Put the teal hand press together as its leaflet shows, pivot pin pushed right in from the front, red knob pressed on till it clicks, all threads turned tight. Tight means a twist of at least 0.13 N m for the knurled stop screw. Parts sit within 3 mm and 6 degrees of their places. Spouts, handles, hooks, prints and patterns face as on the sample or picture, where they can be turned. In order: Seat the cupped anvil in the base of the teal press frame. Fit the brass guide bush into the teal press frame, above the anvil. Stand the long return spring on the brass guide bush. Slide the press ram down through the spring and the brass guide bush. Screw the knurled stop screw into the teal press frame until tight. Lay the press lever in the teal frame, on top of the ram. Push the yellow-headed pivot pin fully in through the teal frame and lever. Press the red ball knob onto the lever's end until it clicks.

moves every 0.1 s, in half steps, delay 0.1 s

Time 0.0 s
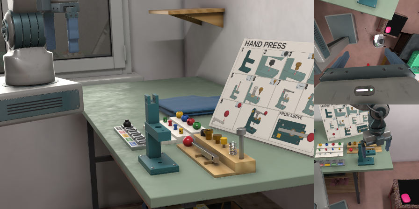C511 R445523542500600500557500418110e413422613

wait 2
R502502503502504499500
R506508508504512499500
R512514514506520498500
R515518519508528497500
R518522524511536498500e520504494
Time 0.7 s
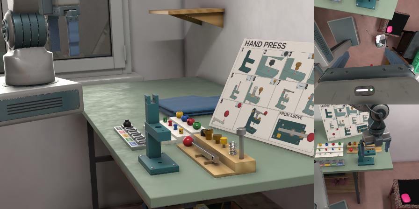C511 R446524544501600503548502412110e413423612

R522526529513546498500e527506494
R528528534517552501500e529508493
R530530538520558501500e530510492
R531532539519564504500e534510494
R535532542521570506500e538510499
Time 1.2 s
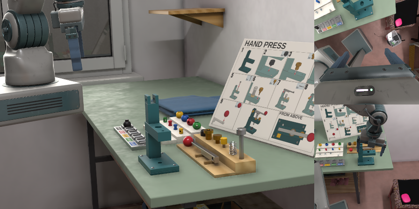C511 R453532552506599516504516401110e420424610

R537530545520576508500e542510501
R537528545522580512500e545510506
R537528545522584514500e549512508
R538526542522586514500e551514514
R541522540521588517500e552514520
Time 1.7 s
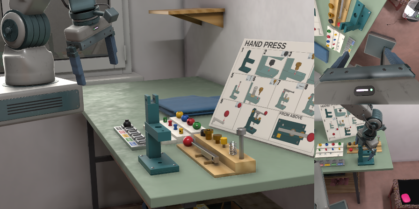C511 R462540564512595528436529429110e431427611

R540520538519590518500e551516526
R541516533519588518500e550516532
R539510529517588518500e548516535
R539508527517586518500e546514539
R540504524516584516500e542514544
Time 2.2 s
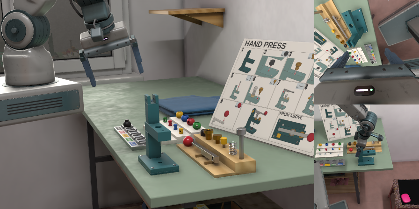C511 R473544573521593530402521503110e445431618

R539500519515580512500e538516547
R539496515513576508500e533516550
R538492513512570507500e528514549
R537488512512566504500e522512548
R533486509511560502500e520512547
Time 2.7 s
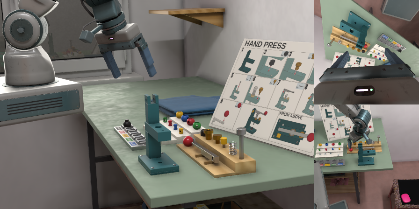C511 R483543577532592523426508567110e454435631

R530486509510552501500e515510543
R527486508509546499500e512510540
R523486506508538497500e509508535
R519486504508532497500e506506527
R516488502505524497500e504504521
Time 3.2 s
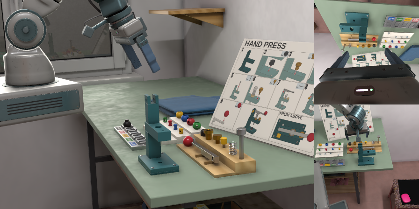C511 R490539579541590515461502592110e458438642

R511492502503516498500e503504515
R506496501502508499500
hold
hold
hold
R501502502500500500460
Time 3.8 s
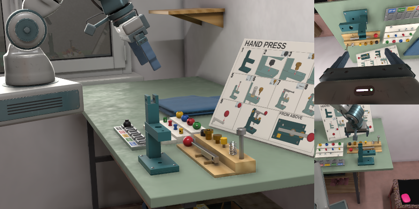C511 R492538579543589513471500596110e459438646

R509510511502500499460
R520522523501500497460
R533536535501500494466
R544548545501500494500
R552554552503500493500e529528522
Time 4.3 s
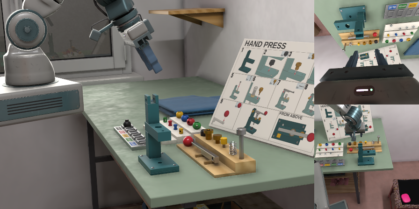C511 R496542584545588514471500596037e460440647

R554558555502500492500e534532525
R552558556502500492500e533534524
R553558554502500492500e531536525
R553558554502500492500e533542524
R552562552503500491500e537548523
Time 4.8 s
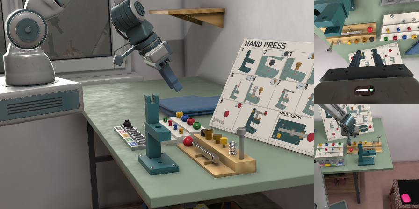C511 R510557598551585515471500596036e468448653

R546568544503500491500e541556518
R541576535502500492500e545564513
R534578525503500493500e546568508
R526576517503500493500
R517560508501500494500
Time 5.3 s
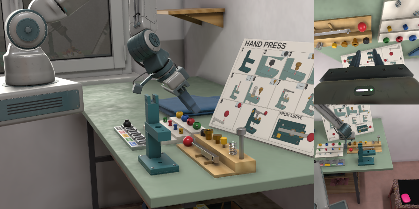C511 R522576609557581517471500596036e479464657

R509540503
R504520502
hold
hold
hold
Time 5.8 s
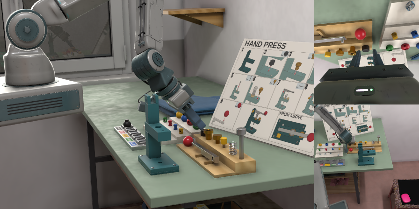C511 R524586610559579518471500596036e484472657

hold
R510508501
R520518501
R524524503
R519522504
R509514503
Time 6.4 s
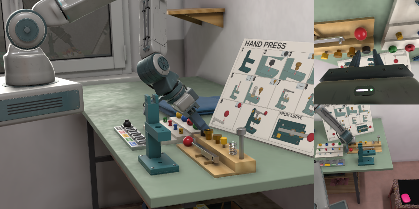C511 R528589610559579518471500596036e486475656

hold
hold
R500500500502500499464
hold
hold
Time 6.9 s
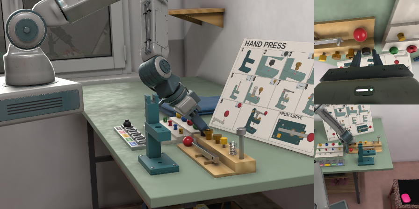C511 R529591611559579518471499596026e487477656

hold
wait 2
R500482500
R500462500e485470510
R500436500
R499418498
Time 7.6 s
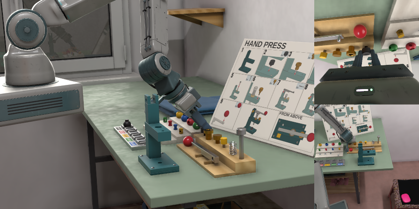C511 R529587611559579518471500596025e485474657

R494408484
R489410469e459434489
R481430443
R477450422500500500500
R473466405
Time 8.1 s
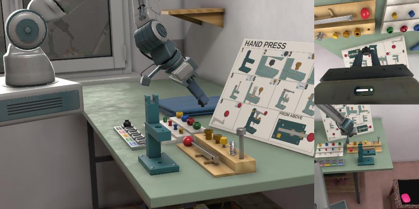C511 R527566605559579518471500596025e476458654

R470472405
R468476406e508502437
R464476406e508506440
R451482412
R436486422
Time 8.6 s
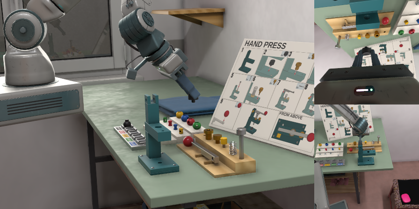C511 R519558580559579518471499596025e477456637

R422492437
R412498451498500501500e493498450
R405504462e493502454
R406512471e493506450
R416534475e502522441
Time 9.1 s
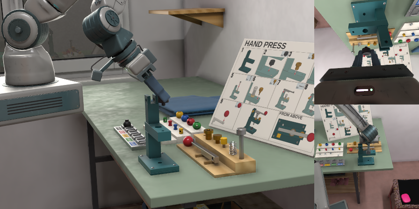C511 R498556564559579517471500596025e475456622

R433560480e512542439
R467584491e523560448
R497596499e529568461
R513596506e532572472
R519590507e527566479
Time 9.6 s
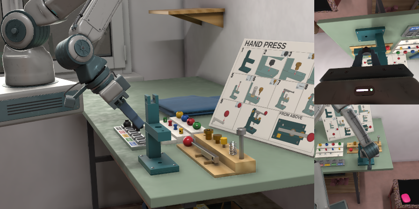C511 R485573560559579518471500596025e479468608

R516570506e520554487
R512548504
R506524501
hold
hold
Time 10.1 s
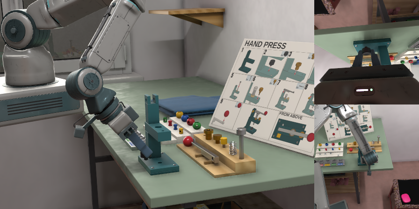C511 R488590561559579518471500596025e483480605

hold
hold
R512500504
R526504509
R535506513
R535506513
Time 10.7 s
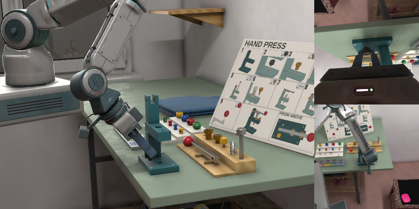C511 R492590562559579518471500596025e484480606

R527506508
R516510506
R507512503
R501512502
R499512498
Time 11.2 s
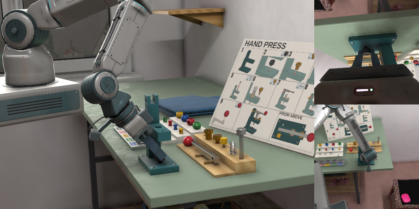C511 R497593564559579517471500596025e485481608

R500512500
R500508500
hold
hold
R500502500498500501513
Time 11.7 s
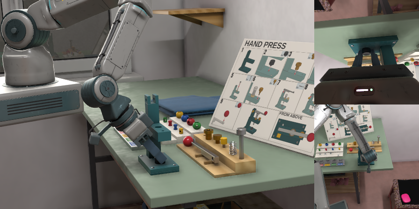C511 R497594564559579518471500596025e486483607

hold
hold
hold
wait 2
R483490497e499498498
R466478492e494490492
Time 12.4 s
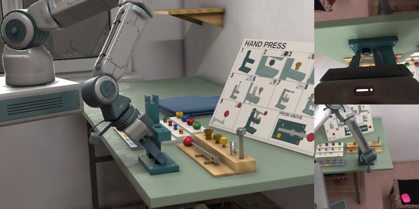C511 R497595564559579517471501596038e486483608

R452462486e487478487
R448448484
R458428487
R473412492498496501500
R488406496493484504500e477432534
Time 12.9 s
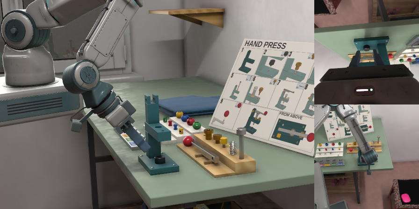C511 R486583561559579517471501596038e482475606

R497408499490474507500e481440544
R504416502488470508500e482450546
R510426501487468509500e486458543
R522440504487466509500e490470543
R534454508486466507500e495480542
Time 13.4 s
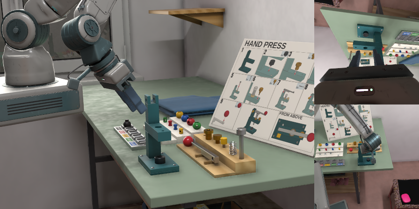C511 R485560560550584521451507587038e476460616

R546470515486466507500e503492544
R558480519486466507500e509500542
R565490521487468509500e513508542
R569496524487468509500e515514540
R566500530486468507500e515516543
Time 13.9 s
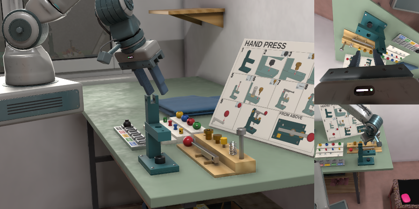C511 R498552564536590523427512567038e477458628

R563504537487466506500e513516544
R558508543487466506500e511516545
R553510546486466507500e509514549
R546514554486468507500e508514555
R541516561486468507500e506514559
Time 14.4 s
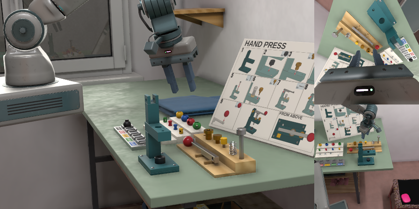C511 R515554576522595520408513536038e481463643

R538518564486466507500e502514561
R538518564486466507500e501516559
R534524562486468507500e502522554
R532530555486468507500e503526551
R527540547486466507500e506530542
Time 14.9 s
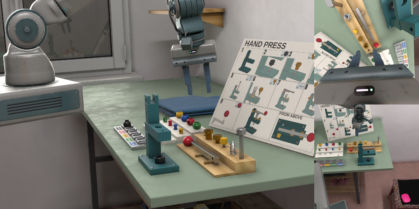C511 R524559591511598513401510509038e482466655

R520550537488466508500e511536534
R514562524488468508500
R509568513487472506500
R503558505489478505500
R500540500492484503500
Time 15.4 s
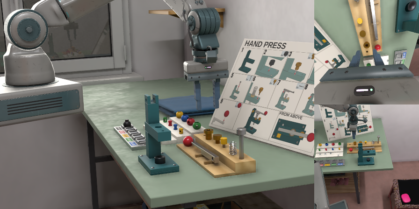C511 R529573599502600503402502479038e484476663

R499522498
R499508498500498500500
hold
hold
R500512500
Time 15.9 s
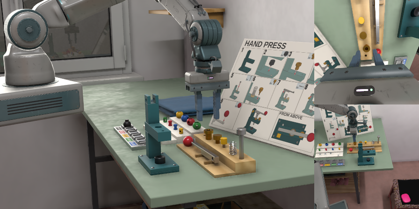C511 R529579599500600500404500472038e486480664

R500524500
R500530500e508524502
R503530501
R501528502
R500522500
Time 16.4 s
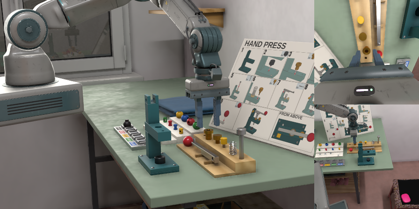C511 R529584599500600500404500472038e487484664

R499512498
R500504500
hold
R500500500500500500462
hold
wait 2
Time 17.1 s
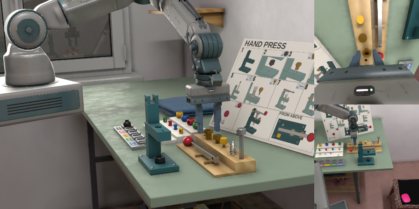C511 R529587599500600500404500472038e488485663

hold
hold
hold
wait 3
R498482501
R500462500
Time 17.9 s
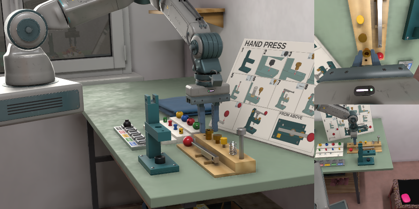C511 R529587599500600500404500472025e488485663

R496438493
R489426481
R477434458498500501500e492466484
R465452434e499478467
R459464421e503482455
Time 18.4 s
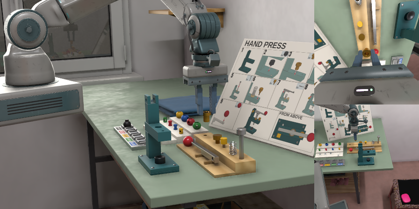C511 R527573595500600500404500472025e485476662

R457468418e503482447
R454470420e502482446
R449472424e500482450
R437478434e497480456
R426484446e493478464
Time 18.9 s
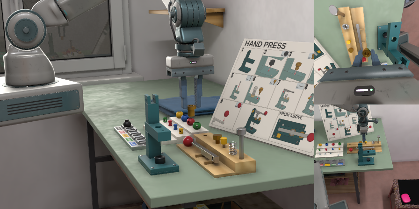C511 R515564574500600500404500472025e485471649

R417492459
R422500470499500503500
R447512485
R473522492
R491518497
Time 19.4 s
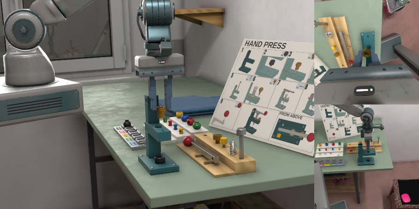C511 R497563564499600499404499472025e483466642

hold
hold
R501500502
hold
hold
R499508498501500497500
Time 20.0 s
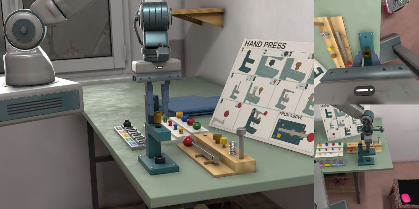C511 R496566564499600499404499472025e484467641

R499514496
R499518496
R500516500
R500516500e507514500
R500516500
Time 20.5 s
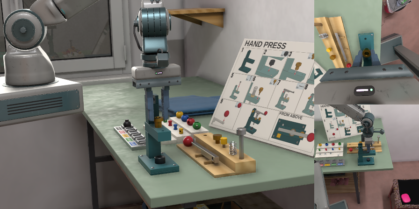C511 R496569563500600500404500472025e484468639

hold
R500508500
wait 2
R500516500
R500526500
R500532500
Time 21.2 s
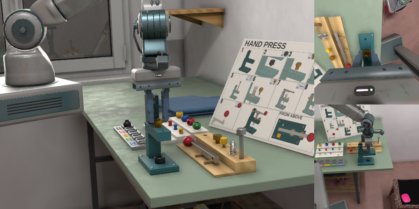C511 R496571563500600500404500472025e485470639

R500532500
R500532500
R500538500
R500540500
hold
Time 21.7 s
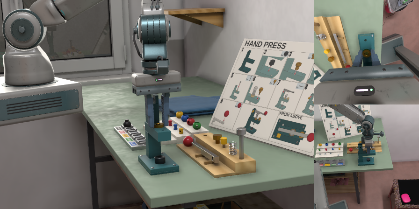C511 R496573563501600499404501471025e486471638

R500530500
R500522500
R500514500
R500506500
R500504500
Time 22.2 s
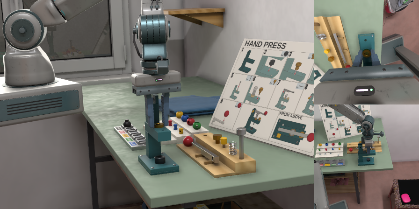C511 R496573563501600499404501471025e485470638

hold
hold
R500504500501500502513
hold
hold
hold
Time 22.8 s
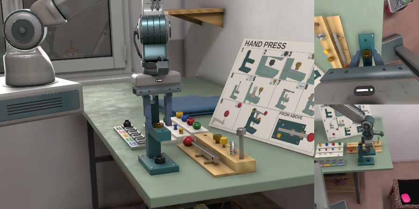C511 R496573563500600500404500471038e485470638

hold
hold
R500482500e498496508
R503464501
R520454501
R543460500500500500493
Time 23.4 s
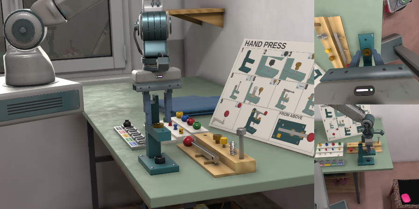C511 R496570563500600500404500471038e485469639

R571484498
R588508499
R598520499e523548492
R598522499e524554489
R599522501e522554483
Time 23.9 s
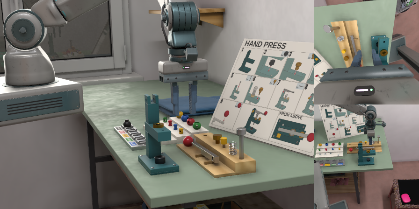C511 R514567563500600500404500471031e487474639

R598522499e519552475
R591528499e517552472
R577534499e514552471
R548538499
R521536498
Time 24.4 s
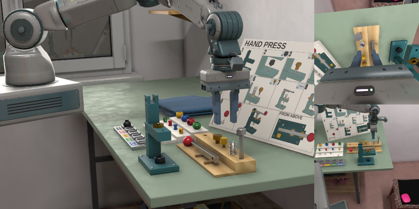C511 R538574563499600500404499471031e493489633

R504522499
hold
hold
hold
R500514500
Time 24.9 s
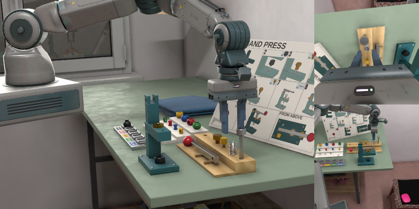C511 R541579563500600500404500471031e493492631

R499528503
R498536501
R500534500
R500530500
R500526500
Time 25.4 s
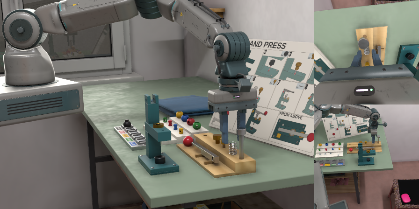C511 R541586563500600500404500471031e494495631

R498516501
hold
R500500500
R500500500500500500486
R500500500
hold
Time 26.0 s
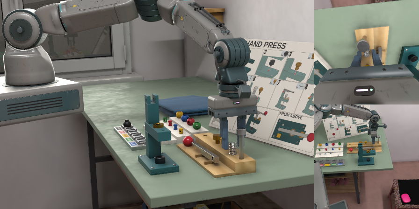C511 R541589563500600500404500471028e494497630

R500498500500500500497
hold
hold
R500500500500500500496
R500500500500500500508
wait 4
R500480500
R498458501e496480512
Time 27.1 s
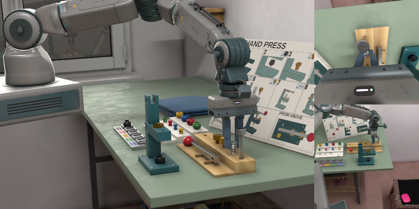C511 R541589563500600500404500471018e494497630

R490432499e493462514
R477422501e489448519
R448430501e485438527
R419452501e482440534
R402466501
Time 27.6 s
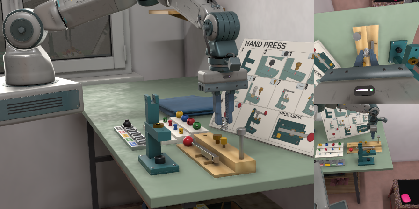C511 R533572563501600500404500471018e492486634

R399470500
R399472500
R400474502e477452520
R403474502
R412478501498500501500
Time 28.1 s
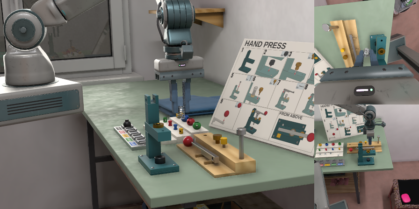C511 R507564563501600500404501471018e486471640

R437496499
R466514499
R488516501
R496506501
hold
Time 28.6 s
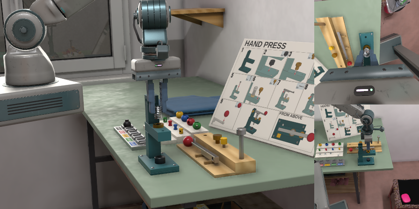C511 R496564563500600499404500471018e483466641

hold
R502508499
R502516499
R500520500
R500516500
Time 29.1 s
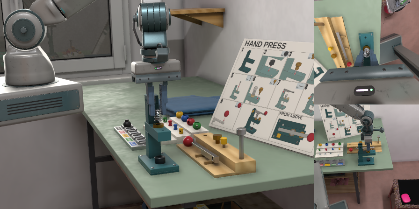C511 R496566563500600499404500471018e483466641

hold
hold
R500502500500500500512
hold
hold
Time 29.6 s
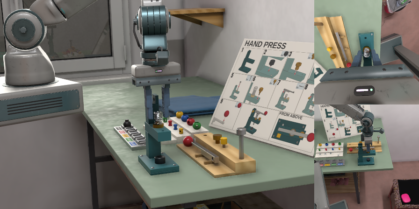C511 R496568563500600499404500471030e484467640

hold
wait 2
R500480500e498496508
R503460501
R524452496
R550456488500500500505
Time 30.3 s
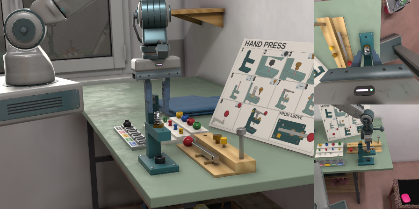C511 R496563563500600499404500471030e483466641

R580476483
R596496479
R603508477e527554468
R603508477e526556463
R604508479e523556456
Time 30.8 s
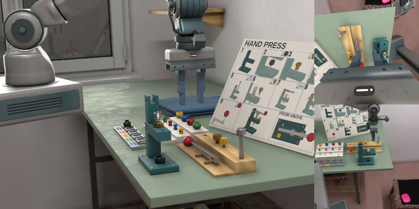C511 R521559558500600499404499471035e488475635

R604508479
R598516478502500499500
R588522480
R556532487
R526536495
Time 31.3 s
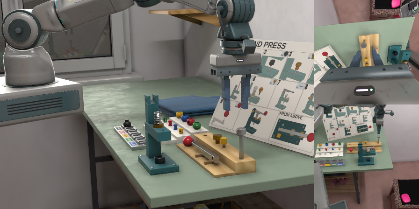C511 R543563553499600500404499471035e491487623

R506524498
hold
hold
hold
R500512500
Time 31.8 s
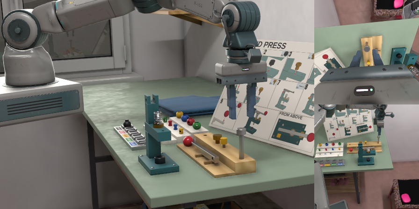C511 R545567553500600500404500471035e492491620

R500526500
R498534501
R500532500
R500528500e503520505
R500524500
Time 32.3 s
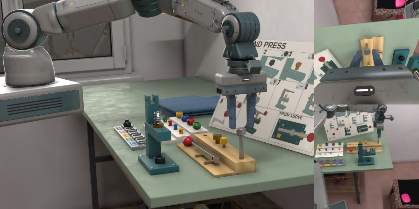C511 R545574553500600500404500471035e492494620

R498514501
hold
hold
R500500500500500500465
hold
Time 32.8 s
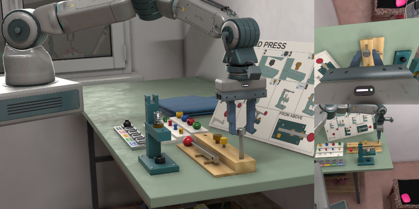C511 R545577553500600500404500471035e493496620

hold
hold
R500500500
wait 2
R500484500
R500466500
R500450500
R500442500
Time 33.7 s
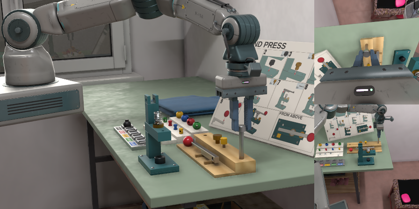C511 R545574553500600500404500471022e492495620

R498428501
R492416503
R468416507e487448531
R443426512
R421444519
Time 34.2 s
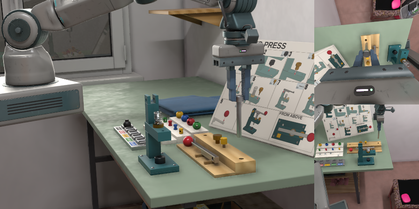C511 R542555553500600500404500471022e490484623

R408458521
R404466521498500501500
R404466521
R404466521e470446544
R404468521e469452540
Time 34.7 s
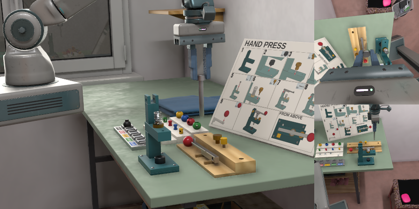C511 R519543558501600499404501471022e483466637

R406470522
R414474519
R438492512
R466512506
R488514501
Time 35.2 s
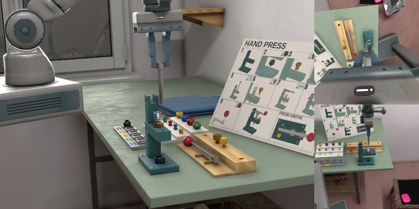C511 R497537563501600499404501471022e475454645

R497506499
hold
hold
R500512500
R502524499
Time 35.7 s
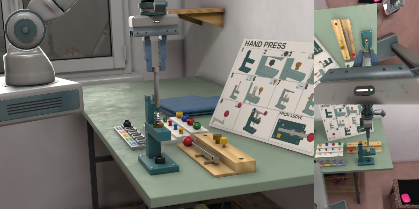C511 R496539564500600499404500471022e475454645

R502534499
R500540500502500499500e514520493
R500542500
R499542498
R500542500
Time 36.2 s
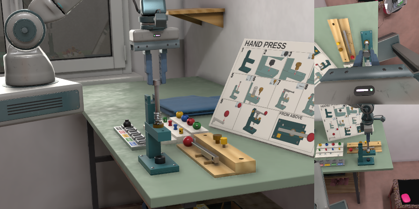C511 R496548563500600500404500471022e478458643

R500542500
R500542500
R500540500
R500538500e516522494
R500534500
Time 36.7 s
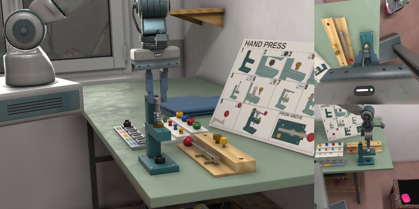C511 R496559563501600500404501472022e481462641

R500520500
hold
R500502500
hold
R500502500500500500513
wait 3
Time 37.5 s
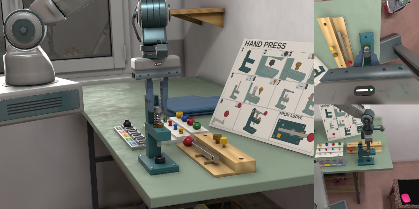C511 R496563563501600500404501471022e483465640

hold
R500502500
hold
hold
R500482500
R500462500500498500500
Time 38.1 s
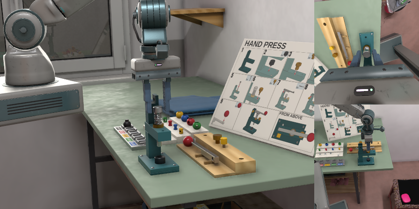C511 R496564563501600500404501471035e483465640

R502452503500486500500
R509458506500472500500
R524480515500466500500
R537506523500464500500e502504513
R543522529498464501500
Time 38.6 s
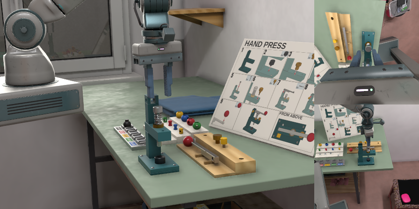C511 R498555565501600500410501456035e479459642

R546526529498464501500
R546524529500464500500
R546524529502464499500
R546526529500464500500
R544526530500464500500e511518512
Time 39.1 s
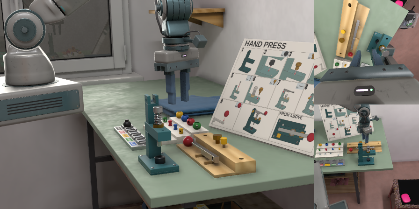C511 R510561572500600500429500429035e481462645

R546526532500466500500
R547524531500466500500
R546524529500464500500
R546524529500464500500
R546524529500464500500
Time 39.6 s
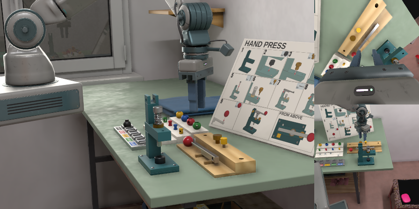C511 R522568580500600500456500410035e483467647

R545526528500464500500
R541534525500466500500e512528504
R534540523501468497500e514530503
R522540514501474497500e511524498
R509532506500484500500
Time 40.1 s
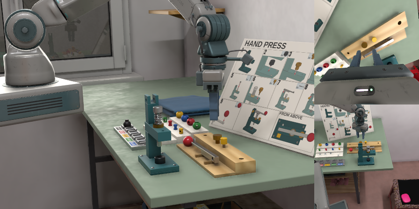C511 R533576588500600500486500401035e486474648

R500520500500492500500
hold
hold
hold
R501512502
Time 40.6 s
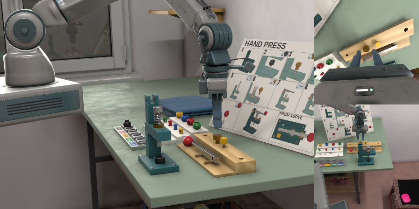C511 R534581588500600500494500400035e487476647

R501524502
R501530502
R501530502
R500528500
R500522500
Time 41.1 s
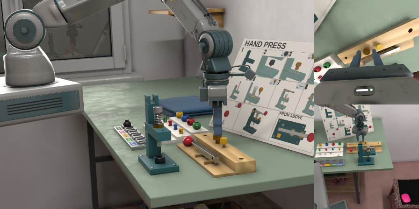C511 R534586589500600500494500400035e489479646

R500512500
R500504500
hold
R500500500500500500486
hold
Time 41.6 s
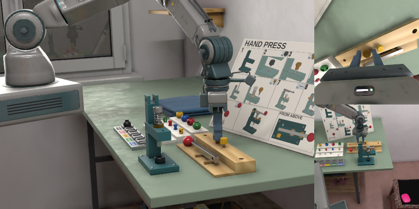C511 R534589589500600500494500400035e490481645

hold
hold
R500500500500500500497
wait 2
R500482500500500500496
R500464500500498500500
R500448500500486500500
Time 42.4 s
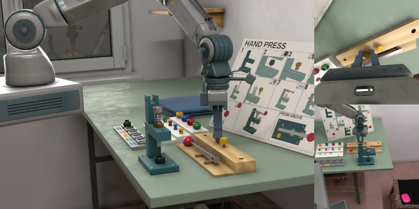C511 R535587589500600500494500400023e489480646

R499444498500472500505e486468504
R496444493501464502500
R491450487499462503500
R485458474500462500500
R477468462500462500500
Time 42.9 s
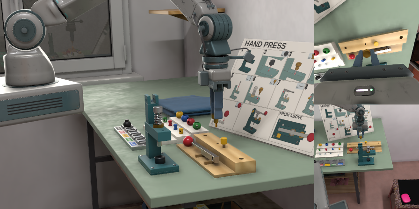C511 R533574587500600500521500402023e485471645

R471474452500462500500
R469478451500462500500
R469480451500464500500
R468478449498464501500
R468480449498462501500e488482467
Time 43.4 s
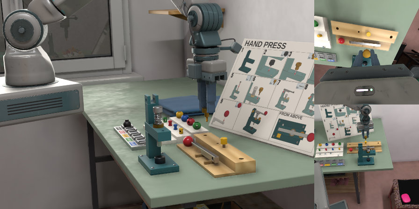C511 R526567574500600500553500415023e482464636

R469480451500462500500e488484467
R468482452500462500500
R464482454500462500500
R459484460500462500500
R455488465500462500500
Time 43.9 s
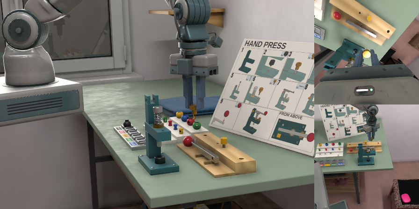C511 R517562562500600500579500439023e478459626

R449492471500462500500
R446496476500462500500
R442498481500464500500e476476482
R444502485498464501500
R459514489498472501500
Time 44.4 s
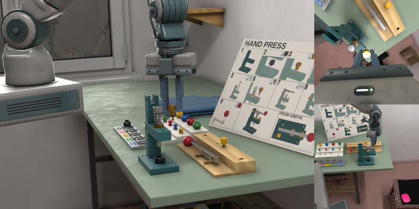C511 R503561555500600499595500469023e471452619

R476522492500484500500
R491518497500494500500
R497506499500498500500
hold
hold
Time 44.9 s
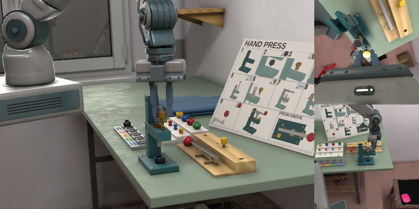C511 R498564553500600499598500480023e469451616

R501508504
R500516507503500501500
R501520504
R500518500
R500516500
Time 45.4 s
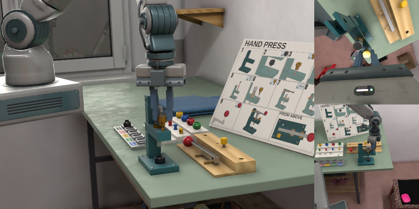C511 R499568554500600500598501480023e470452615

R499516503
hold
hold
R501506502500546500500
R501506502500592500500e526522528
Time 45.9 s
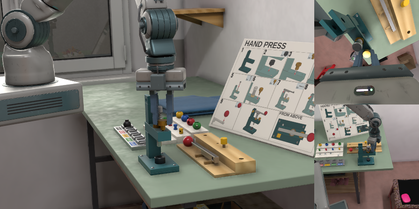C511 R498570554500600500597500477023e470453614

R501506502498614501500
R499506503498616501500
R499506503500616500500e528528532
R499504503500616500500
R498504504500616500500
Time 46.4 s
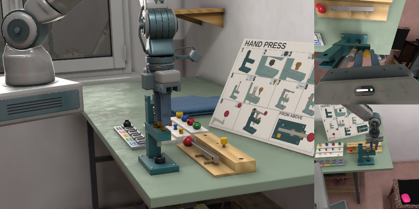C511 R499570554500600500532500405023e477459621

R498504504500616500500e526534528
R498504504500616500500
R499504506500616500500
R499504506500616500500e522536526
R499504506501616502500
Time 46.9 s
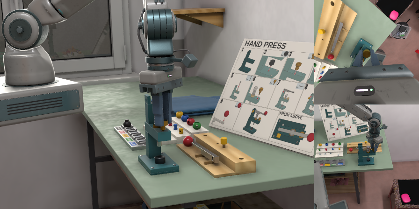C511 R499570554500600500434500425022e483466628

R500504507501616502500
R500504507500616500500e520536523
R500504507500616500500
R500504507501616502500e517536518
R500504507502616499500
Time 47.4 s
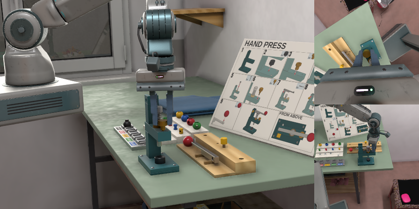C511 R498570553500600499402500519022e488475633

R503504508502616499500e513532515
R503504508502616499500e513534515
R503504508502616499500e511530512
R504504507502616499500e509528511
R504504507502616499500e509528511
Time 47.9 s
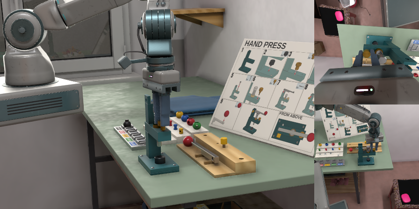C511 R498570554499600499467500594022e491483637

R504504507500616500500e508526512
R503504505500616500500e507524510
R503504505499616498500
R505504504499608498500e506522508
R505504504500570500500
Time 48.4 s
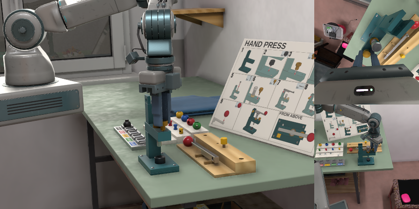C511 R498570554500600500565500576023e493489639

R505504504500528500500
hold
hold
R504504502500500500510
R504504502500500500508
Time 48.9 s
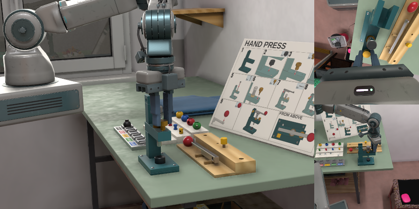C511 R498570554500600500579500561026e493491639

R501500502500498500500
R498484501500484500500
R500472500500464500500
R500478500500434500500e494478499
R500492500502408499500e495480496
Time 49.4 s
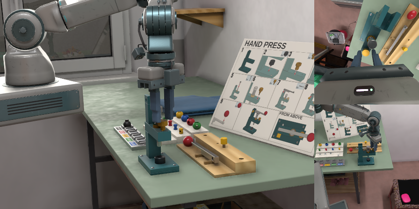C511 R499567554500600500567501574030e493489640

R500500500500396500500e494480494
R500500500500392500500
R499500503500392500500e491474494
R500500500500392500500
R500500500500394500500e491474489
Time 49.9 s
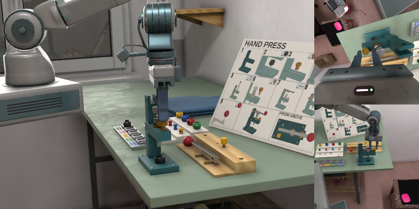C511 R499567555500600500479500598030e491482638

R499498498500394500500
R500500500500392500500e491476489
R500500500501392502500
R500500500500392500500e488476486
R500498500502392499500
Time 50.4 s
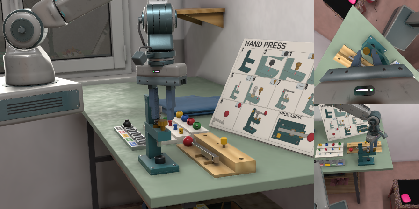C511 R499567554499600500407500537030e488475635

R498500501500392500500
R500500500500392500500e486472486
R500500500500394500500
R500500500500394500500
R500498500500392500500e482472481
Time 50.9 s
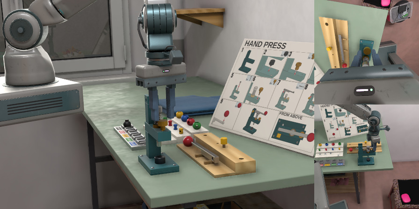C511 R499567554500600500417500444030e484468631

R500498500500392500500
R501500502500392500500
R499500498500394500500
R499500498500394500500e480476477
R500500500500392500500
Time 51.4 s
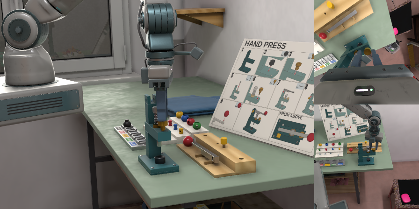C511 R499567554500600500500500400030e478459625

R499500503500392500500
R500498500500392500500
R499498498500394500500e477480477
R500502500500398500500
R500514500500420500500
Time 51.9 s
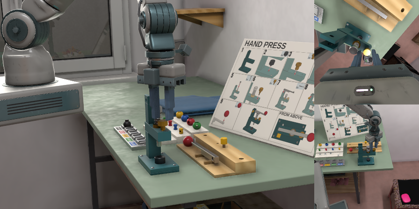C511 R499567554500600500583500444030e472453618

R500524500500448500500
R500520500500474500500
hold
hold
R500498500500502500490
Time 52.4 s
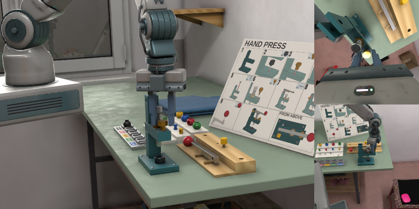C511 R498570554500600500597500475030e470453613

hold
R500500500500500500500
hold
R500500500500508500500
R500500500500546500497
R500500500500588500500e523518528
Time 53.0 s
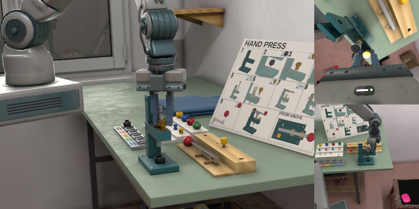C511 R499570554500600500596500473023e470453614

R500500500500610500500
R498500501500614500500
R498500501500616500500e528526534
R497500502498616501500
R498500504498614501500
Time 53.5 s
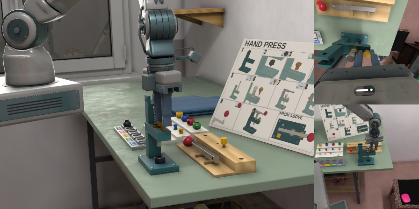C511 R499570554500600500536500407023e476458621

R498500504500614500500e524530529
R496500505500614500500
R496500505501616502500
R497500507501616502500e522534526
R497500507501614502500
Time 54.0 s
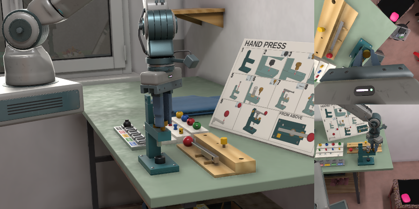C511 R499570553500600500437500422023e483466627

R498500508500614500500e520534523
R498500508500614500500
R498500508502614499500e516532520
R501500509502614499500
R501500509503614501500
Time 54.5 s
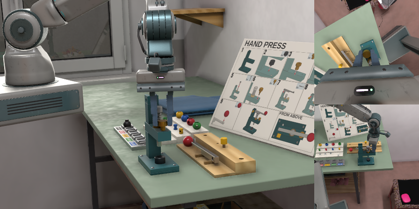C511 R498570553500600499401500514023e487475633

R504500509502614499500e513530515
R503500508502616499500e513532515
R503500508502616499500e511530512
R504500507502614499500e509528511
R504500507502614499500e508524512
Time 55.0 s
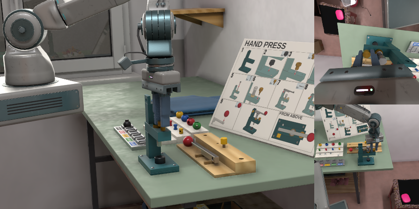C511 R498570554499600499463500593023e491483637

R506500506502614499500e507522510
R506498506500614500500e506520508
R505498504500614500500e506520508
R505498504499608498500
R505498504499568498500
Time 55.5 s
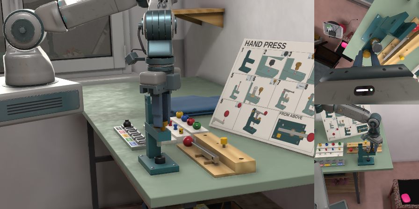C511 R498570554499600500561501579023e493489639

R504498502499526498500
hold
hold
R504498502502498499508
hold
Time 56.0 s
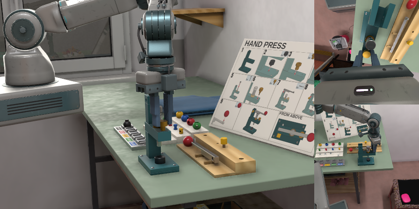C511 R498570554499600500583501556023e493490639

hold
hold
R500498500500496500500
R499486498500484500500e499496503
R499474498500466500500e496486505
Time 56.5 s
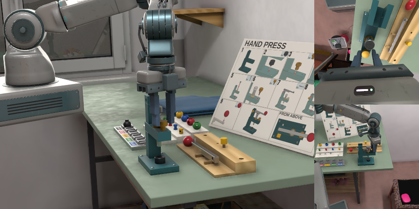C511 R499570554500600500581500558031e493490639

R498480501500434500500e494478502
R501492502500406500500e493476500
R501500502500394500500e492476496
R500500500500392500500
R498500501500392500500e492474491
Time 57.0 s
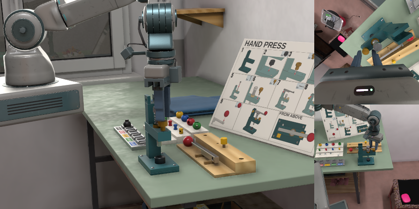C511 R499566554500600500522500597031e491485639

R499498498500390500500
R500500500500390500500e491476489
R500500500502392499500
R500500500500392500500e489474488
R500498500500390500500
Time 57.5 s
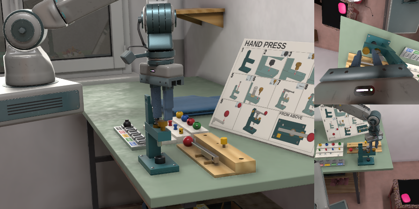C511 R499566554500600500431500572031e489477636

R500500500500390500500e488474486
R500500500500392500500
R500500500501392502500
R500498500500392500500e483470482
R499498498500392500500
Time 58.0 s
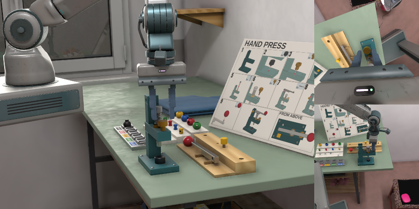C511 R499566554500600500402500481031e485469632

R498500501500390500500
R500500500500390500500e481472479
R500500500500392500500
R500500500500392500500
R498498501500392500500e477474477
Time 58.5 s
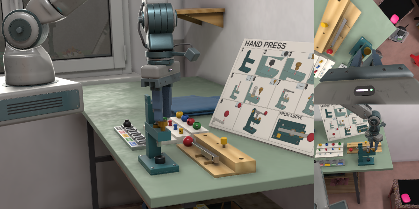C511 R499566554500600500462500408031e480462627

R500498500500392500500
R501500502500390500500
R500500500500390500500
R497500499500392500500e478480474
R500500500500392500500
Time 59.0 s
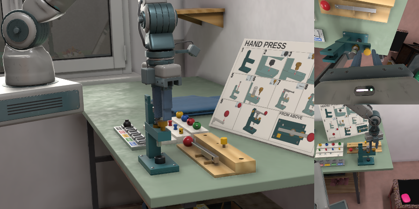C511 R499566554500600500556500417031e473454620

R500502500500396500500
R499514498500420500500
R500526500500448500500
R501524502500474500500
hold
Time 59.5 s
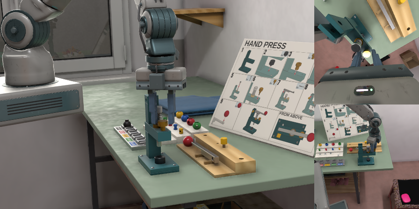C511 R499570554500600500597500475031e469452613

hold
R500498500500500500490
hold
R500500500
hold
R500500500500508500497
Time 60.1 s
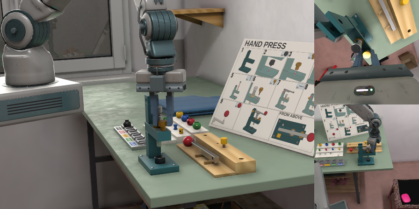C511 R499571554500600500597500476023e469452612

R500500500500548500500e517510518
R500500500500590500500
R500500500500610500500
R498500501500614500500e529526533
R498500501500614500500
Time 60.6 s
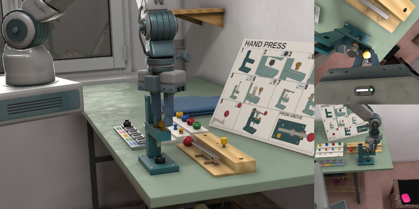C511 R499571554500600500572500430023e473455616

R497500502499614503500
R497500502501616502500
R496500505500616500500e526530531
R496500505500614500500
R496500505501614502500
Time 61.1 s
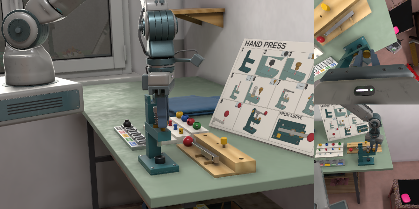C511 R499571554500600500475500403023e480462624

R497500507501614502500e523534528
R497500507501614502500
R498500508501614502500
R498500508501616502500e518534524
R498500508502616499500
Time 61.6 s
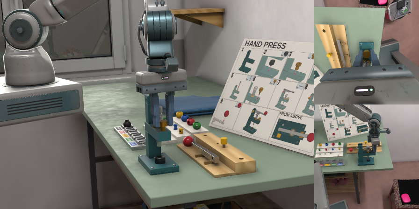C511 R499571553500600499404500472023e485470630

R501500509502614499500e517532522
R502500511503614501500e516534520
R504498509501614502500e514532517
R504498509502614499500e511528517
R504498509502614499500e510526515
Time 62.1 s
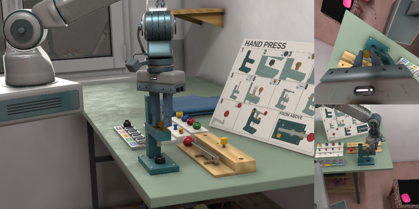C511 R498571553499600499428500569023e489479635

R504498507502614499500e509526511
R504498507502614499500e508524509
R506498506500614500500e508524512
R506498506500614500500e507522510
R505498504499614498500e506520508
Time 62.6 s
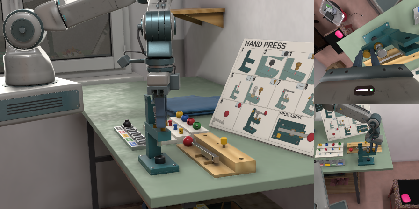C511 R498571554499600500523500597023e492486638

R505498504499608498500
R505498504499568498500
R504498502499526498500
hold
hold
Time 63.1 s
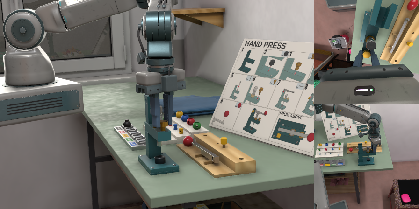C511 R498571554499600500582501557023e493490639

R504498502502498499508
hold
hold
hold
R500498500500496500500
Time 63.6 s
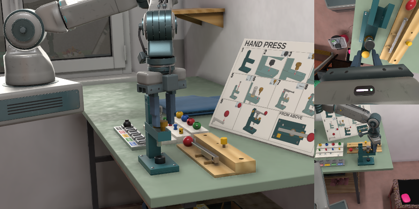C511 R499570554500600500582500557031e493489639

R500486500500484500500e499498503
R499474498500466500500
R498480501500434500500
R500492500500406500500e492474496
R500500500500394500500e492476496
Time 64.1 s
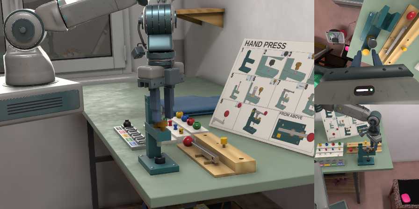C511 R499567554500600500564500577031e492486639

R500500500500392500500
R498498501500392500500e492474491
R500500500500392500500
R500500500500392500500e491476489
R500500500500390500500
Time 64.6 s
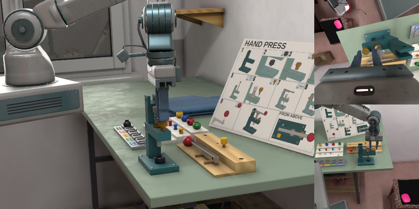C511 R499567554500600500473500596031e490479637

R498500501500390500500e488474489
R500500500500392500500
R500500500501392502500
R500498500501392502500e486470483
R500498500502392499500
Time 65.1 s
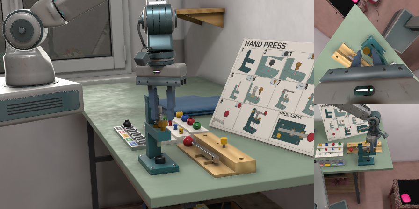C511 R499567554500600500405500530031e486472633

R500500500502392499500e483472482
R500500500500390500500
R500500500500390500500
R500498500500392500500e481472479
R499498498500392500500
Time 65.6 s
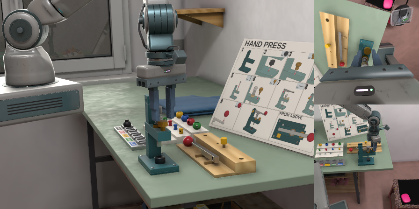C511 R499567554500600500423500436031e481464628

R501500502500392500500
R500500500500392500500e477474477
R500500500500392500500
R500500500500392500500
R500498500500392500500e475476473
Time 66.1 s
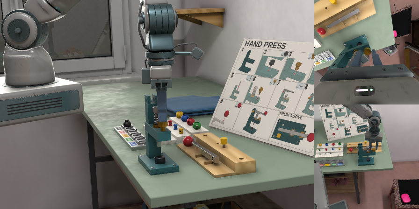C511 R499567554500600500510500401031e476457622

R497498499500392500500
R498500501500392500500
R500502500500396500500e478484474
R500516500500418500500
R501528502500446500500
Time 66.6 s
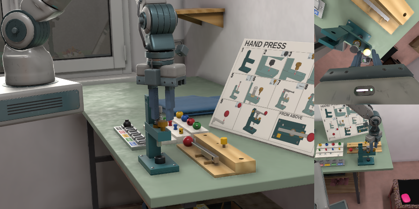C511 R498567554500600500588500453031e469451615

R500522500500474500500
R500508500
R500500500
R500500500500502500490
hold
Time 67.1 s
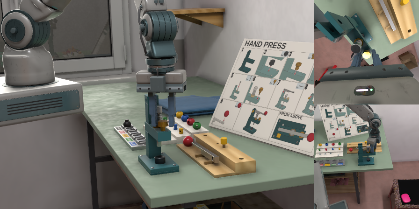C511 R499571554500600500597500476031e468452611

R500500500500500500500
hold
R500500500500506500497
R500500500500542500500
R500500500500580500500
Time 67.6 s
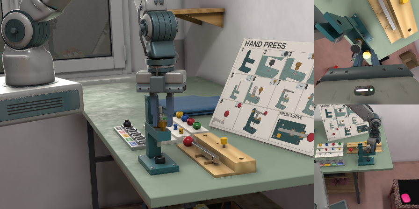C511 R499571554500600500596500471023e469452611

R500500500500598500500e527520530
R498500501500602500500
R498500501500602500500
R497500502500602500500
R497500502500602500500e526526531
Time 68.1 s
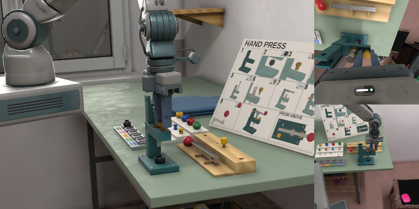C511 R499571554500600500538500408023e474456618

R497500502500602500500
R496500505500602500500
R496500505501602502500
R496500505501602502500e523530528
R499500506500604500500
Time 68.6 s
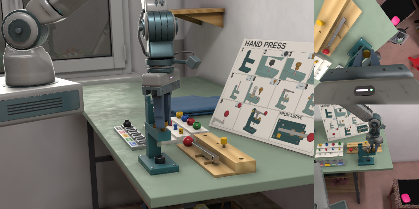C511 R498571554500600500449500414023e480463624

R501500504500604500500
R501500504500598500500e519528521
R501500504500564500500
hold
R502500503502506499500
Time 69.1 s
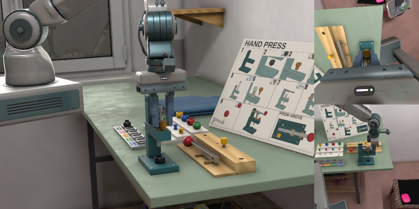C511 R498571554499600499405499470023e485469630

hold
R502500503502500499508
hold
R501500502500500500500
hold
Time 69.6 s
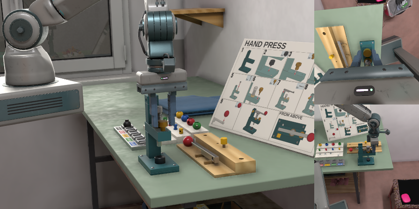C511 R499571555500600500404500471031e485469630

hold
hold
R499482498500498500500
R500464500500494500500
R500462500500482500500
R498472501500470500500
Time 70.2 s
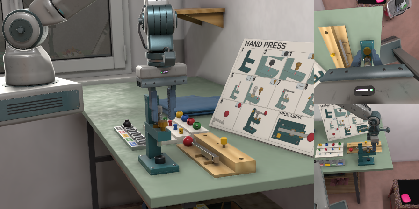C511 R499566554500600500405500468031e484467631

R500480500500462500500
R501484502500462500500e490486499
R504488502500462500500e493488500
R507492503500462500500e493488497
R509498503500462500500e493490497
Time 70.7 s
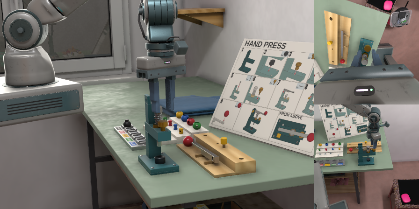C511 R499562555500600500421500438031e481462630

R512502507500462500500e495494496
R513506508500462500500e495494496
R516508509502462499500e497496495
R514510507502462499500
R516510509500462500500
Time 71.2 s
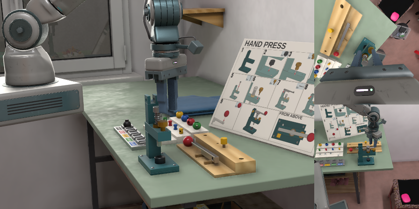C511 R502563556500600500447500415031e479460629

R513508508499464498500
R514508510499464498500
R513508508500462500500
R516510509500462500500
R516510509502462499500e502502496
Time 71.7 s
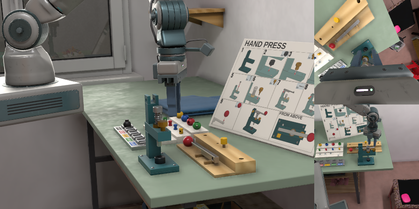C511 R506565559501600500479500402031e478459628

R516508509500462500500
R516510509500462500500
R513510508500462500500
R512508507500462500500
R514508507502462499500
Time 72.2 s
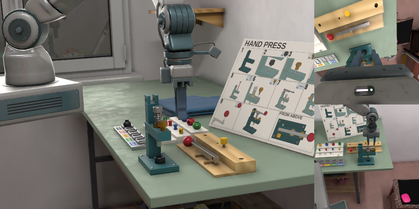C511 R510568561501600501514501401031e479460626

R516510509502464499500
R516510509499464498500
R514510510499462498500
R513508508500462500500
R514508507500462500500e502506496
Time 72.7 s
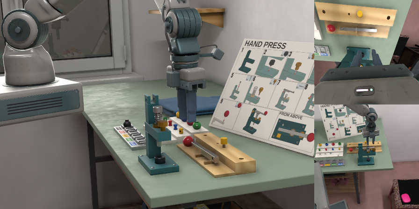C511 R514570563501600501547501412031e478459624

R516510509500462500500e503506498
R514510510500462500500e502504496
R513508508502462499500e500502493
R514508507502462499500
R514508507500464500500
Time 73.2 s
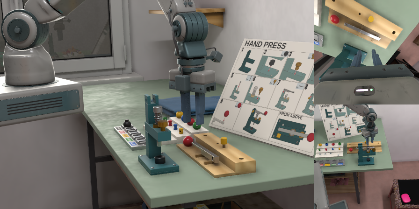C511 R518573566501600502575501434031e478460623

R516510509500462500500
R514510510500462500500
R514510510499462498500
R514508507501462497500
R514508507502462499500
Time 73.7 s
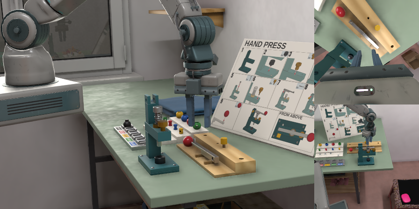C511 R522576568500600502594500466031e478461620

R514508507500464500500
R514510510500464500500
R514510510500462500500
R512512507500462500500e505510497
R512516507500462500500e507512496
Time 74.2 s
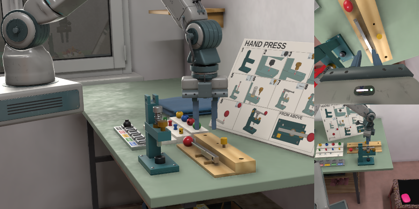C511 R525578570499600503600501497031e479463618

R507522507500462500500e505512489
R505526504502464499500e503512486
R501526502502468499500
R501522502500474500500
R500514500500484500500
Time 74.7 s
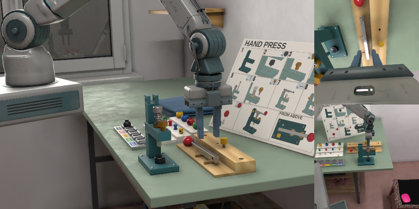C511 R527584571499600503595500531031e480467615

hold
hold
hold
R498512501497502499489
R498528504496502498500
R498536504
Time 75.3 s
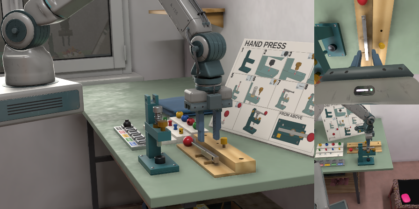C511 R527586571499600502594500533024e481467614

R498534501497502499500
R498530501
R499526503
R500514500
hold
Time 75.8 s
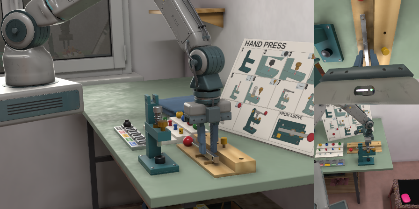C511 R526594572499600500595500532020e483472614

R500500500
R498500501500500500480
R500500500
hold
hold
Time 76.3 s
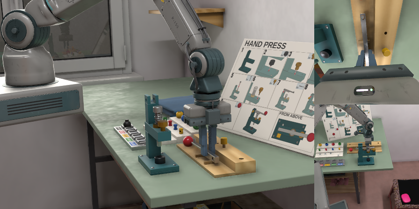C511 R526595572500600500595500532010e483472613

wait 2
R500482500
R500466500500502500500
R500460500500516500500
R498464501500530500500
R500468500500536500500e498486523
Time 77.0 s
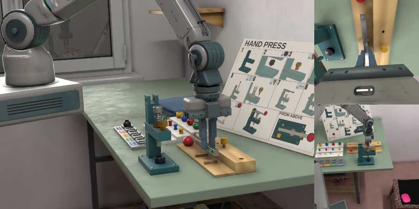C511 R526590572500600500596500527010e482469615

R501470502500538500500e501490523
R501472502500538500500e499490520
R500472500500538500500e498490518
R499472498500538500500e498490518
R500472500500538500500
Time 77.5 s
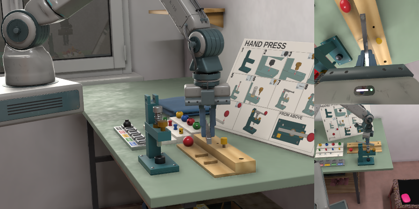C511 R526582572500600500600500493010e481466620

R498472501500538500500
R498472501500538500500
R498472501500538500500
R497474499500538500500
R496474501500538500500
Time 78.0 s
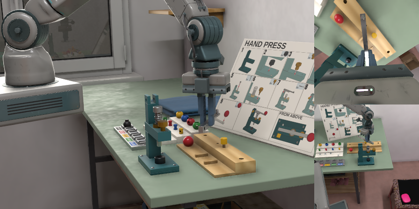C511 R526575572500600500591500459010e480463624

R494472499500538500500
R493472500500538500500
R493474500500538500500e499494520
R491476501500538500500
R488476501500538500500
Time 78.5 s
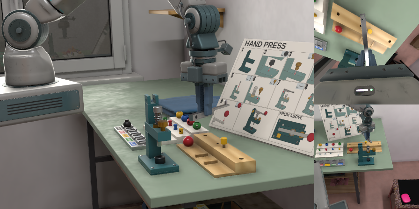C511 R525568572501600500572500430010e479460629

R486476500501538502500
R486474500501540502500
R487476502500538500500
R486476500500538500500
R484476498500538500500
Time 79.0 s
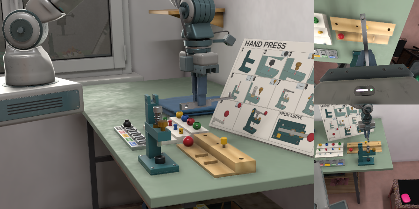C511 R521562572500600500543500410010e477457633

R486476500500538500500e497494521
R484476501500538500500
R485478503500538500500
R484478498500538500500
R483478499500538500500
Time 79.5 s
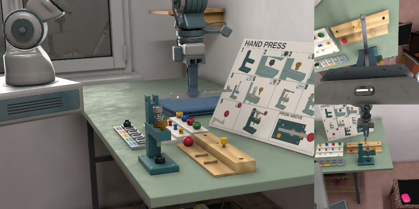C511 R517556572500600500509500400010e476455637

R483480499500538500500
R483482499500538500500
R482484498501538502500
R479486497501540502500
R478488496500538500500e500502514
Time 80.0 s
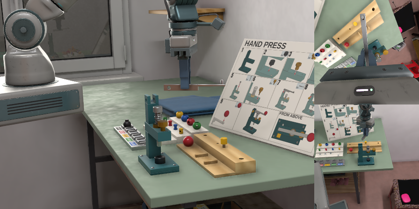C511 R513551571500600500474500403010e474453640

R478490496498538501500
R478492496498538501500
R477494494500538500500
R474496493500538500500
R474498493500538500500
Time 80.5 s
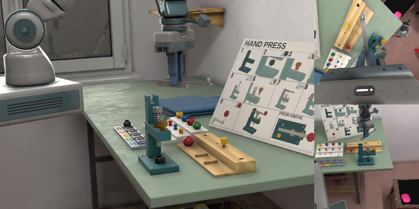C511 R507549570500600500442500419010e474453643

R474498493500538500500
R473500492500538500500
R473500492500538500500e506508506
R474500493500538500500
R474498493500538500500
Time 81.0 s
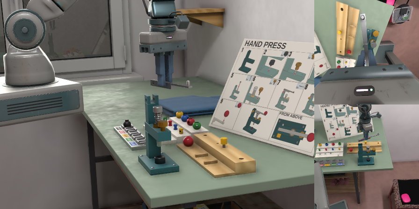C511 R500549568500600500417500444010e474454644

R474502493500538500500
R479514494500530500500
R491522497500520500500
R496516498500510500500
R497506499
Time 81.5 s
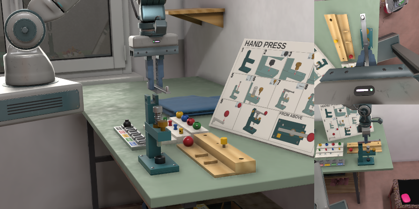C511 R495551567500600500405500470010e476456644

hold
R501498502500500500500
hold
hold
R501506497
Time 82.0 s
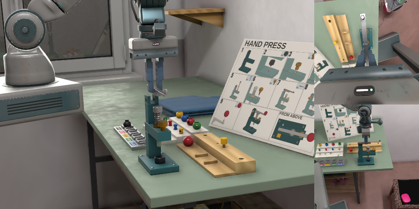C511 R495552567500600500404500472010e476456644

R502514496
R502516496
R499514498
hold
hold
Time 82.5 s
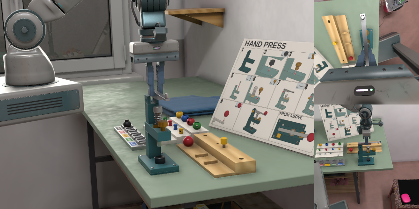C511 R495554566500600500404500472010e477457643

hold
R501498502
R500500500
R500508500e507508503
R500514500
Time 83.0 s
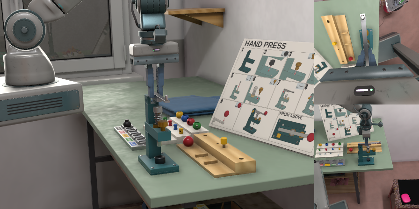C511 R495556566500600500404500472010e478458643

R501516502
R500516500
hold
hold
R500500500
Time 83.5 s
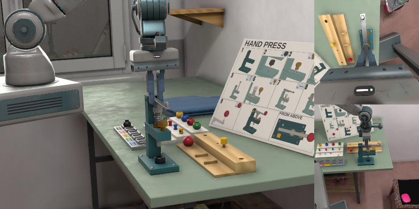C511 R495559566500600500404500472010e479460642

hold
hold
R500500500500500500515
hold
hold
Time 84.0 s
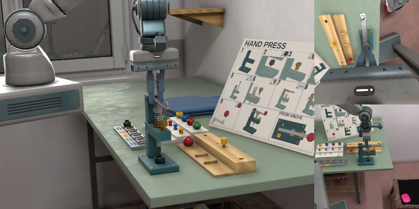C511 R495559566500600500404500472013e479460642

hold
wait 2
R500480500500502500500
R500460500500506500500
R507454503500516500500
R520466508500528500505
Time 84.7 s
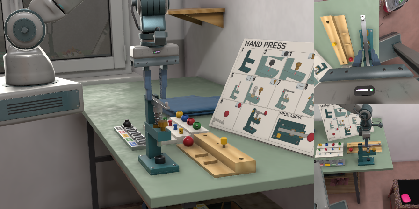C511 R495555566500600500404500473025e478458643

R539494512500536500500e516526520
R556522515500538500500
R565538519500540500500
R565538519500540500500
R564536520500538500500
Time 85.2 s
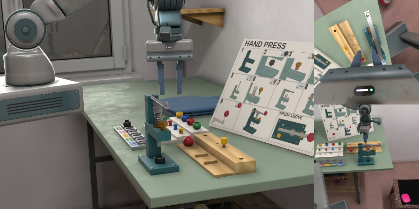C511 R506555569500600500400500504030e482465648

R564538520500538500500
R564538520500540500500e524554508
R564538517499540498500e522554507
R564536517499538498500e519550504
R563538518502538499500e518548498
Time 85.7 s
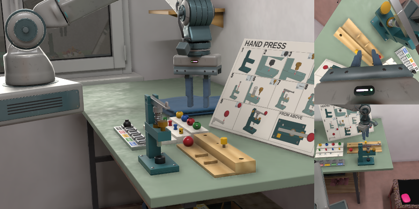C511 R523565574499600500408499539030e488478650

R560542518502538499500
R552548516500536500500
R534546511499528498500
R515540504499518498500
R503522501
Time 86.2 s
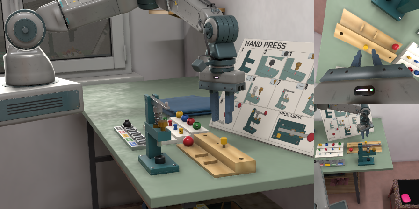C511 R537577579499600500425499566030e492491649

R500508500
hold
hold
R499512498
R499526498
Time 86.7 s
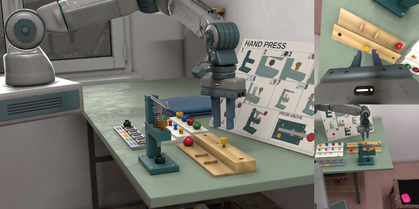C511 R537580579500600500427500569030e493492649

R498534497500502500500
R501530497e505522497
R499528498e504522499
R500524500
R500514500
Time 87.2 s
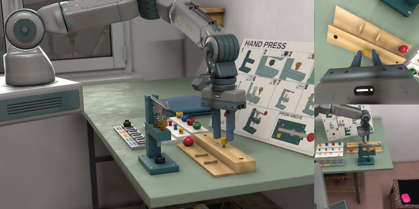C511 R537588578500600500428500569030e494497648

hold
hold
R500500500500500500470
hold
hold
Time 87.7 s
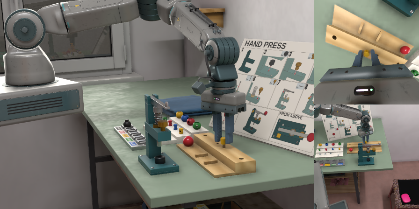C511 R537589578500600500428500569016e494498648

hold
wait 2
R500482500
R500464500
R500450500502500496500
R501444502506502491500
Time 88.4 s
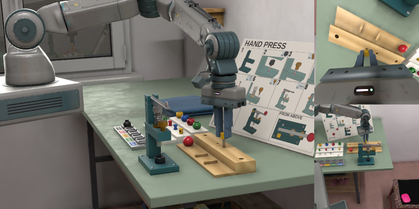C511 R537584578500600500428500569015e494496648

R504428502512506482500e485442496
R507414503515508476500e480430492
R505404504519508471500e472418487
R502404503519510468500e469416482
R491414501519510468500e465420480
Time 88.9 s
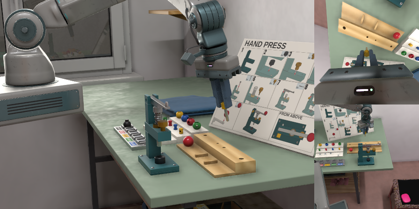C511 R538563579521597512432505574015e489479646

R478424500519510468500e462424480
R460438498520510469500
R446448495520508469500
R430462492519508468500
R420470491519510468500e463450455
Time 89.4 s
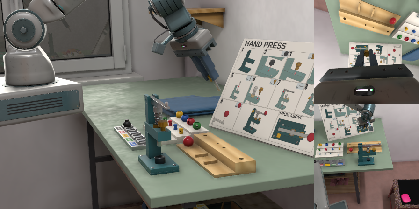C511 R527545578552582526443511581015e477456638

R414474490520510469500e467462450
R413476489520508469500e470470441
R410482488519508468500e472478430
R409486486519510468500e477490422
R411494485520510469500e483506413
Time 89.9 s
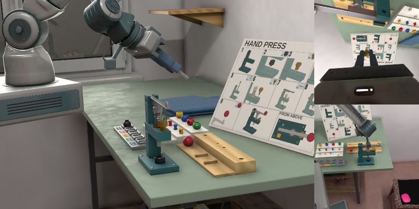C511 R506540575573560532453511587015e470449626

R412504484520508469500e475512394
R415514485519508468500e455512371
R420520484519510468500e438518361
R431532486519510468500e440538360
R444546492520508469500e445560364
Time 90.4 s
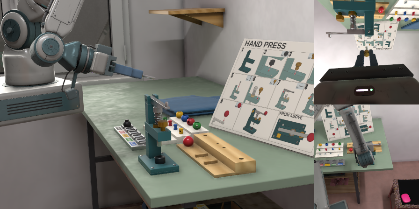C511 R484543571590530533464507593015e460451597

R462558497519508471500e449580373
R475564502517508472500e449588388
R489556505514506478500e454578413
R496540505509504484500e461556442
R499522503504502492500e478528471
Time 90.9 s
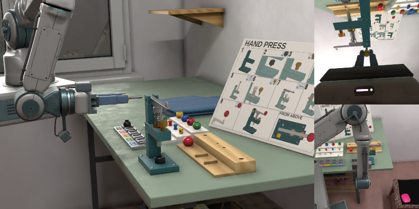C511 R476557571596502529471500596015e447471566

Re491508489
hold
hold
R507500503
R513502506e492492498
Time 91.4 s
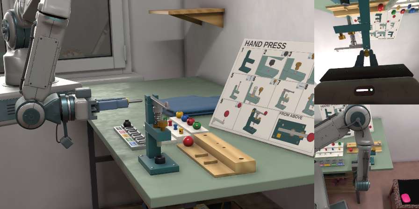C511 R476559571596500528472500596015e444474562

R514502507e485490496
R512500504e486490497
R512500504499500503500e490490499
R512500504e490492499
R511500502e496496501
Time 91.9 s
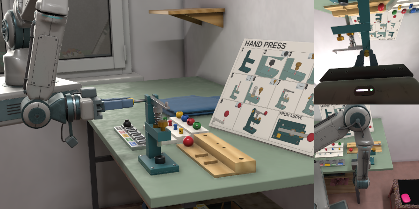C511 R479559572596501528472500596015e441473561

hold
hold
R519500507e498498501
R528500510e496496501
R534500511e499498503
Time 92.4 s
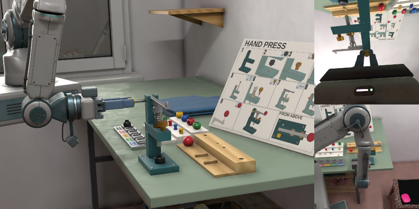C511 R480559573596501528472500596015e439472561

R539502512e502496503
R542502513e506498506
R541500514
R541500514
R541502514
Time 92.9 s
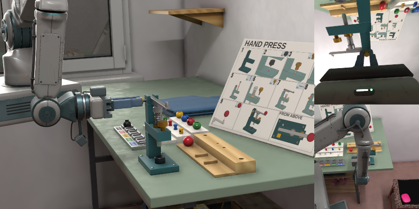C511 R486559574596501528472500596015e438471561

R539502512
R538502513
R539502512
hold
R530502509
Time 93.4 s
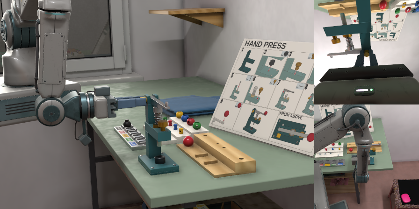C511 R488559575596501528472499596015e440471562

R522502507
R512500504
R505500504
R504500502
hold
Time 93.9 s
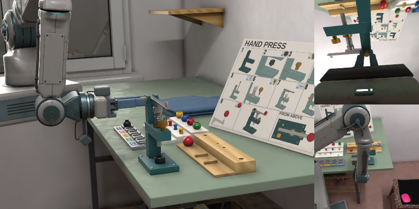C511 R488559575596501528472500596015e439471562

hold
R505500504500498500516
hold
hold
hold
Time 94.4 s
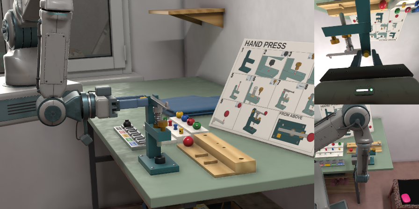C511 R488559575596501529471499596031e440471562

R499500498
hold
hold
hold
R483498497498500501500
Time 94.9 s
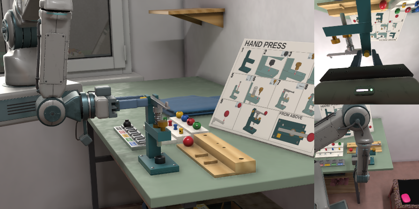C511 R488559575596501529471500596031e440471562

R469490494496498505500
R476468492490496514500
R493446497485492524500
R508440504482490531500
R517446508481490532500
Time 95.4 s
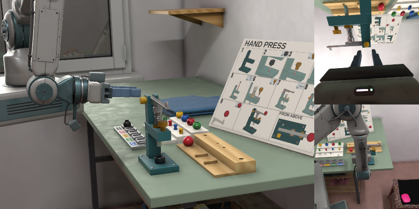C511 R484551573594515532467504594031e437459568

R528458513481490532500
R538470518481490532512
R551484526481490532500
R557494531481492532500
R559504535479492533500
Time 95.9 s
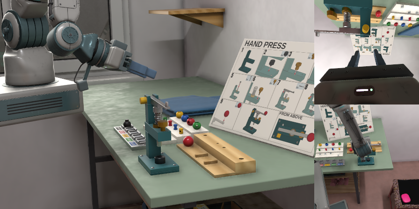C511 R494543578581547534457509590043e437437594

R554512538479490533500
R550520539481490532500
R544528540481490532500
R538538542481490532500
R533544545480490531500
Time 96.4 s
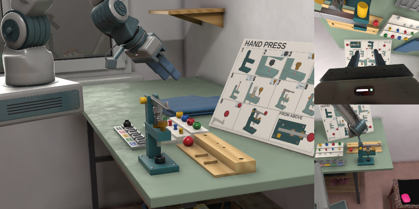C511 R507548589560574529446510584043e441432610

R528550546480490531500
R526554545481490532500
R522558540481492532500
R519562535481492532500
R514566529481490532500
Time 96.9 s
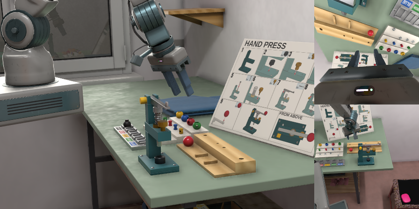C511 R514562600534592518437508577043e453436621

R510570522479490533500
R503576515481492532500
R498576508481492529500
R497564502485492524500
R497544499489494517500
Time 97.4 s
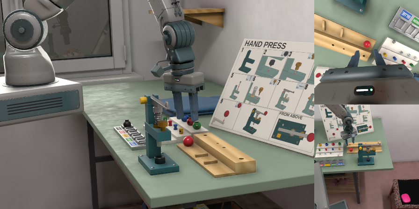C511 R515582604503600502428501570043e475454640

R496522498
R499508498498500501500
hold
hold
R500514500
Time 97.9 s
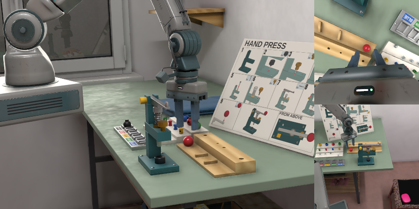C511 R515586604500600500428500569043e477457642

R500532500
R501542502
R501540502
R500534500
R500528500
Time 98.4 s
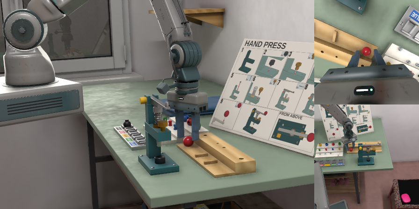C511 R515594604500600500428500569043e480462640

R500516500
R500506500
hold
R500500500500500500460
R500500500500500500460
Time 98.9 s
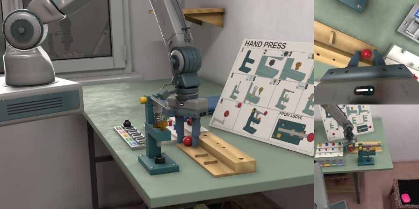C511 R515597604500600500428500569031e482464639

R500500500500500500469
hold
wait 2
R500484500
R500466500
R500450500500498500500
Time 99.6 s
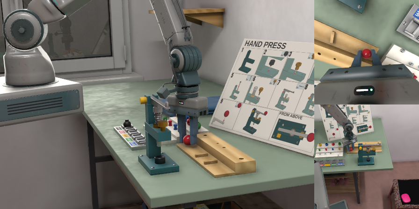C511 R515595604500600500428500569028e482464639

R500440500500494500500
R500424500500490500500
R498410497500486500500
R495406482501482502500
R490412461499482503500
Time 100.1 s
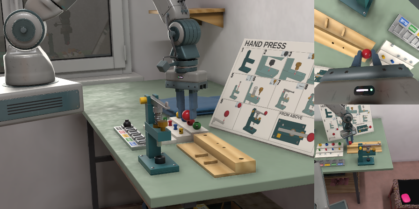C511 R515576604500600500422500563028e473452643

R485430438498482501500
R480446424500482500500
R478458414500482500500
R479464408500484500500
R479466408500484500500
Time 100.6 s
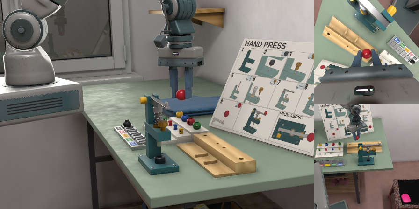C511 R511560585500600500413500549028e465444635

R479464408500484500500
R477464407498484501500
R478466409498484501500
R478466409500484500500
R478466409500484500500
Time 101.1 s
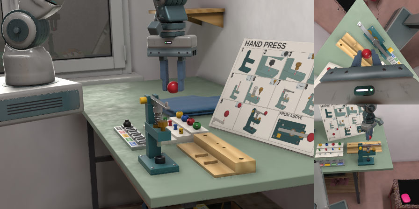C511 R505550559500600500406500534028e462443619

R478466414500486500500
R481472421500486500500
R487492444500490500500
R493512468500494500500
R498514489
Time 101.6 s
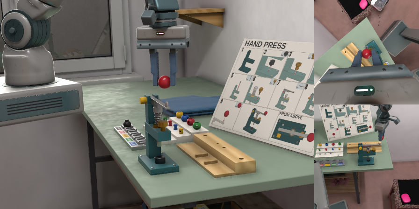C511 R500545542499600500403499524028e461445610

hold
hold
hold
R504512509
R504524517
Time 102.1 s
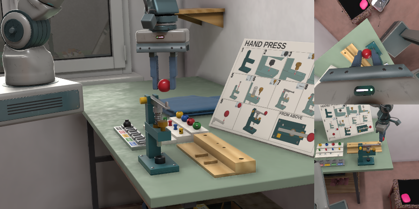C511 R500546541500600500403500524028e461446608

R504528517
R502526513
R503522508497500499500
R502518503
R501516502500500500500
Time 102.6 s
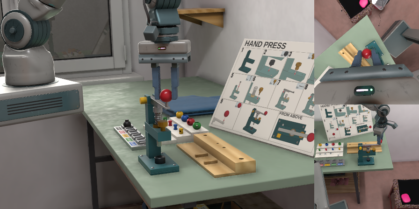C511 R501553545500600499403500524028e463448609

R500516500
R500510500
hold
hold
hold
R500510500
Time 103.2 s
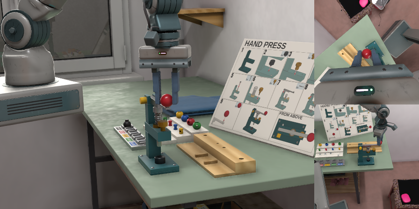C511 R501555545500600499403500524028e464449609

R499518498
R499524498
R500530500
R500536500
R500542500
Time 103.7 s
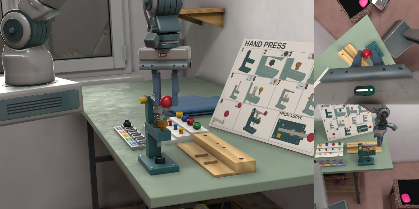C511 R501556544499600499403500524028e465450608

hold
R499538503
R499524503
R499508506
R499492506
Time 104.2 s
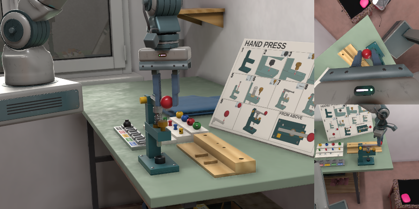C511 R501556544500600498403501524028e465450608

R497480507
R498480504
hold
hold
R500504500
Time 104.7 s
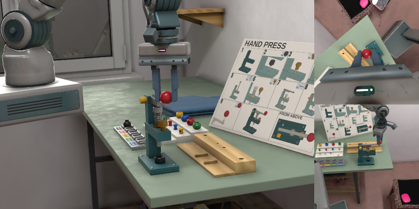C511 R501554545500600499403500524028e463448610

R499510498
R499510498
hold
hold
hold
R500502500497500499519
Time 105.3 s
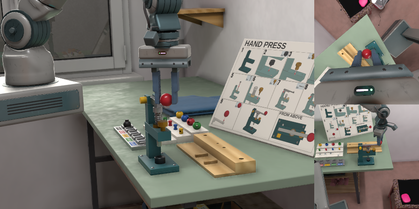C511 R501555545499600500403499524028e464449608

hold
hold
hold
R500492500
R500478500
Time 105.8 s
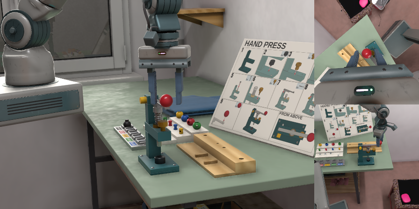C511 R501555545500600499403500524047e464448609

R500458500
R500438500
R500428500500500500540
R500428500500500500540
R500438500500500500540
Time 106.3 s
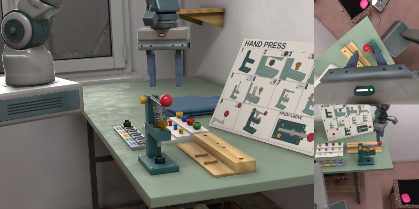C511 R501543545500600499403500524063e460444612

R500454500501500502523
R500472500
R500488500500500500500
hold
hold
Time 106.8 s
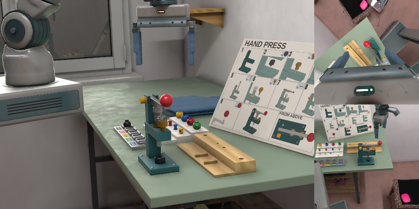C511 R501533545499600499403500524110e457441614

R500502500
hold
hold
hold
hold
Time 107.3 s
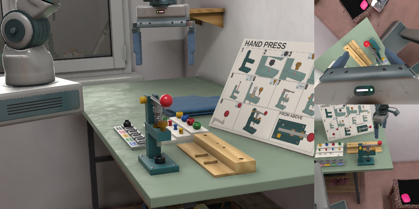C511 R501533545500600499403500524110e457441614

hold
hold
hold
hold
hold
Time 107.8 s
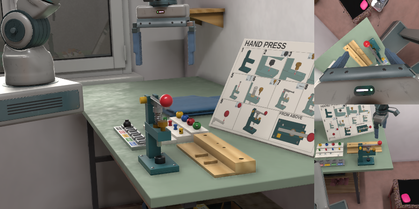C511 R501533545500600499403500524110e457441614

done
